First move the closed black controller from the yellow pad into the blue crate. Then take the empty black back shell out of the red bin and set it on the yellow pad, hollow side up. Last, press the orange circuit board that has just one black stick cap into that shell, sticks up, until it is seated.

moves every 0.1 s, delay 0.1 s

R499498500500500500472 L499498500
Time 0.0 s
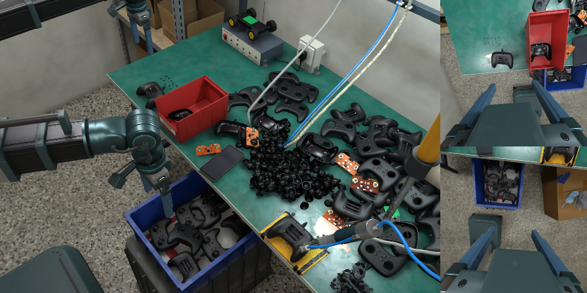C549 R462697374500600500562500422080e437634369 L432697532500600500562500422080e412634516

R506498501500500499500 L495498497
R516498503501501498500 L490498494
R532498506502502497500 L481498488
R547498509503503495500 L473498483
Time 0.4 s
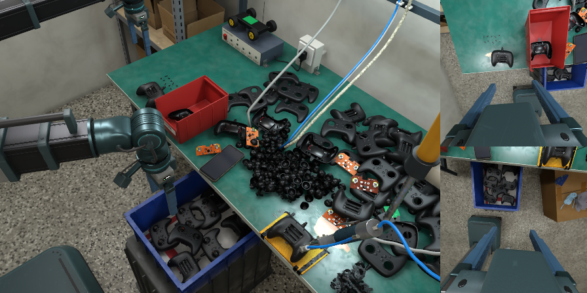C549 R469697376503600502561500421057e442634370 L429697529500600500562500422080e408634514

R558498510504504494500 L467498479
R561497511504504494500 L465498478
R563497511504504493500 L464498478
R563496512504504493500 L464498478
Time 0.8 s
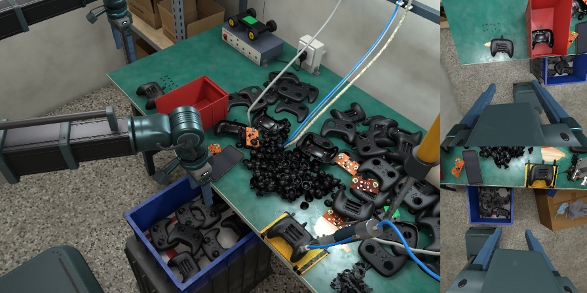C549 R492696380510599506557499418052e457634372 L417697522500600500562500422080e398634507

R562496511504504493500 L464498478
R561495511504504493500 L465498479
R560495511504504493500 L465498479
R560494512505504494500 L465498479
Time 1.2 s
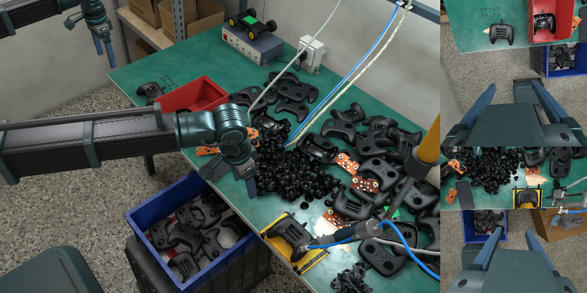C549 R521695385521597511551499414052e483634375 L400697511500600500562500422080e380634495

R550494510504503495500 L471498482
R536495507503502496500 L479499487
R520496504502502497500 L487499493
R508497501 L494499497
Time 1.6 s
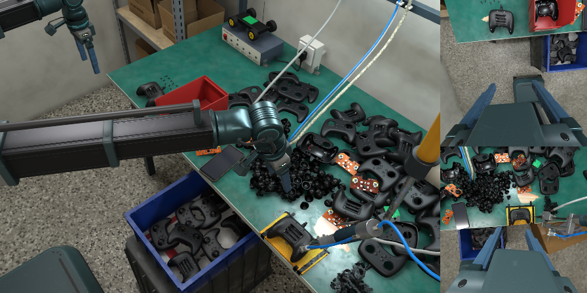C549 R538694389526595515548500412052e496634376 L391697506500600500562500422080e371634489

R500497500500500499500
hold
hold
hold
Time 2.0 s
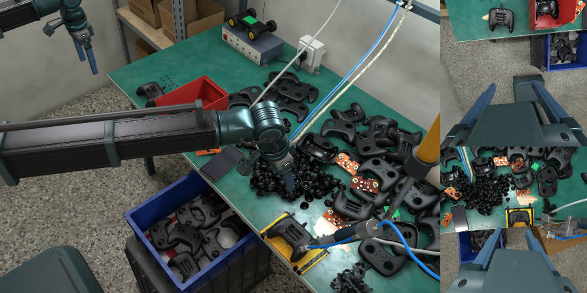C549 R539694389527595515548500412052e496634376 L391697506500600500562500422080e371634489

hold
L498498500
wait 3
R499499500 L499500499
R499502500 L499503499
R499507500e501509500 L499507500e500509500
R499512500e501514500 L499512500e500514500
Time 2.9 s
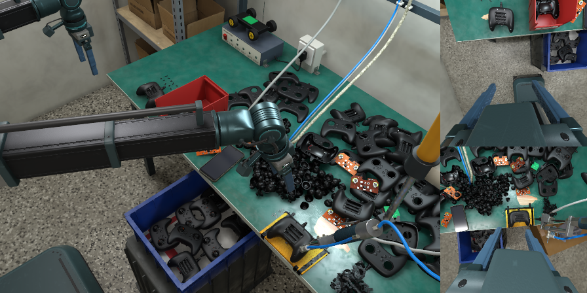C549 R539695389527595515548500412052e496634376 L391698505500600500562500422080e371634489

R499517500e501518500 L499517500e500518500
R499522499e502521501 L498522500e500521500
R499526499e503523501 L499526500e500523500
R499528500e504523502 L499529500e500523500
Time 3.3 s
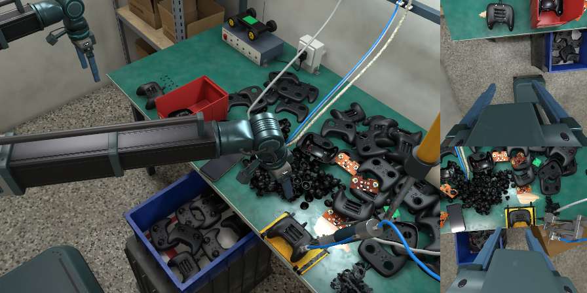C549 R539704389526595514548500412052e496644376 L391707506500600500562500422080e371644489

R499526500e502523502 L499527499e500523500
R499527500e501523501 L499528499e500523500
R499526500e501523500 L499527500e500523500
R499527500e502523501 L499529500e500523501
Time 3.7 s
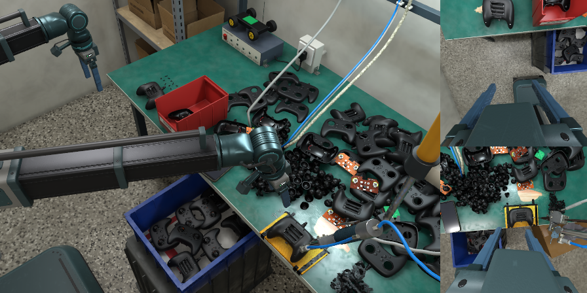C549 R539714389526596514548500412052e497654376 L391717506500600500562500422080e371654489

R499527500e501523501 L499528500e500523500
R499527500e501523501 L499528500e500523500
R499526500e501523500 L499528500e500523500
R499526500e500523500 L499528500e500523500
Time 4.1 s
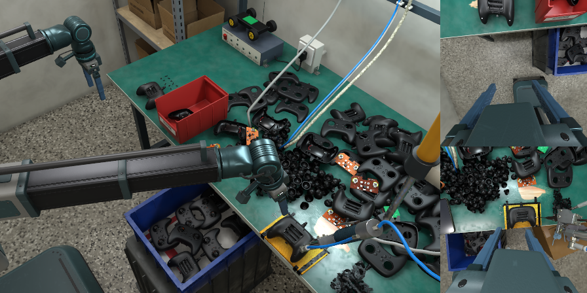C549 R539724389526596514548500412052e497664376 L391727506500600500562500422080e371664489

R499527499e501523500 L499528500e500523500
R499526499e501523500 L499528500e500523500
R499527500e501523501 L499528500e500523500
R499526500e501523501 L499528499e500523500
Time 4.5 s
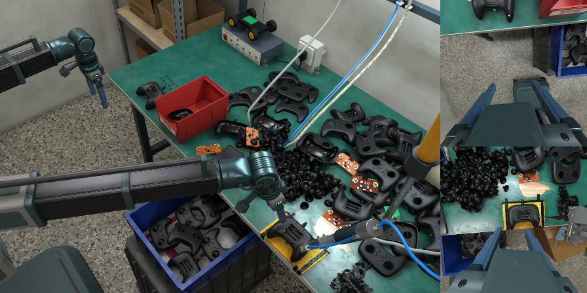C549 R539734389526596514548500412052e497674376 L391737506500600500562500422080e371674489

R499527500e501523501 L499529499e500523500
R499526500e501523500 L499528500e500523500
R499527500e501523501 L499528500e500523500
R499525500e500523500 L499527500e500523500
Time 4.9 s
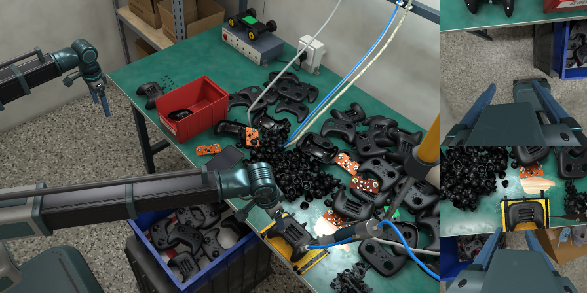C549 R539744389526596514548500412052e497684376 L391747506500600500562500422080e371684489

R499522500e498523499 L499523500e500523500
R499516499e497519499 L499517500e500519500
R499508499e499511499 L499509500e500511500
hold
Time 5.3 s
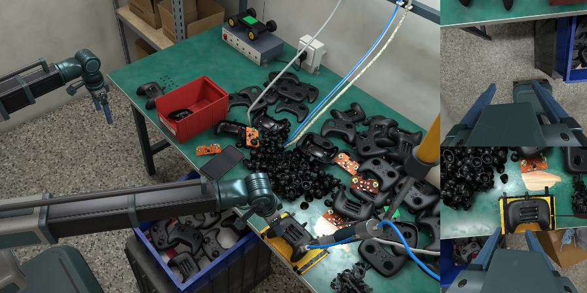C549 R539752389527595515548500412052e496692376 L391755506500600500562500422080e371692489

R499498500
hold
L499499500
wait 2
R499498503
R499498505
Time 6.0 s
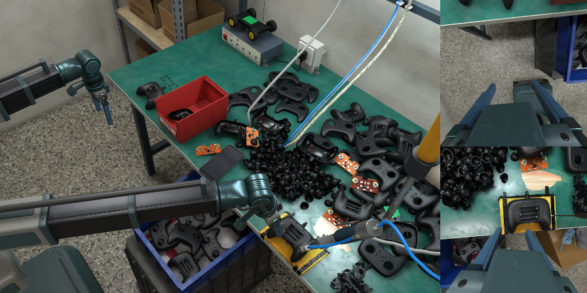C549 R539752389527595515548500412052e496692376 L391755506500600500562500422080e371692489

R499498504
R499498501500501500500
hold
hold
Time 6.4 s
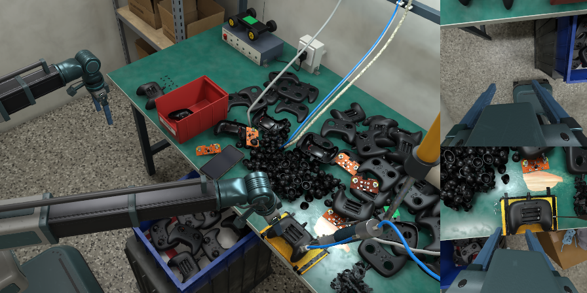C549 R539752390527595515547500412052e496692377 L391755506500600500562500422080e371692489

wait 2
R499501500 L499501499
R499508500e501510500 L499508499e500510500
R499517500e502518501 L499517500e500518500
R499523500e502522501 L499524500e500522500
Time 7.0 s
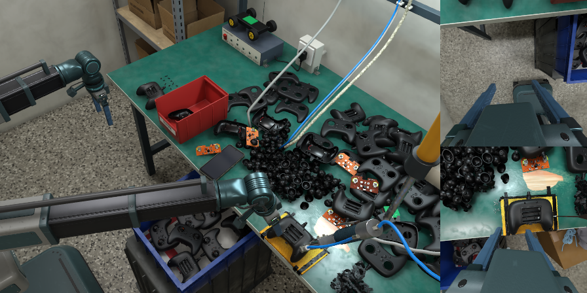C549 R539754390527595515547500412052e496696377 L391757505500600500562500422080e371696489

R499525500e503523501 L499526500e500523500
R499524500e502523501 L499524500e500523500
R500519500e500521500 L499520500e500521500
R500511500e500513500 L499512500e500513500
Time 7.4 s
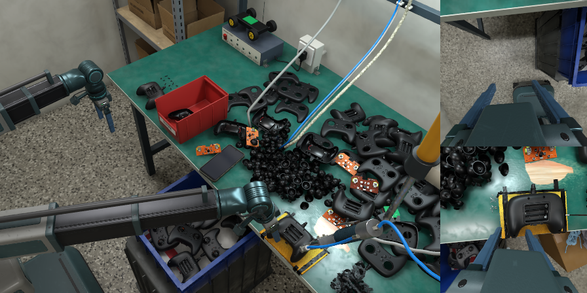C549 R539765390527595514547500412052e496706377 L391767506500600500562500422080e371706489

R499502499
hold
hold
L500498500
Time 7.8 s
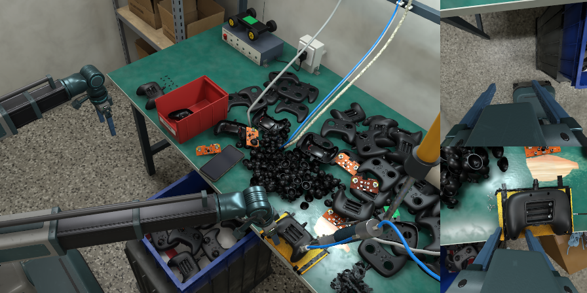C549 R539767390527595515547500412052e496707377 L390770506500600500562500422080e371707489

R499498500500500500460
R499498500500500500460
R499498500500500500460
hold
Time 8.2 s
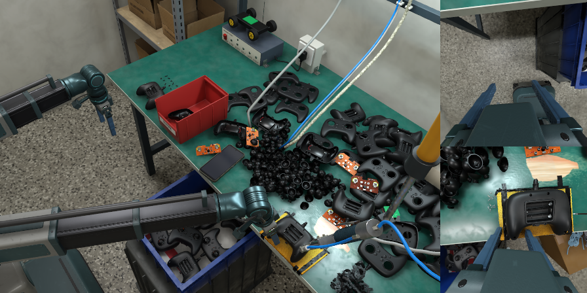C549 R539767390527595515547500412036e496707377 L391770506500600500562500422080e371707489

R499498500500500500464
hold
hold
hold
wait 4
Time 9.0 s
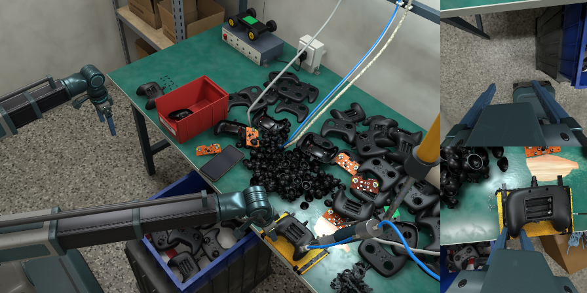C549 R539767390527595515547500412026e496707377 L391770506500600500562500422080e371707489

hold
R499496500 L499496500
R499493500 L499494500
R500492500 L499493499
hold
L499498500
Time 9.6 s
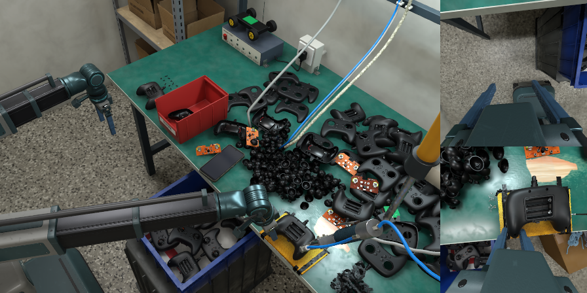C549 R539765390527595515547500412026e496705377 L391768505500600500562500422080e371705489

hold
hold
R493497507
R485497516500500499500
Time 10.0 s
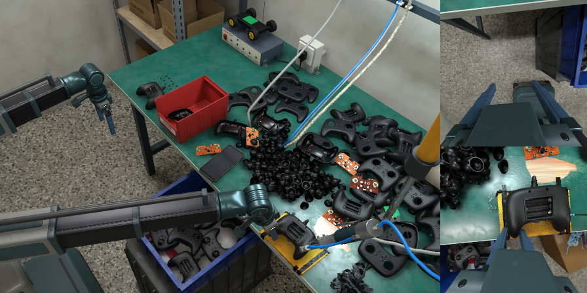C549 R538765391527595515547500412026e495705378 L391768506500600500562500422080e371705489

R474494523503499495500
R465490525506499492500
R454492521
R448497516501501499500
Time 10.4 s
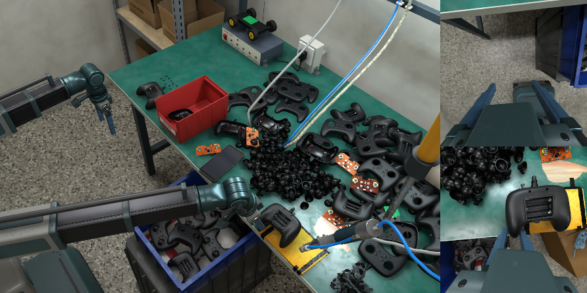C549 R524763400534592520548501412026e478705383 L391768506500600500562500422080e371705489

R444500513499501502500
R442501511498501503500
R440501512498500503500
R442500514498501503500
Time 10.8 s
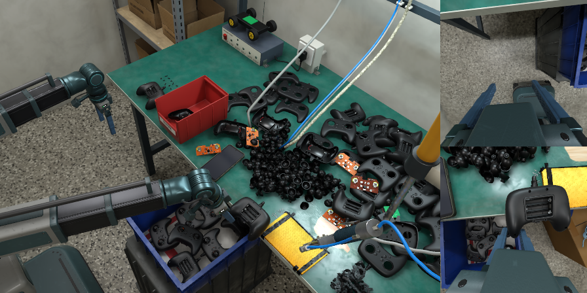C549 R500764406531593517547501412026e456705388 L391768506500600500562500422080e371705489

R445500516498501502500
R449500518498501502500
R460500515
R473500511499500502500
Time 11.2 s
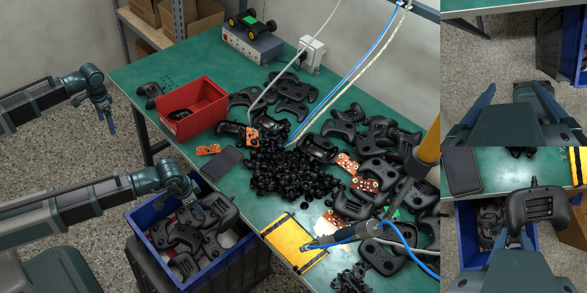C549 R481765412529595515546500411026e441705392 L390768506500600500562500422080e371705489

R487499506
hold
R499498500
hold
hold
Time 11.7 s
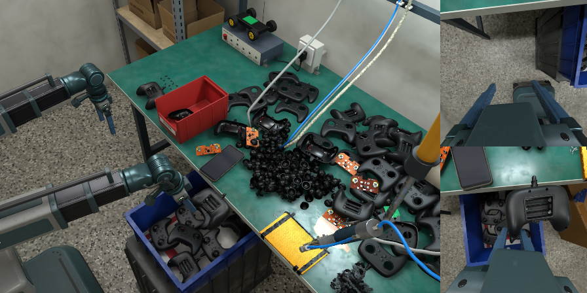C549 R476765415527595514546500411026e436705395 L391768506500600500562500422080e371705489

R500501499 L499501499
R500505499e500507500 L499506499e500507500
R499511499e499513500 L500512499e500513500
R499517500e499518500 L500517500e500518500
R499522500e501521501 L499522500e500521500
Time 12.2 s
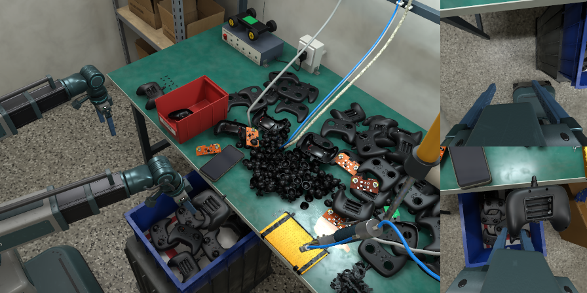C549 R476769414527595514546500411026e436710395 L391772506500600500562500422080e371710489

R499526500e502523502 L499527500e499523500
R499528499e503523502 L499529499e500523500
R500527499e502523501 L499528499e500523500
R500527499e501523501 L499528499e500523500
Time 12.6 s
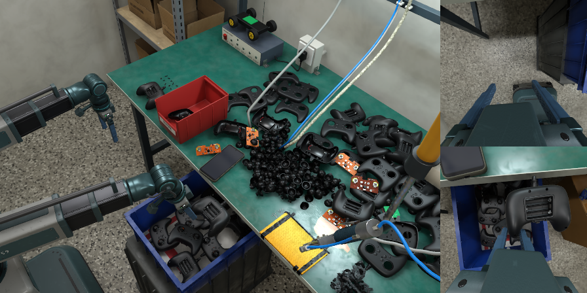C549 R476779414526596513546500411026e436720396 L391782506500600500562500422080e371720489

R499526500e500523500 L500528500e500523500
R499526500e499523500 L500528500e500523500
R499527500e500523501 L499529500e500523500
R499527499e500523500 L499528499e499523500
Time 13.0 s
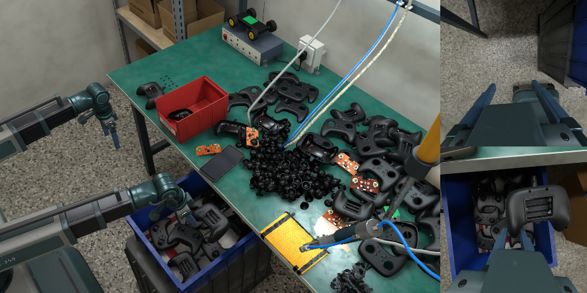C549 R476789415526596513546500411026e436730396 L391791506500600500562500422080e371730489

R499526499e500523500 L499528500e500523500
R499527499e500523500 L500529500e500523500
R499526500e500523501 L499528500e500523500
R500526500e500523501 L499528499e500523500
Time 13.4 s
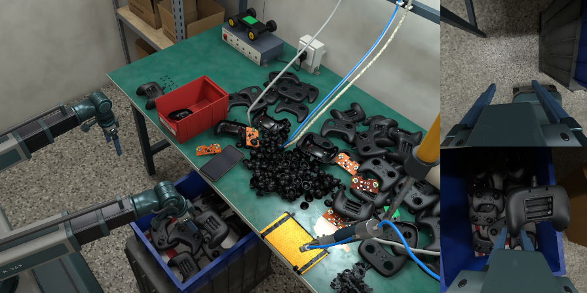C549 R476798414526596513546500411026e436737395 L391800506500600500562500422080e371737489

R500526500e500523500 L499527499e500523500
R500526499e500523500 L500527500e500523500
R499526499e499523500 L500527500e500523500
R499525500e499523500 L499527500e500523500
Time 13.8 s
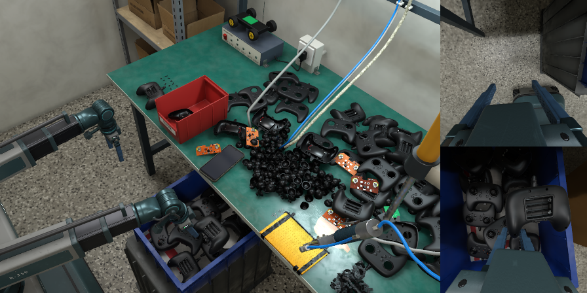C549 R476809414526596513546500411026e436750395 L391812506500600500562500422080e371750489

R499522500e498522500 L499524499e499522500
R499517500e497520499 L499519499e500520500
R499510499e498513499 L500511499e500513500
R500503500e500505500 L500503500e500505500
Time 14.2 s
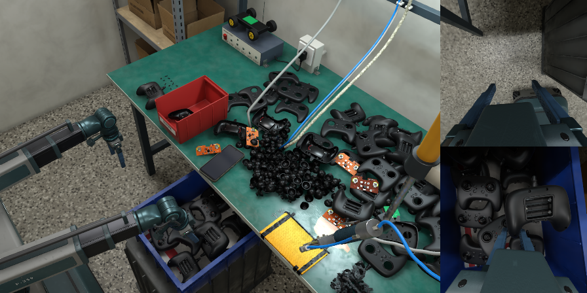C549 R476818415527595514546500411026e435758395 L390821506500600500562500422080e371758489

hold
hold
hold
R503498503 L499499500
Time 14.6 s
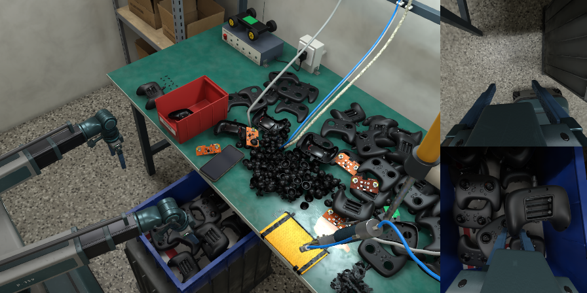C549 R476818415527595514546500411026e436758395 L391821506500600500562500422080e371758489

R508498506
R514498512
R519498516
R521498518
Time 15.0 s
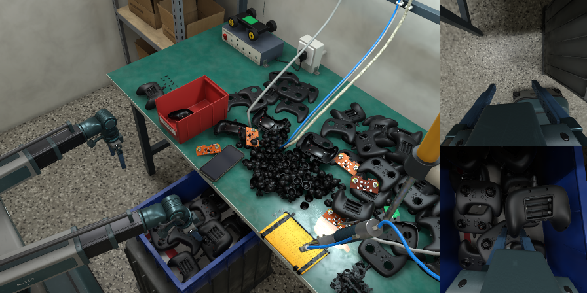C549 R482818419527595514546500411026e441758400 L390821506500600500562500422080e371758489

R520498517
R516498513
R511498509501501499500
R505498504
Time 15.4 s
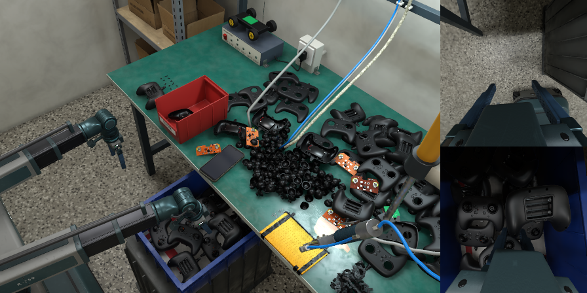C549 R489818425528595514545500411026e448758405 L390821506500600500562500422080e371758489

hold
R500499500
hold
hold
hold
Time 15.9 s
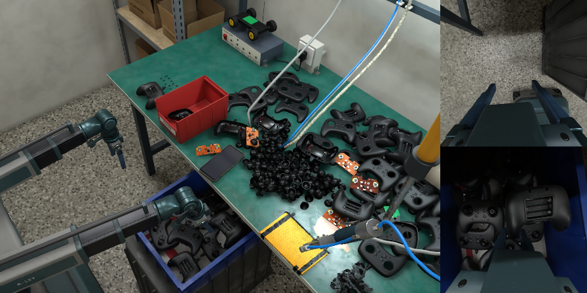C549 R490818426528595514545500411026e449758405 L390821506500600500562500422080e371758489

R499500499 L500500499
R499507499e501509501 L500507499e500509500
R500516500e501517501 L499516500e500517500
R500522500e502522502 L499522500e500522500
R500522500e501524501 L500522500e500524500
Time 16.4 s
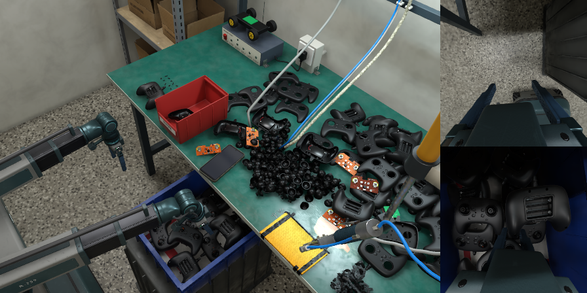C549 R490824426528595514545500411026e449764405 L390827506500600500562500422080e371764489

R499517500e500519501 L500517500e500519500
R499509500e501511501 L500509500e500511500
hold
hold
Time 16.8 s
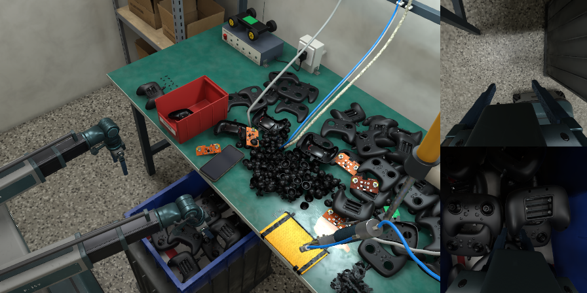C549 R489829426528595514545500411026e449770405 L391833506500600500562500422080e371770489

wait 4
R500499499 L499499499
hold
R500500500 L499500500
L500500500
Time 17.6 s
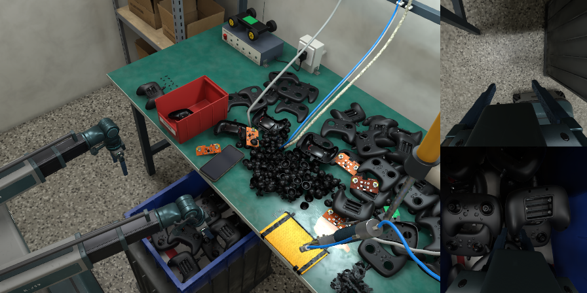C549 R490830425528595514545500411026e449770405 L390833506500600500562500422080e371770489

R499500500 L500500500
R499500499 L500500500
R499501500 L499501500
R500501500 L499502500
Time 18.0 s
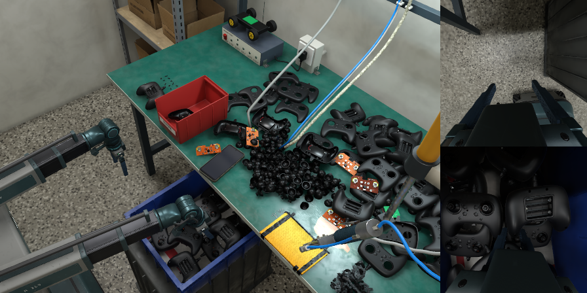C549 R489830425528595514545500411026e449771405 L391834506500600500562500422080e371771489

R500502500
R500502499 L500502500
R500502499 L500502499
R499503500 L500503499
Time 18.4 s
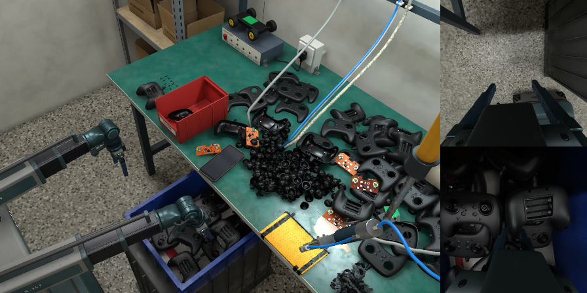C549 R490832425528595514545500411026e449772405 L391835506500600500562500422080e371772489

R499502500 L499502500
R499502500 L499502500
R500502500 L500502500
R500503500 L500503499
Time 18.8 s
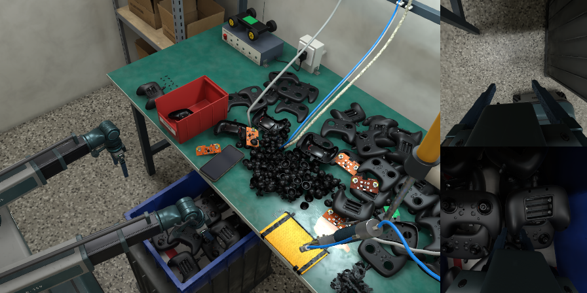C549 R489833425528595514545500411026e449774405 L390837506500600500562500422080e371774489

R500504500 L500504500
R499498500e500499500 L500498500e500499500
R500497500
hold
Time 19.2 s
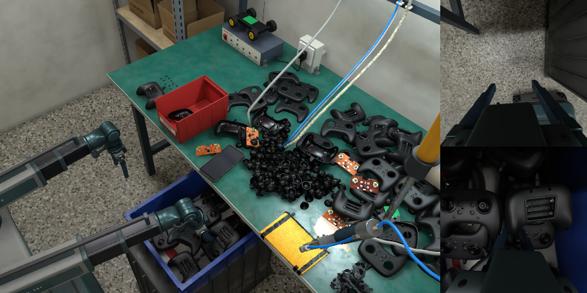C549 R489834426528595514545500411026e448774405 L391837506500600500562500422080e371774489

hold
hold
R500498499500500500514
hold
R499498500
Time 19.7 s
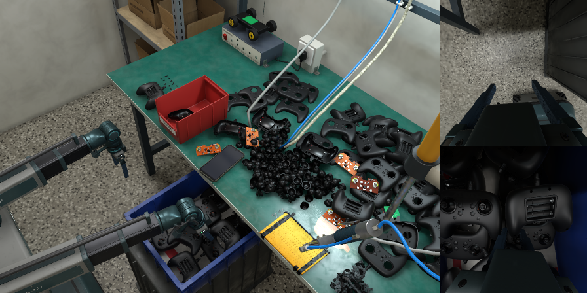C549 R490834425528595514545500411026e449774405 L391837506500600500562500422080e371774489

R499498500
hold
hold
hold
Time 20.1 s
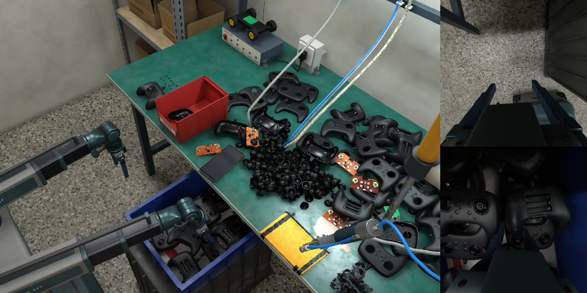C549 R490834425528595514545500411040e449774405 L391837506500600500562500422080e371774489

hold
R500497500 L499498500
R500495500 L499495500
R499491500e500493500 L500492500e500493500
R499488500e499490500 L500488500e500490500
R499484500e500486500 L500485499e500486500
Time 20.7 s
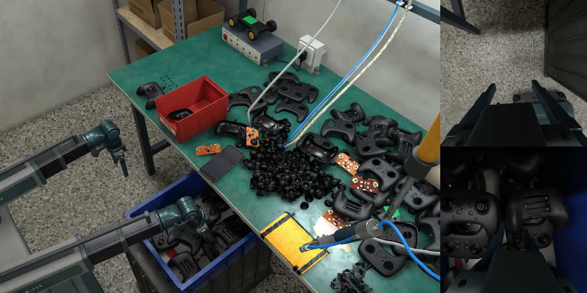C549 R489832426528595514545500411040e449773405 L391835506500600500562500422080e371773489

R500481500e500483500 L499481499e500483500
R500478500e500480500 L499478500e500480500
R500475499e499478499 L500476500e500478500
R499472499e497477498 L500473500e500477500
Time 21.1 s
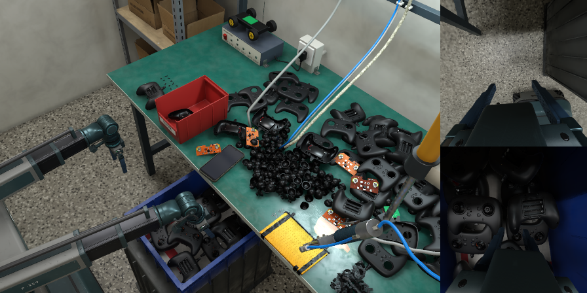C549 R490823426528595514545500411040e449763405 L391826506500600500562500422080e371763489

R499469500e496477498 L500470499e500477500
R499469500e497477499 L499469500e500477500
R500470500e498477499 L499469500e500477500
R500470500e499477499 L499469500e500477500
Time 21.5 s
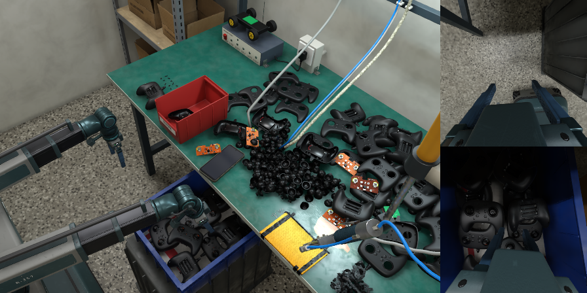C549 R489813426529594515545500411040e448753405 L391816506500600500562500422080e371753489

R500470499e499477500 L500469500e500477500
R499471499e499477499 L500470500e500477500
R499470500e499477499 L500469499e500477500
R499469500e499477500 L499469499e500477500
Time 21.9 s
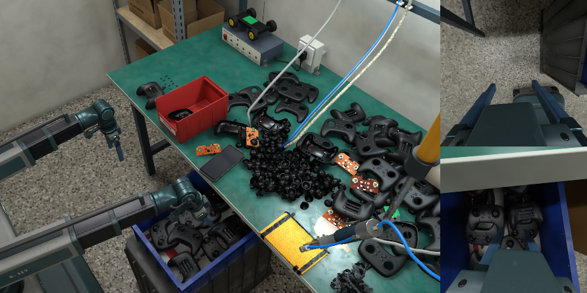C549 R490803426529594515545500411040e448743405 L391806506500600500562500422080e371743489

R499470500e499477499 L499469500e500477500
R500470500e499477500 L499469500e500477500
R500469500e499477500 L500468500e500477500
R500471499e500477500 L500470499e500477500
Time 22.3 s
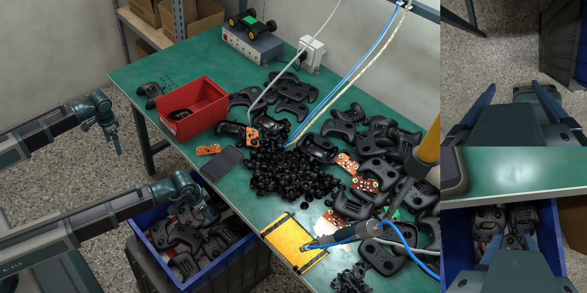C549 R490793426529594515545500411040e448733405 L391796506500600500562500422080e371733489

R499470499e499477499 L500469499e500477500
R499470500e499477499 L499469500e500477500
R499470500e498477499 L499469500e500477500
R500469500e499477500 L499468500e500477500
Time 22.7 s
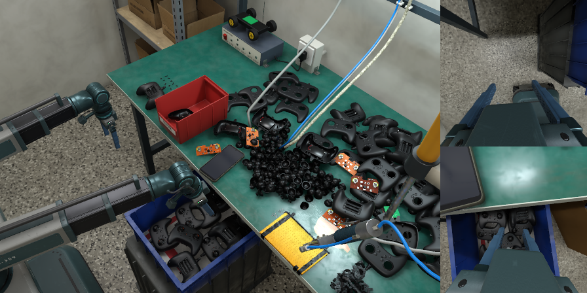C549 R489783426529594515545500411040e448723405 L391786506500600500562500422080e371723489

R500471499e500477500 L500470499e500477500
R499471499e500477500 L500470500e500477500
R499470500e499477500 L499469500e500477500
R499470500e499477500 L499469500e500477500
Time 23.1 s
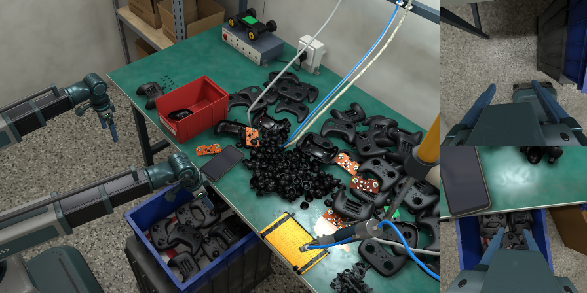C549 R490773426529594515545500411040e448713405 L391776506500600500562500422080e371713489

R500470500e500477500 L499470499e500477500
R500469499e499477499 L500468499e500477500
R499470499e499477499 L499469500e500477500
R499469500e499477500 L499468500e500477500
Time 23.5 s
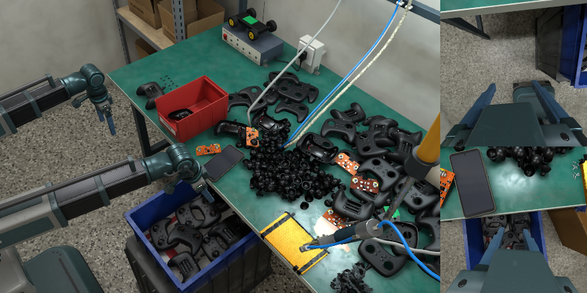C549 R490763425529594515545500411040e448703405 L391766506500600500562500422080e371703489

R499471500e500477500 L499470500e500477500
R499470500e499477500 L500469499e500477500
R500470499e499477500 L500469499e500477500
R499470499e499477500 L499469500e500477500
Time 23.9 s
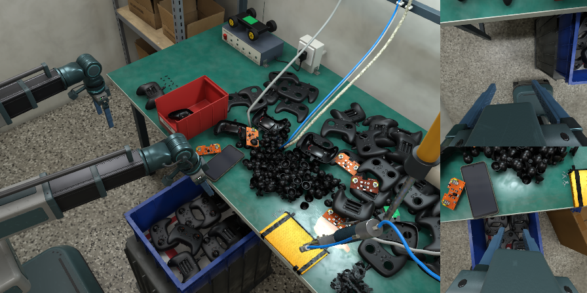C549 R490753426529594515545500411040e448693405 L391756506500600500562500422080e371693489

R499471500e500477500 L499470500e500477500
R499470500e499477500 L499469500e500477500
R500470500e500477500 L499469499e500477500
R500472499e501477500 L499471499e500477500
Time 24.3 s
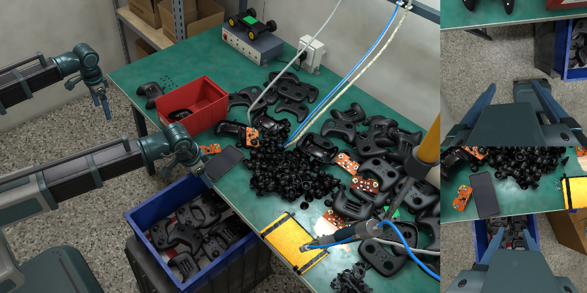C549 R490743426529594515545500411040e448683405 L391746506500600500562500422080e371683489

R499476499e502477501 L500475500e500477500
R499480500e502481501 L500479500e501481500
R499485500e501486501 L499485500e500486500
R499490500e500492500 L499491499e500492500
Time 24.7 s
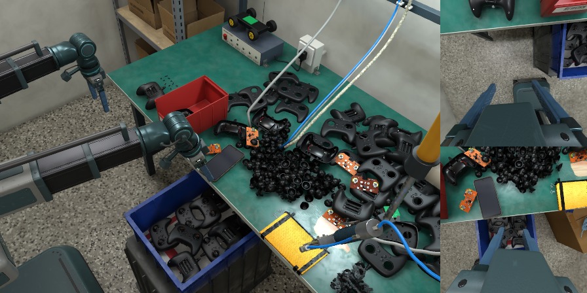C549 R490735426528595514545500411040e449675405 L391738506500600500562500422080e371675489

R499494499e500496500 L499494499e500496500
hold
hold
R497499510500499501526
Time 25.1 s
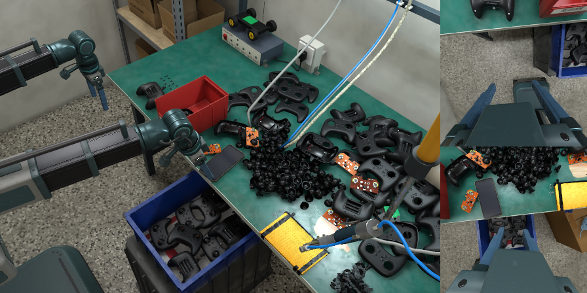C549 R489734426528595514545500411040e449674405 L391737506500600500562500422080e371674489

R494500523499499502500
R490501540497498503500
R488502551496497504500
R486502559496496505500
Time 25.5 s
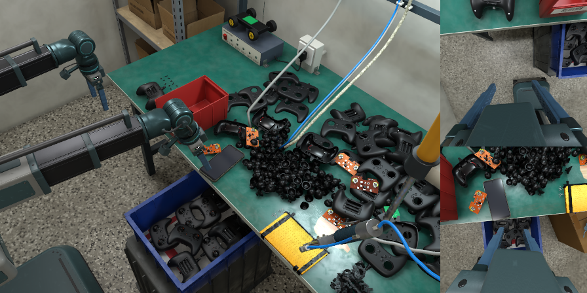C549 R487734438524596512547499412050e449674414 L391737506500600500562500422080e371674489

R485502561497495505500
R485501560497495505500
R485501561497496505500
R485501561496496506500
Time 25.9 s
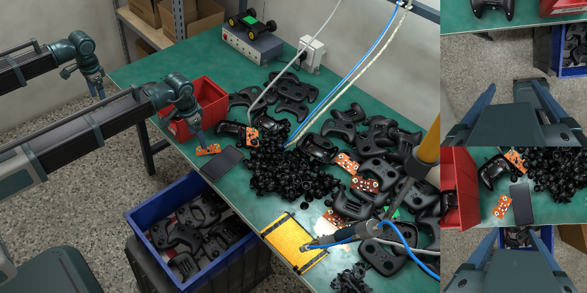C549 R480736466516598508553498415066e450674445 L391737506500600500562500422080e371674489

R484500561497496506500
R485500560497495505500
R485499560497495505500
R485499560497496506500
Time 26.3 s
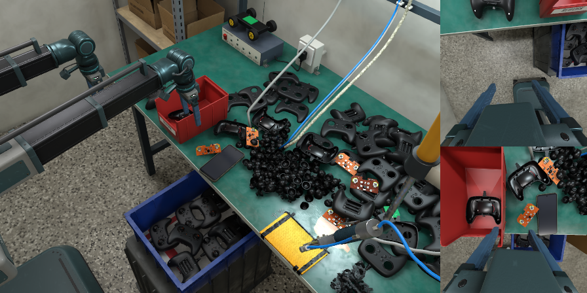C549 R474737492507600503559498419066e451674472 L391737506500600500562500422080e371674489

R486499556498496506500
R489498544499497504500
R492498530499498502500
R495498515
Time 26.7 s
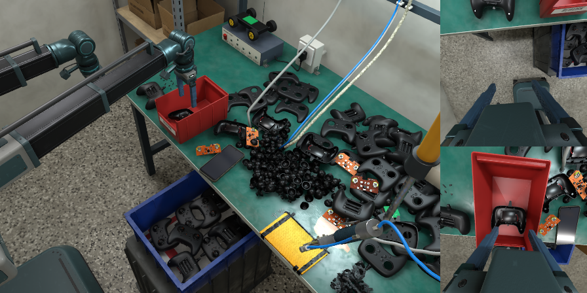C549 R469737512501600500562499422066e452674492 L391737506500600500562500422080e371674489

R498498504500499501500
hold
hold
R500498499
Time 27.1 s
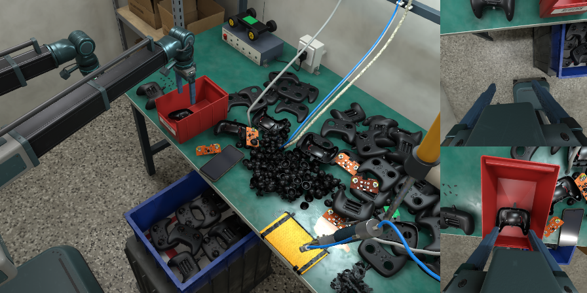C549 R469737513500600500563500422066e452674493 L391737506500600500562500422080e371674489

hold
hold
R500498498
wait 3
R500500500 L500500500
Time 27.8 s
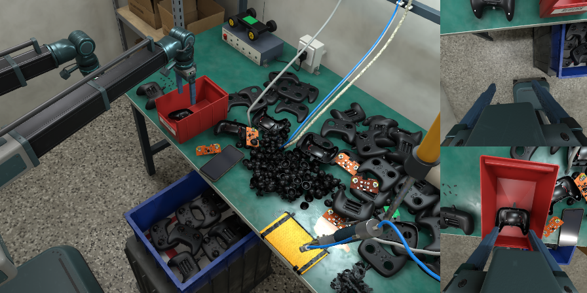C549 R469737513500600500563500422066e452674493 L391737506500600500562500422080e371674489

R500506500e500508501 L500506500e501508501
R499514499e500516500 L499515499e500516500
R499522499e500521500 L499522499e500521500
R499527499e500523500 L499527499e500523500
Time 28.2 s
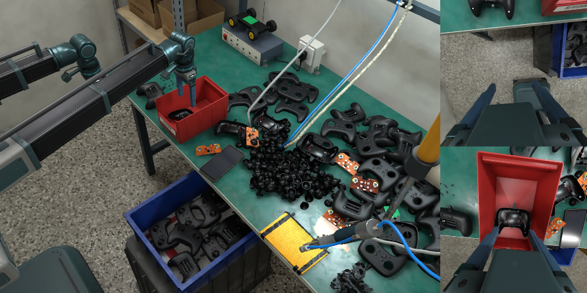C549 R469741513500600500563500422066e452677493 L391741506500600500562500422080e371677489

R500527499e500523500 L500528499e501523501
R500527499e500523500 L500527499e501523500
R500527499e500523500 L500528499e501523501
R499525500e500523501 L499526500e500523501
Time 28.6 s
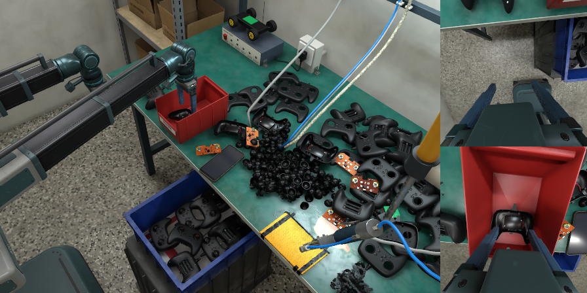C549 R469753513500600500563500422066e452690493 L391753506500600500562500422080e371690489

R499520500e500522500 L499520500e500522501
L499511499
R500501499 L500502499
hold
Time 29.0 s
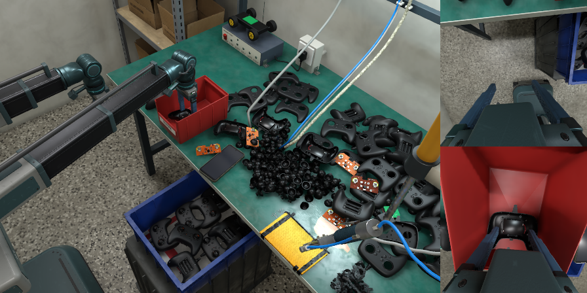C549 R469759513500600500563500422066e452696493 L391759506500600500562500422080e371696489

hold
hold
R499500499 L499500499
R499506499e500508500 L499506499e500508500
R500514499e500516500 L500514499e500516500
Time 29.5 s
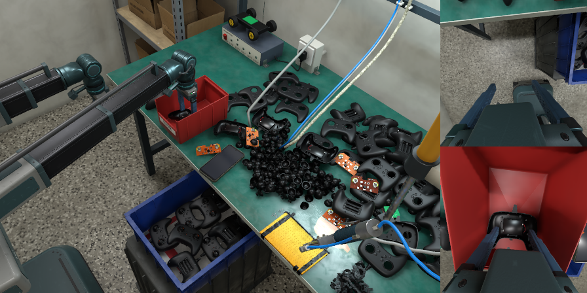C549 R469760513500600500563500422066e452697493 L390759506500600500562500422080e371697489

R500518500e500520500 L500519500e501520501
R500516500e500518500 L500517500e501518501
R499508499e500511500 L499509499e500511500
R499501499
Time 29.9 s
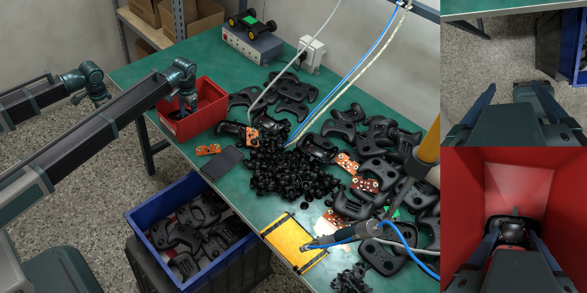C549 R469767513500600500563500422066e452704493 L391766506500600500562500422080e371704489

hold
hold
hold
R500498499500500500494
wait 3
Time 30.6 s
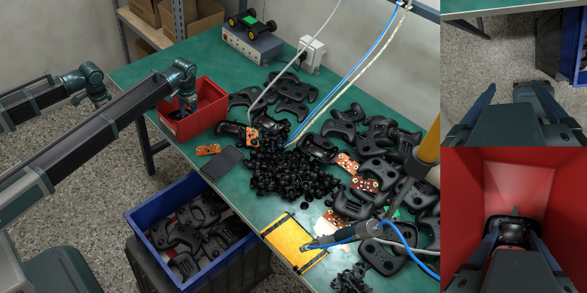C549 R469766513500600500563500422066e452703493 L391766506500600500562500422080e371703489

hold
R499498500500500500494
hold
R499498499500500500494
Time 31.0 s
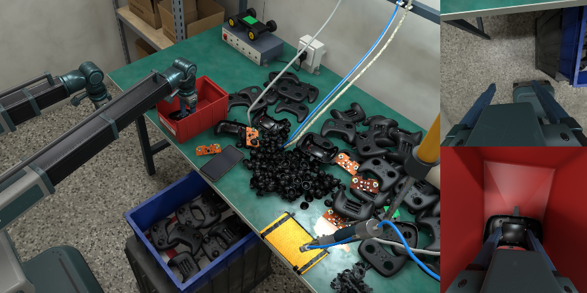C549 R469766513500600500563500422054e452703493 L391766506500600500562500422080e371703489

R500498499
hold
hold
R499498499500500500504
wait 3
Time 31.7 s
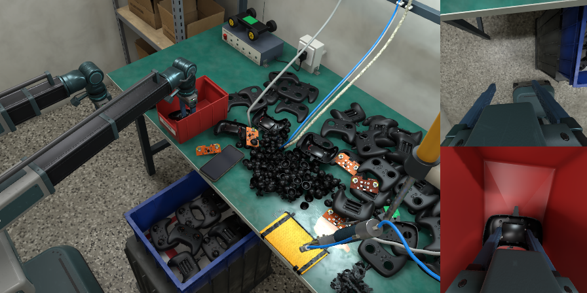C549 R469766513500600500563500422053e452703493 L391766506500600500562500422080e371703489

hold
hold
hold
R499498500
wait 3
R500497499 L500498500
R500493499e500495499 L500494500e501495501
R500487499e500489499 L499487499e500489500
R499479499e500482500 L499479499e500482500
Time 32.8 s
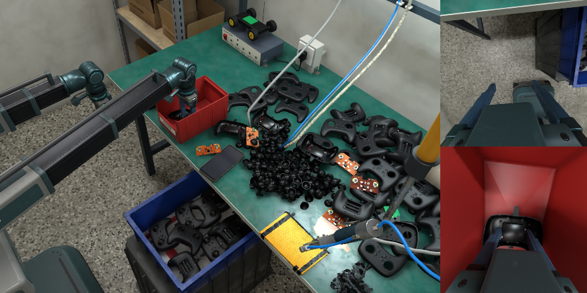C549 R469765513500600500563500422053e452701493 L391765506500600500562500422080e371701489

R499472499e499478500 L499473499e501478500
R500468500e500477500 L500468500e501477501
R500468500e500477500 L500468499e501477501
R500468499e500477499 L500468499e501477500
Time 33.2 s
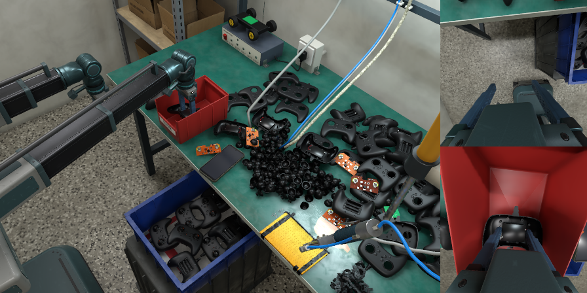C549 R469756513500600500563500422053e452691493 L391756506500600500562500422080e371691489

R499469499e499477499 L499470499e500477500
R499469499e499477499 L499469499e500477501
R499468499e499478500 L500469500e501478501
R500468499e500477499 L500469499e501477501
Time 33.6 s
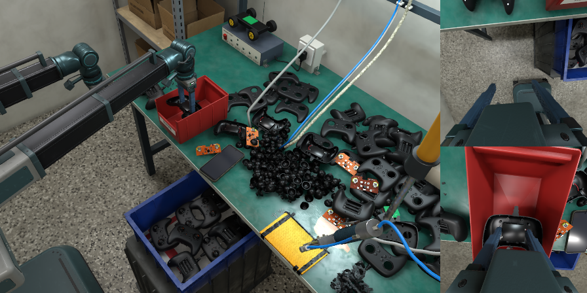C549 R469746513500600500563500422053e452681493 L390746506500600500562500422080e371681489

R500469499e500477500 L500469499e501477500
R500470500e500477500 L499471499e500477500
R499475500e499477500 L499475500e500477501
R499483499e499486499 L499484499e500486501
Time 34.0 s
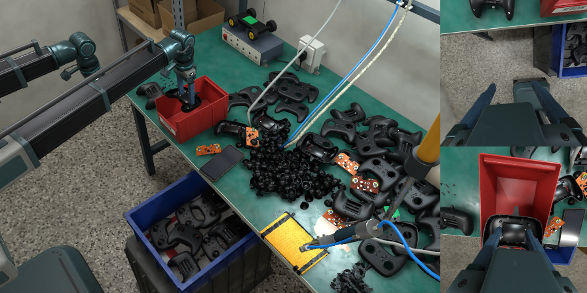C549 R469736513500600500563500422053e452672493 L391736506500600500562500422080e371672489

hold
R500499499 L500499499
hold
hold
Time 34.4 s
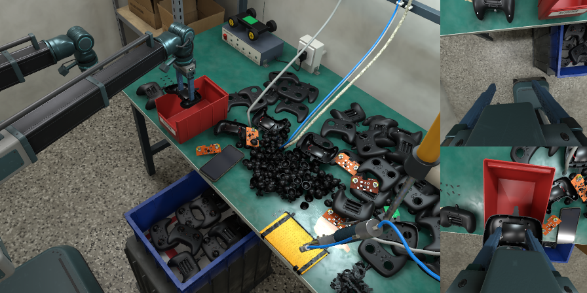C549 R469733513500600500563500422053e452670493 L391733506500600500562500422080e371670489

hold
R505498491
R512498481
R521498467
R527498457
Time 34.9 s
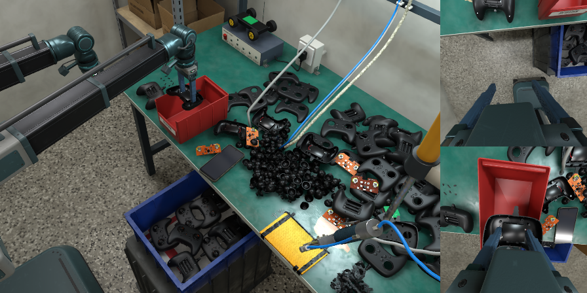C549 R472733508500600500563500422053e456670486 L391733506500600500562500422080e371670489

R532498451
R533498449
R533498449
R533498449
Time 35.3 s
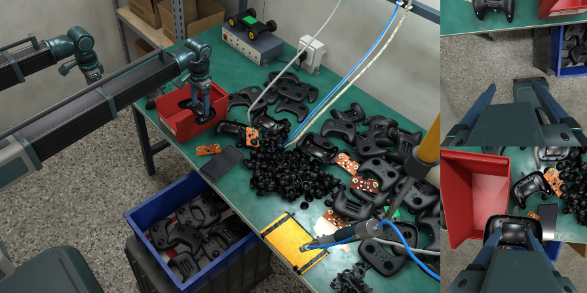C549 R486733488500600500563500422053e468670468 L391733506500600500562500422080e371670489

R532498450500501499500
R532498449
R533498449
R533498449
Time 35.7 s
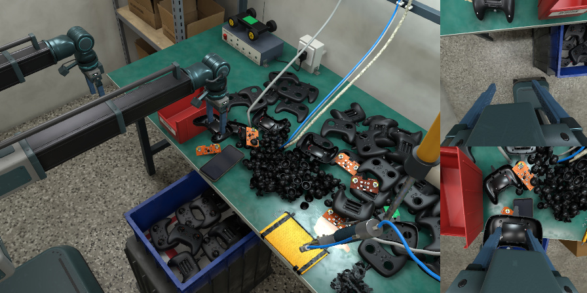C549 R500733466501600500562500422053e480670449 L391733506500600500562500422080e371670489

R533498450
R532498450
R533498449500500500500
R533498449
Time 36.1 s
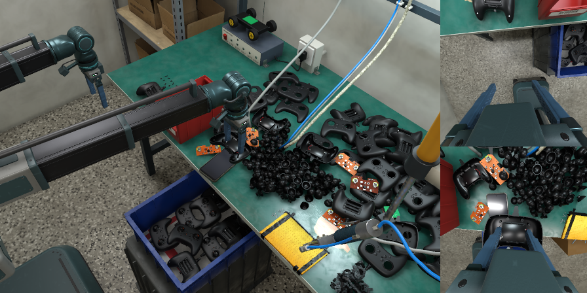C549 R514733445501600500562500422053e492670431 L391733506500600500562500422080e371670489

R533498450
R532498450
R532498450
R532498450
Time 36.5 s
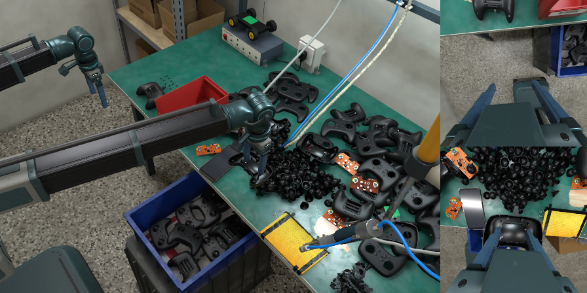C549 R528733424500600500562500422053e505670413 L391733506500600500562500422080e371670489

R533498449
R533498450
R532498451
R530498454
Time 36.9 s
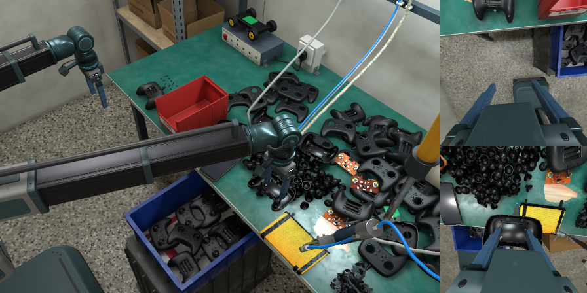C549 R542733403500600500562500422053e518670394 L391733506500600500562500422080e371670489

R523498464
R516498475
R507498487
hold
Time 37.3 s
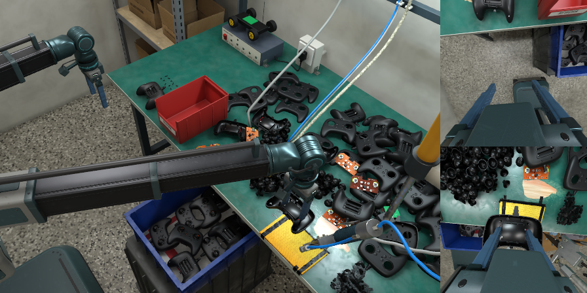C549 R552733389500600500562500422053e526670385 L391733506500600500562500422080e371670489

hold
hold
L499499500
R499502500e501504500 L499502500e500504501
R499508500e501510500 L499509500e500510501
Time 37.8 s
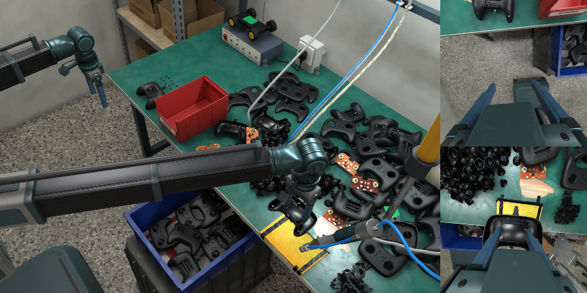C549 R552734389501600500562500422053e526671385 L391733506500600500562500422080e371671489

R499516500e501517500 L499517500e500517500
R499523500e501522500 L499523500e500522500
R499527500e501523500 L499528500e500523500
R499527500e501523500 L499528500e500523500
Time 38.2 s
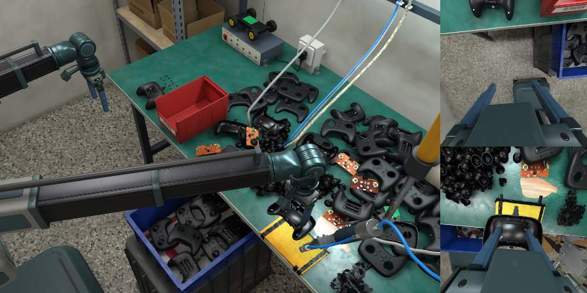C549 R552741389501600500562500422053e526679385 L391741506500600500562500422080e371679489

R499527500e501523500 L499528500e500523500
R499527500e501523500 L499528500e500523500
R499528500e501523500 L499529500e500523500
R499526500e501523500 L499527500e500523500
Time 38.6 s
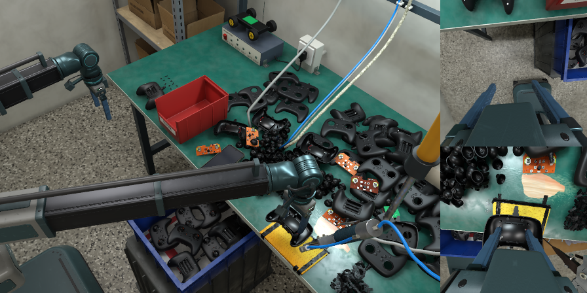C549 R552751389501600500562500422053e526689385 L391751506500600500562500422080e371689489

R499527500e501523500 L499528500e500523500
R499525500e501523500 L499526500e500523500
R499520500e501523500 L499521500e500523500
R499512500e501515500 L499513500e500515500
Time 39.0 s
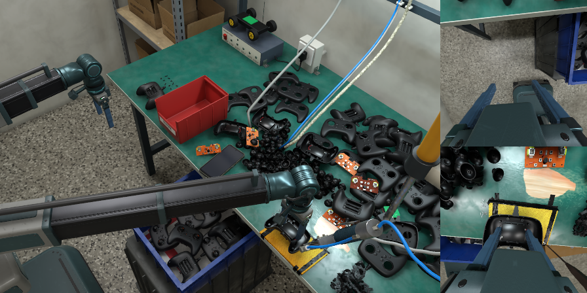C549 R552760389501600500562500422053e526697385 L391760506500600500562500422080e371697489

hold
hold
hold
hold
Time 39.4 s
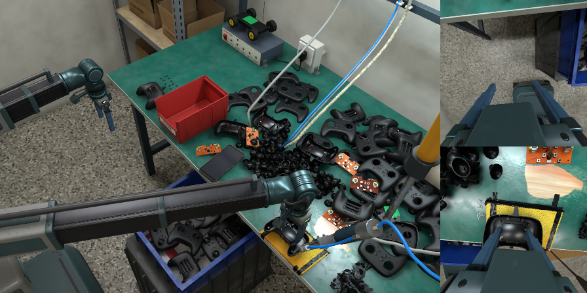C549 R552764389501600500562500422053e526701385 L391763506500600500562500422080e371701489

hold
R499498499 L499499499
R499499499 L499500499
R499500500 L499501500
R500501500 L499502500
R500502500 L499502500
R499502500 L499503500
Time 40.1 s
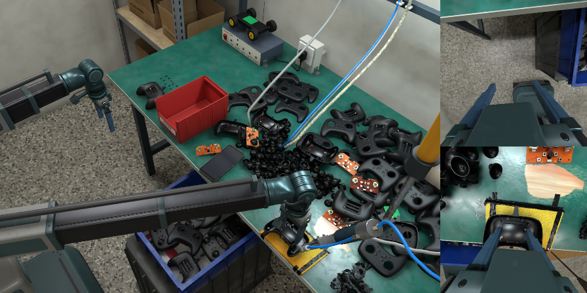C549 R552765389501600500562500422053e526702385 L391765506500600500562500422080e371702489

R499502500 L500503500
R499498500e500499500 L499498500e500499500
hold
hold
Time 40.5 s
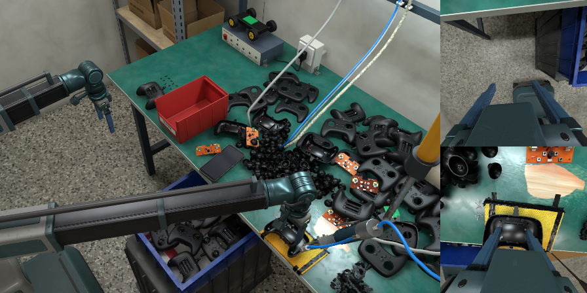C549 R552765389501600500562500422053e526702385 L390765506500600500562500422080e371702489

hold
hold
R499498500500500500510
hold
hold
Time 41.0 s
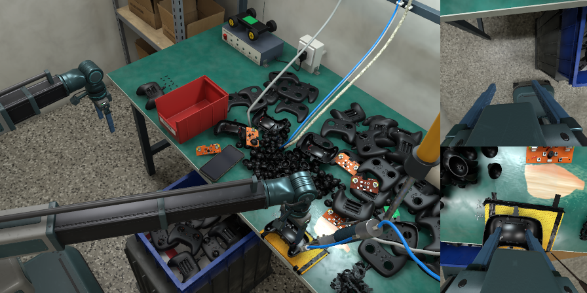C549 R552765389501600500562499422060e526702385 L390765506500600500562500422080e371702489

hold
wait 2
R499497500 L500497500
R499492499e501494500 L500492500e501494500
R499484499e501486500 L499484500e501486500
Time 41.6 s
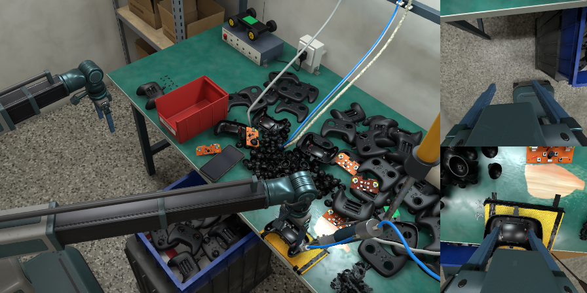C549 R552764389501600500562500422063e526701385 L391764506500600500562500422080e371701489

R499475500e501480500 L499476499e500480500
R499472500e501477501 L499472500e500477500
R499472500e501477500 L499473500e500477500
R499476500e501479500 L499477500e500479500
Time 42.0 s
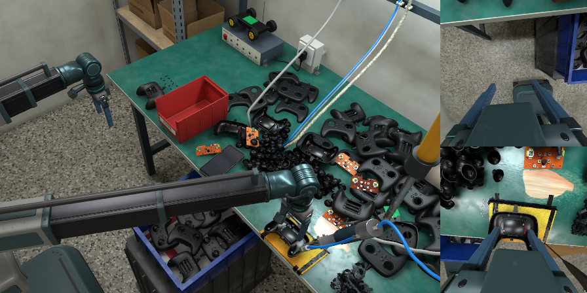C549 R552755389501600500562500422063e526692385 L391755506500600500562500422080e371692489

R499485500e501487500 L499486500e500487500
L499494500
hold
hold
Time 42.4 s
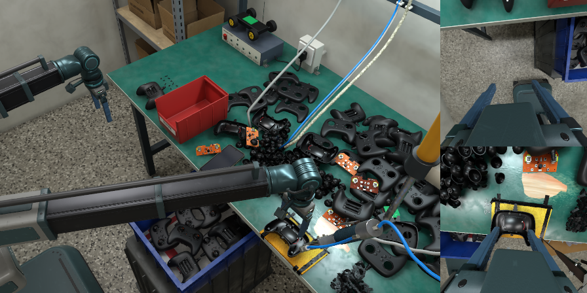C549 R552752389501600500562500422063e526689385 L391752506500600500562500422080e371689489

hold
R497497510500502499494
R495497522501504498500
R491497538501507496500
R489498549502509494500
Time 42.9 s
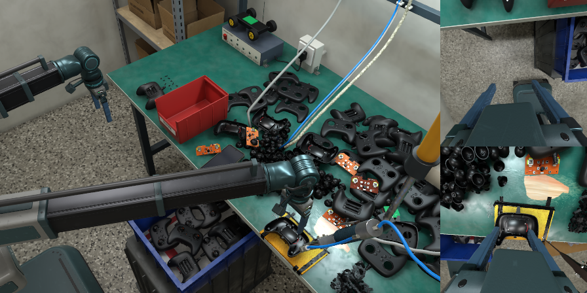C549 R551752395503600501559499419063e522689392 L391751506500600500562500422080e371689489

R488497557502511494494
R488497559502511494500
R488497559503511493494
R488496559503511493500
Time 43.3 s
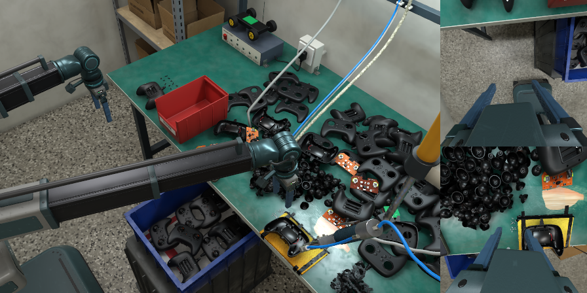C549 R547751415510599502548497412051e515689407 L391751506500600500562500422080e371689489

R488496558503511494494
R488495559504511494500
R487495558504510493494
R487494558504510493500
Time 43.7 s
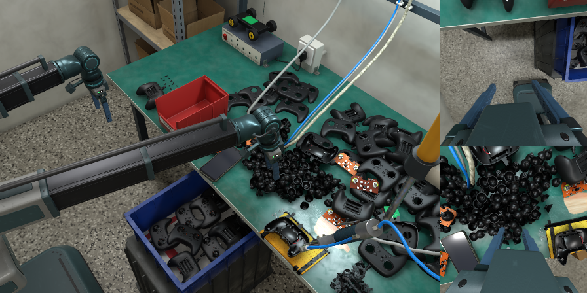C549 R541750443521598504531498405033e503689432 L391752506500600500562500422080e371689489

R488494560505510494494
R488494559505510494500
R488494559505510494497
R488493559505510494500
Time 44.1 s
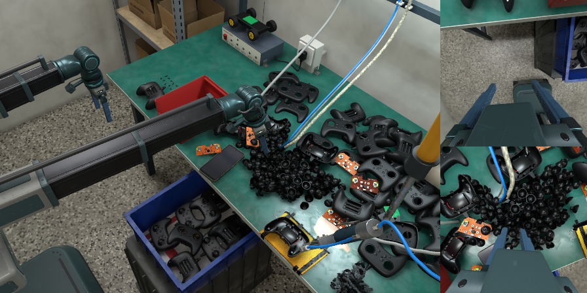C549 R536749468530595507517502401024e494689453 L391752506500600500562500422080e371689489

R488493558505509494500
R489492554505508494500
R491493543504506495500
R494494528503504496500
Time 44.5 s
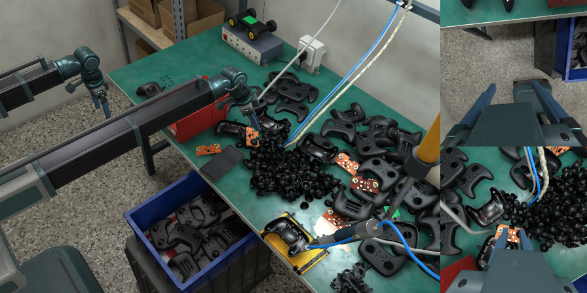C549 R532746492539592509504508400024e486689472 L390752506500600500562500422080e371689489

R496496514502502498500
hold
hold
hold
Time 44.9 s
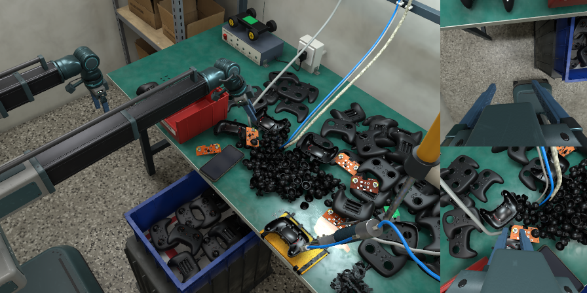C549 R530746498541591509502509400024e484689475 L390752506500600500562500422080e371689489

R502498499500501500500
R504498498
hold
hold
hold
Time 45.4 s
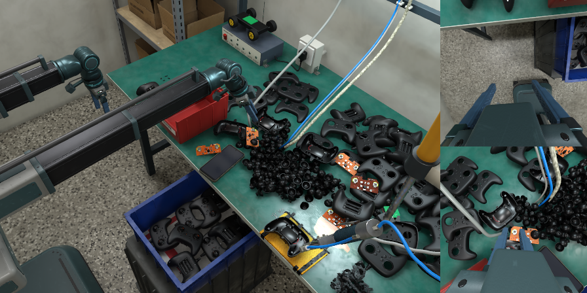C549 R531746497541591509501509400024e485689475 L390752506500600500562500422080e371689489

L499499499
R500503500e501505500 L500503499e501505500
R500511500e501513500 L500512499e501513500
R500520500e502520500 L500520500e501520501
R499525499e503523500 L499525500e500523501
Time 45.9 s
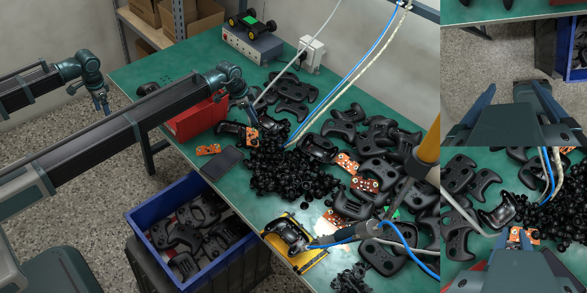C549 R532751497541591509501509400024e486693476 L391756506500600500562500422080e371693489

R499526499e504523500 L499527500e500523500
R499525499e503523500 L499527499e500523500
R499521500e500523500 L499523499e501523500
R499514500e498517499 L499515499e501517500
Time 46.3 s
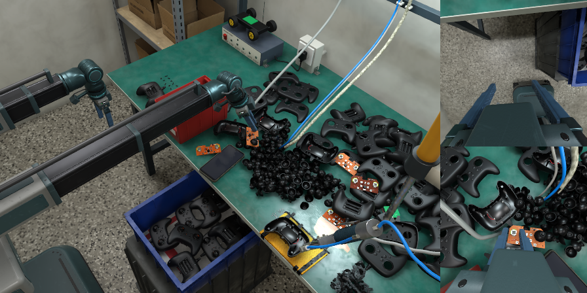C549 R532761497541591509501509400024e486704475 L390767506500600500562500422080e371704489

hold
hold
L500497500
hold
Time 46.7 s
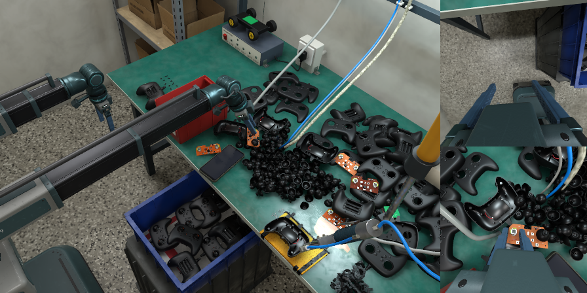C549 R531763497541591509501509400024e485705475 L390768506500600500562500422080e371705489

hold
R501497499
R502497498501500500495
hold
R500498499500500500495
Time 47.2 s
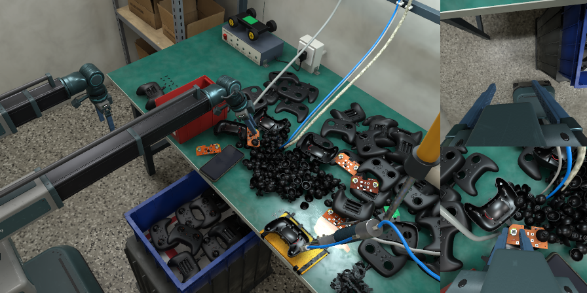C549 R532763497541591510501510401024e486705475 L391768506500600500562500422080e371705489

hold
hold
R499497499500500500495
hold
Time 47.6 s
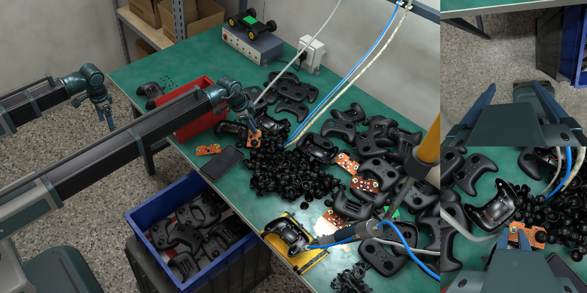C549 R532763497541591509501510400014e486705475 L391768506500600500562500422080e371705489

R499498500500500500495
hold
R499498500500500500497
hold
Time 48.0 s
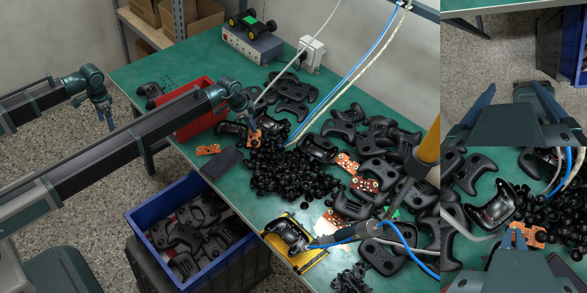C549 R532763497541591509501510400002e486705475 L391768506500600500562500422080e371705489

R500497499500500500497
hold
hold
R499498499501500500500
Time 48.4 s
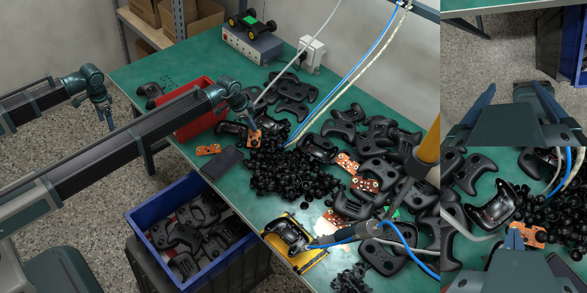C549 R532763497541591509501509400001e486705475 L390768506500600500562500422080e371705489

hold
hold
R500498500
hold
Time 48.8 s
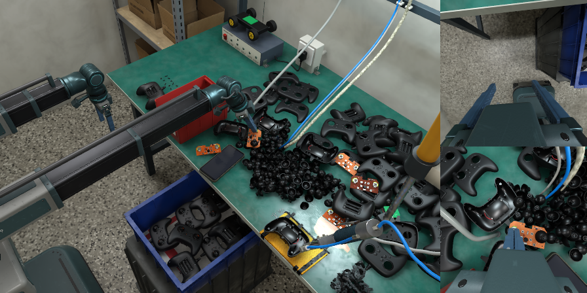C549 R532763497541591509501510400001e486705475 L390768506500600500562500422080e371705489

R500498500500500500525
hold
hold
hold
hold
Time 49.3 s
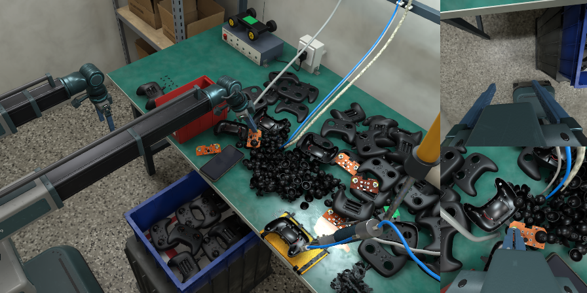C549 R532763497541591509501510400018e486705475 L391768506500600500562500422080e371705489

hold
hold
hold
hold
R500496499499502498500
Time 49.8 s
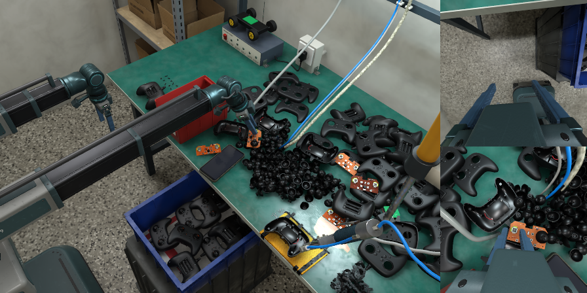C549 R532763497541591509501510400026e486705475 L391768506500600500562500422080e371705489

R501494499498504496500
R502491500497507493500
R503488500496509491500
R502488500497507491500
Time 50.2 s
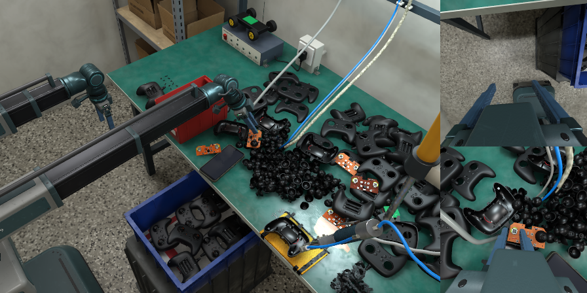C549 R533760497550587501492506400026e482705479 L391768506500600500562500422080e371705489

R501490500498505493500
hold
hold
hold
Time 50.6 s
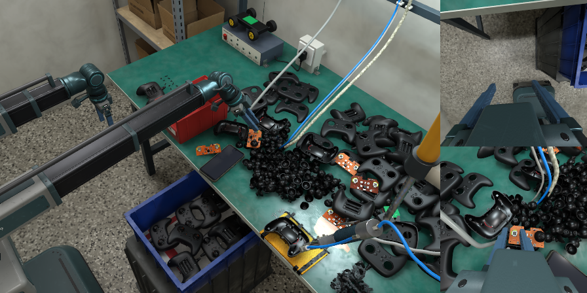C549 R534758497555584498488505401026e480705481 L391768506500600500562500422080e371705489

R499500499 L499501499
R499506499e500508501 L499506499e500508500
R499512500e501514502 L500512499e501514500
R500513500e501515502 L500514500e501515501
R500508500e501511501 L500509500e501511501
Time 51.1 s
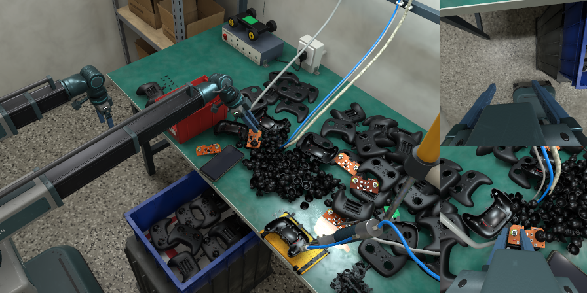C549 R533762497555584498488505401026e480710481 L391772506500600500562500422080e371710489

hold
R499497499 L499498499
hold
hold
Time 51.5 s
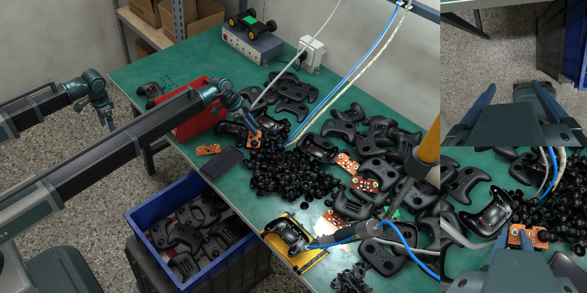C549 R533764497555584498488505401026e480711481 L390774506500600500562500422080e371711489

R500498500500500500495
hold
R499498499
hold
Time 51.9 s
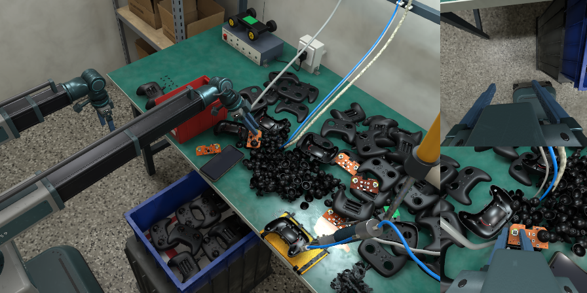C549 R533764497555584498488505401021e480711481 L390774506500600500562500422080e371711489

R499498499500500500495
hold
R500498500500500500495
hold
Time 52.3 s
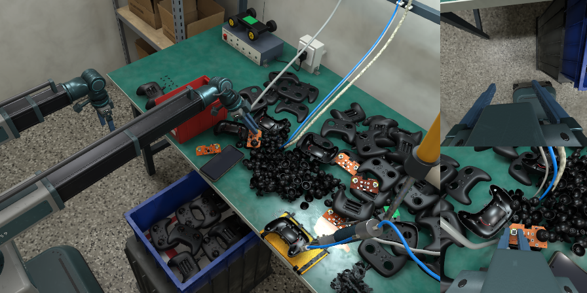C549 R533764497555584498488505401015e480711481 L390774506500600500562500422080e371711489

R500497499500500500495
R499497499
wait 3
R500495500 L500496500
R500488500e501491501 L500489500e501491501
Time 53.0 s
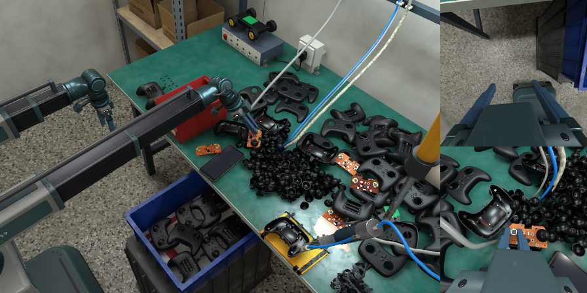C549 R533764497555584497488505401014e480711482 L391774506500600500562500422080e371711489

R499479499e500483501 L499480499e500483500
R499472499e498478501 L499473499e500478500
R499469499e497477501 L499470499e500477500
R500470500e498477501 L500470500e501477501
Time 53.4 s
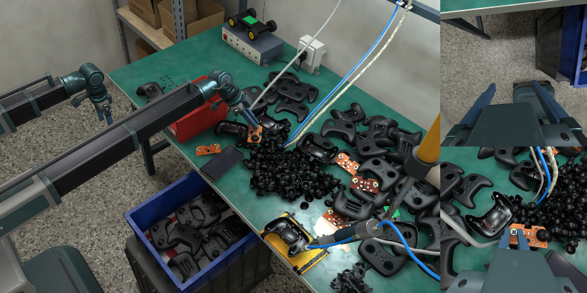C549 R533755497555583497488505401014e479702482 L390765506500600500562500422080e371702489

R500473500e500477501 L500473499e501477500
R500479499e503480501 L500479499e501480500
R499489499 L499488499
L499497500
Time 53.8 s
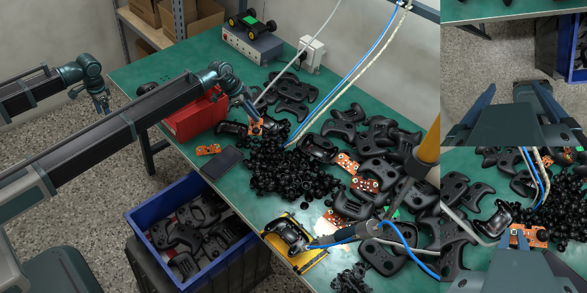C549 R533747497555584498488505401014e480694482 L391757506500600500562500422080e371694489

hold
hold
hold
R501499489500498501500
R503500476499496502500
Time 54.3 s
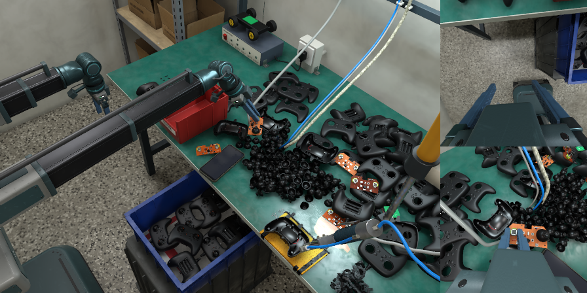C549 R533748497554584498489505401014e480695480 L390757506500600500562500422080e371695489

R506501459499492503500
R507502448499489505500
R508503440499487505500
R508503438499486505500
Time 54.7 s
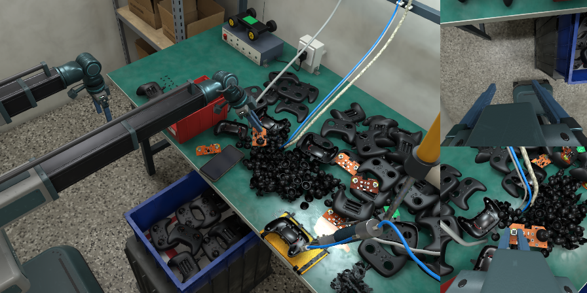C549 R536749479550587503501503400014e485695458 L390758506500600500562500422080e371695489

R509503438499486505500
R509502437499486504500
R509501438499486504500
R508501438499486503500
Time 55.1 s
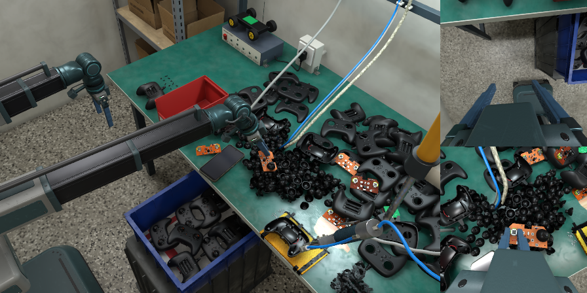C549 R540751453543590511521502402014e491695430 L391758506500600500562500422080e371695489

R508501439499485503500
R508500439499485503500
R509500439500485502500
R508499439500485502500
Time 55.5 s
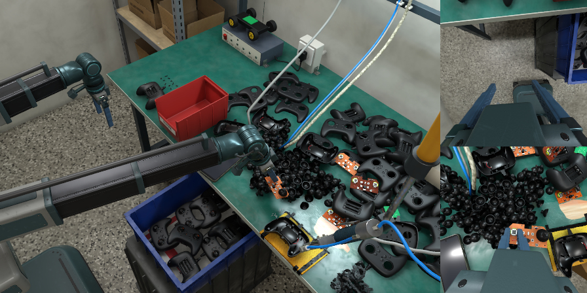C549 R544752427536591519541503409014e498695403 L391758506500600500562500422080e371695489

R508499440500486502500
R508499443500486501500
R506498455500489501500
R503498469500492500500
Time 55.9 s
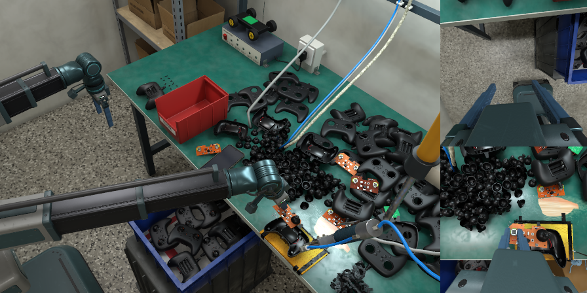C549 R548753402529592526559504419014e504695380 L391757506500600500562500422080e371695489

R501497485500496500500
R500498495
hold
hold
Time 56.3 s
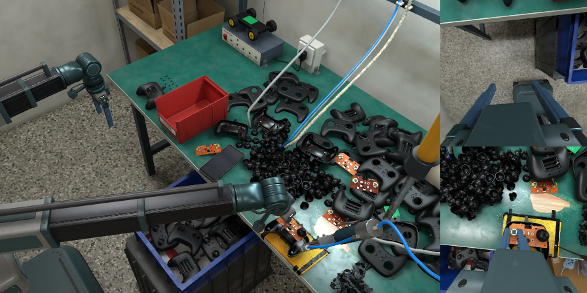C549 R549753397528592528563505423014e506695376 L391757506500600500562500422080e371695489

hold
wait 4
R499500501 L499501500
R499506501e500508500 L499507500e500508500
R499513500e500515500 L499514500e500515500
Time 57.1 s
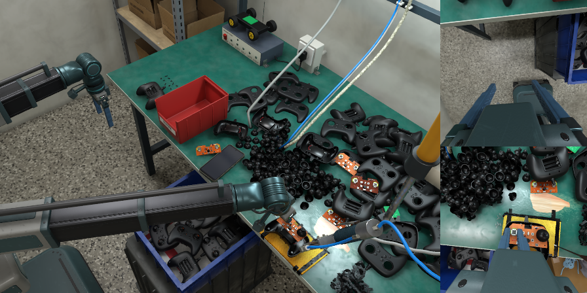C549 R549753397528592528563505422014e506696376 L391758506500600500562500422080e371696489

R499515500e500517500 L499516500e500517500
R499511500e500513500 L499512500e500513500
hold
hold
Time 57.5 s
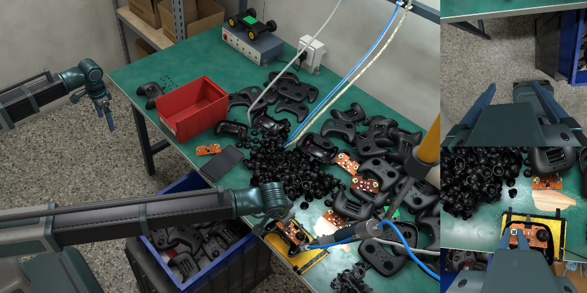C549 R549759397528592528563505422014e506701376 L391764506500600500562500422080e371701489

hold
hold
R499498499500499500500
R500498498501499501500
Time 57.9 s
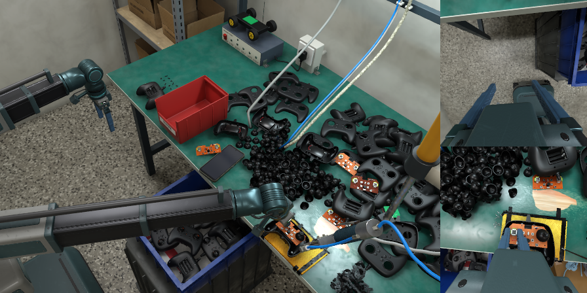C549 R549759397528592528563505423014e506701376 L391764506500600500562500422080e371701489

hold
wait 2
R499498500
R499499500
R499500500 L499500500
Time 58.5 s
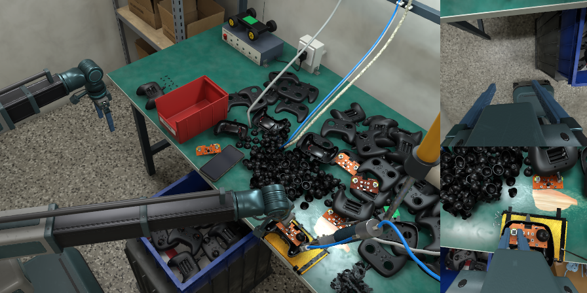C549 R549759397527592529564506423014e507701375 L391764506500600500562500422080e371701489

R499501500 L499502500
R499502500 L499502500
R499502500 L499502499
R499502500 L499503499
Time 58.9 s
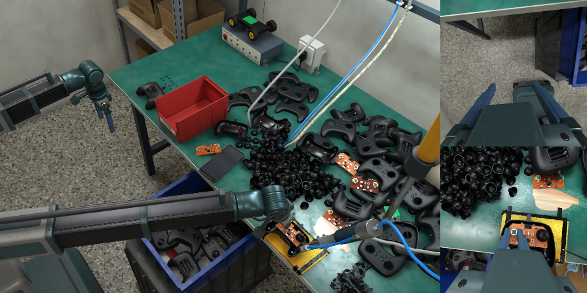C549 R549760397527592529564506423014e506702375 L390765506500600500562500422080e371702489

R499503500 L500503500
R499504500 L500504500
R499505500 L500504500
R499507500 L500505500
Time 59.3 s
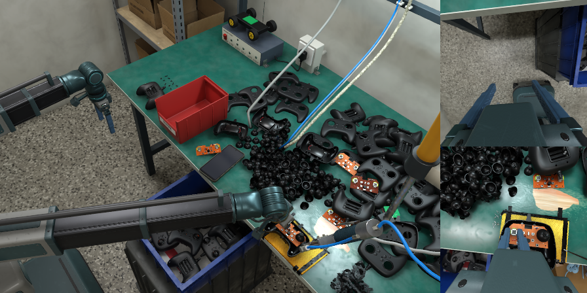C549 R549761397529591529564505423014e506704375 L390767506500600500562500422080e371704489

R501500500500500501500e501499500 L501499500e500499500
R502499500500500500500
hold
hold
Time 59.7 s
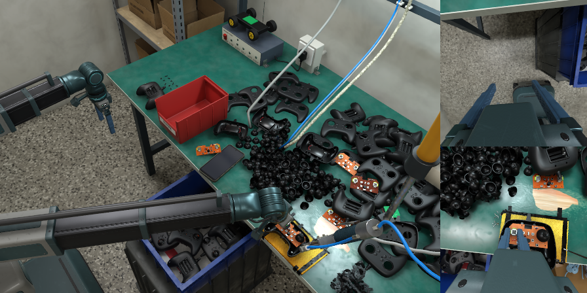C549 R549761397529591529564504423014e505704375 L390767506500600500562500422080e371704489

hold
R502498500 L500498500
R502496500 L500496500
R502494500 L500494500
R500493500 L499494499
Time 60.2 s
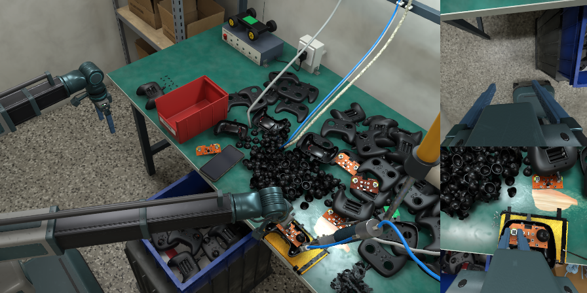C549 R550761397529591529564505423014e506703375 L391766506500600500562500422080e371703489

hold
hold
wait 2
R499499500 L499499500
R499500500 L499501500
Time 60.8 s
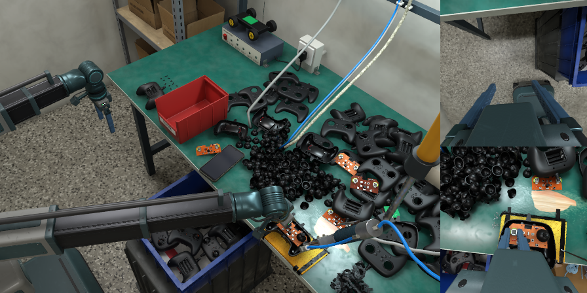C549 R550760397529591529564505423014e506703375 L390765505500600500562500422080e371703489

R499501500 L499502500
R499502500 L500502500
R499502500 L500502500
R499497500e500499500 L499498500e500499500
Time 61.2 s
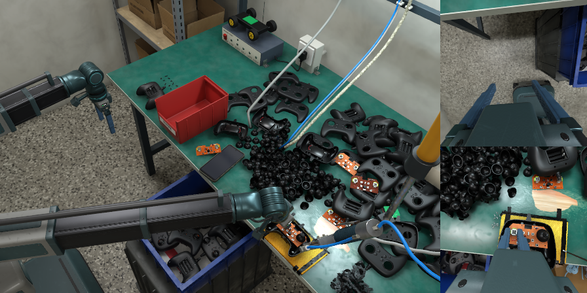C549 R549761397530591529563504423014e505704375 L390767506500600500562500422080e371704489

hold
hold
hold
hold
R499498499500500500510
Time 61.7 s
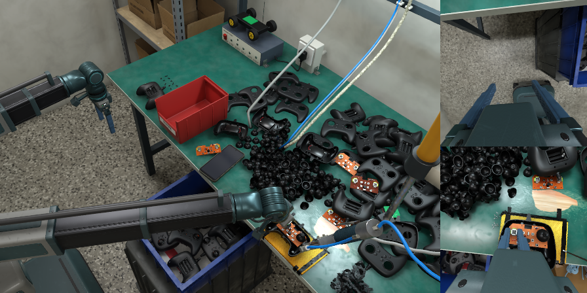C549 R549761397529591529564505423014e505703375 L390766506500600500562500422080e371703489

R499498499500500500507
hold
hold
hold
hold
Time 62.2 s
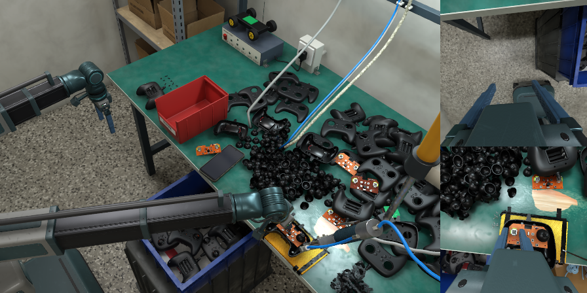C549 R549761397529591529564505423024e506703375 L390766506500600500562500422080e371703489

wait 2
R499497500 L499498500
R499492500e500494501 L499493500e500494500
R499484500e500486501 L499485500e500486500
R499475500e499480500 L499476499e500480500
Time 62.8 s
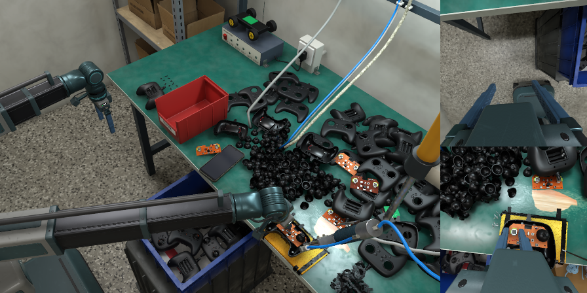C549 R549759397529591529564505423021e505701375 L390765506500600500562500422080e371701489

R499470500e498477499 L499471499e500477500
R500469500e498477498 L499469500e501477500
R500471500e499477499 L499471500e501477501
R499476500e502477502 L499475500e501477500
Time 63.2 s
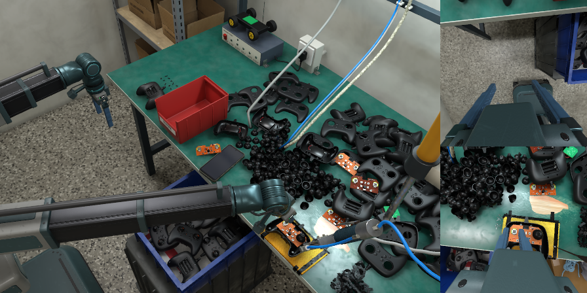C549 R550749397530590530564505423021e505691375 L390755505500600500562500422080e371691489

R499484500e502485502 L499484500e501485500
R499494500
hold
hold
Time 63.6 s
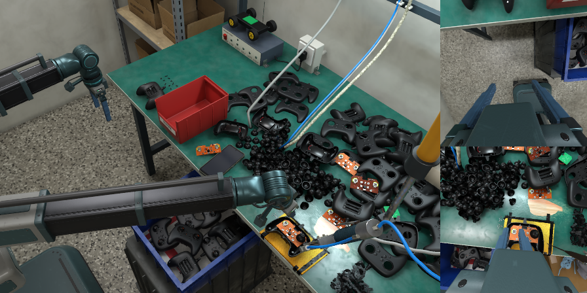C549 R549744397529591529564505423021e506687375 L390750506500600500562500422080e371687489

hold
R493500498498500502540
R485503496496500504540
R475506493493501507540
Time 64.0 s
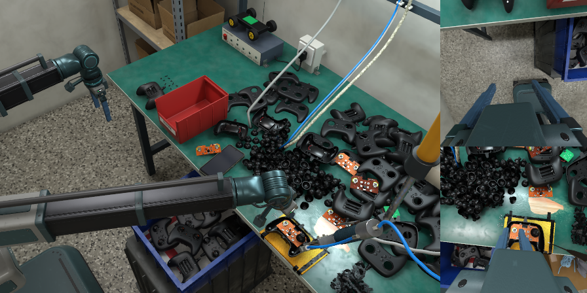C549 R548745396527592528563504423021e505687375 L390750506500600500562500422080e371687489

R467507491491501509540
R463507490489500510540
R462506489489500511540
R463504489489501511500
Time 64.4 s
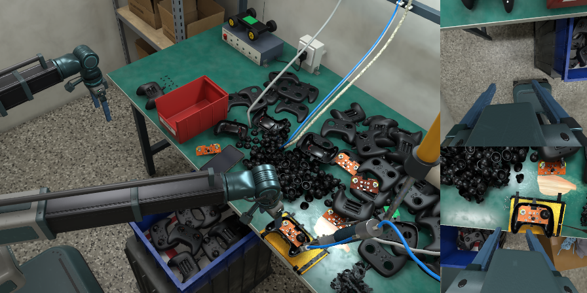C549 R533749392513598513562502422061e499687380 L390750506500600500562500422080e371687489

R464502489490500510500
R472499492492500508500
R480498495494500506500
R490498498
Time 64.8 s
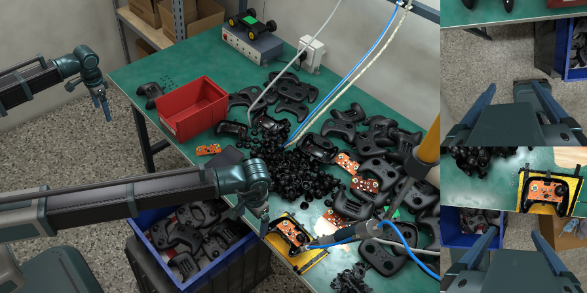C549 R521750389501600501562500421080e495687383 L390750506500600500562500422080e371687489

R496498499
hold
hold
hold
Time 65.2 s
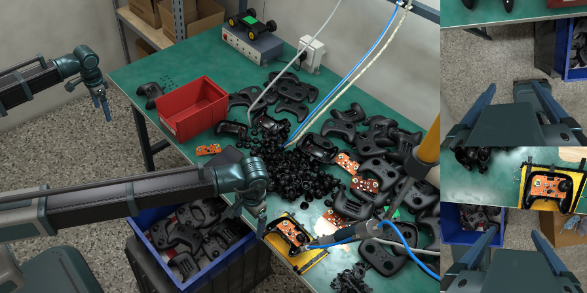C549 R520750388500600500562500421080e494687383 L390750506500600500562500422080e371687489

hold
hold
hold
hold
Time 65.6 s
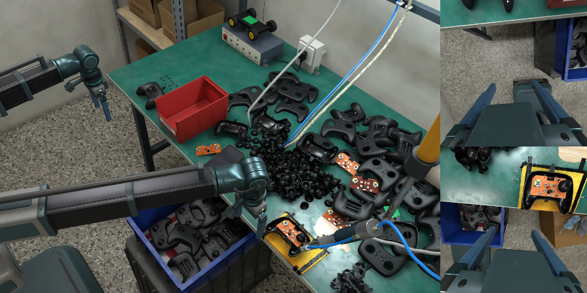C549 R520750388500600500562500422080e494687383 L390750506500600500562500422080e371687489

hold
hold
hold
hold
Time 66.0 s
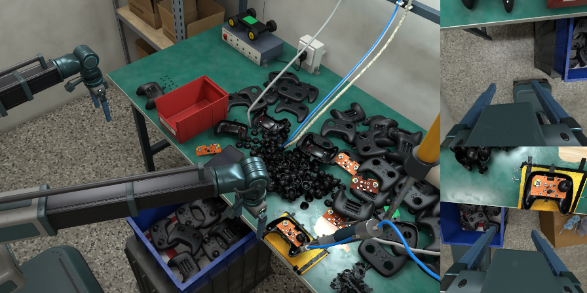C549 R520750388500600500562500421080e494687383 L390750506500600500562500422080e371687489

done
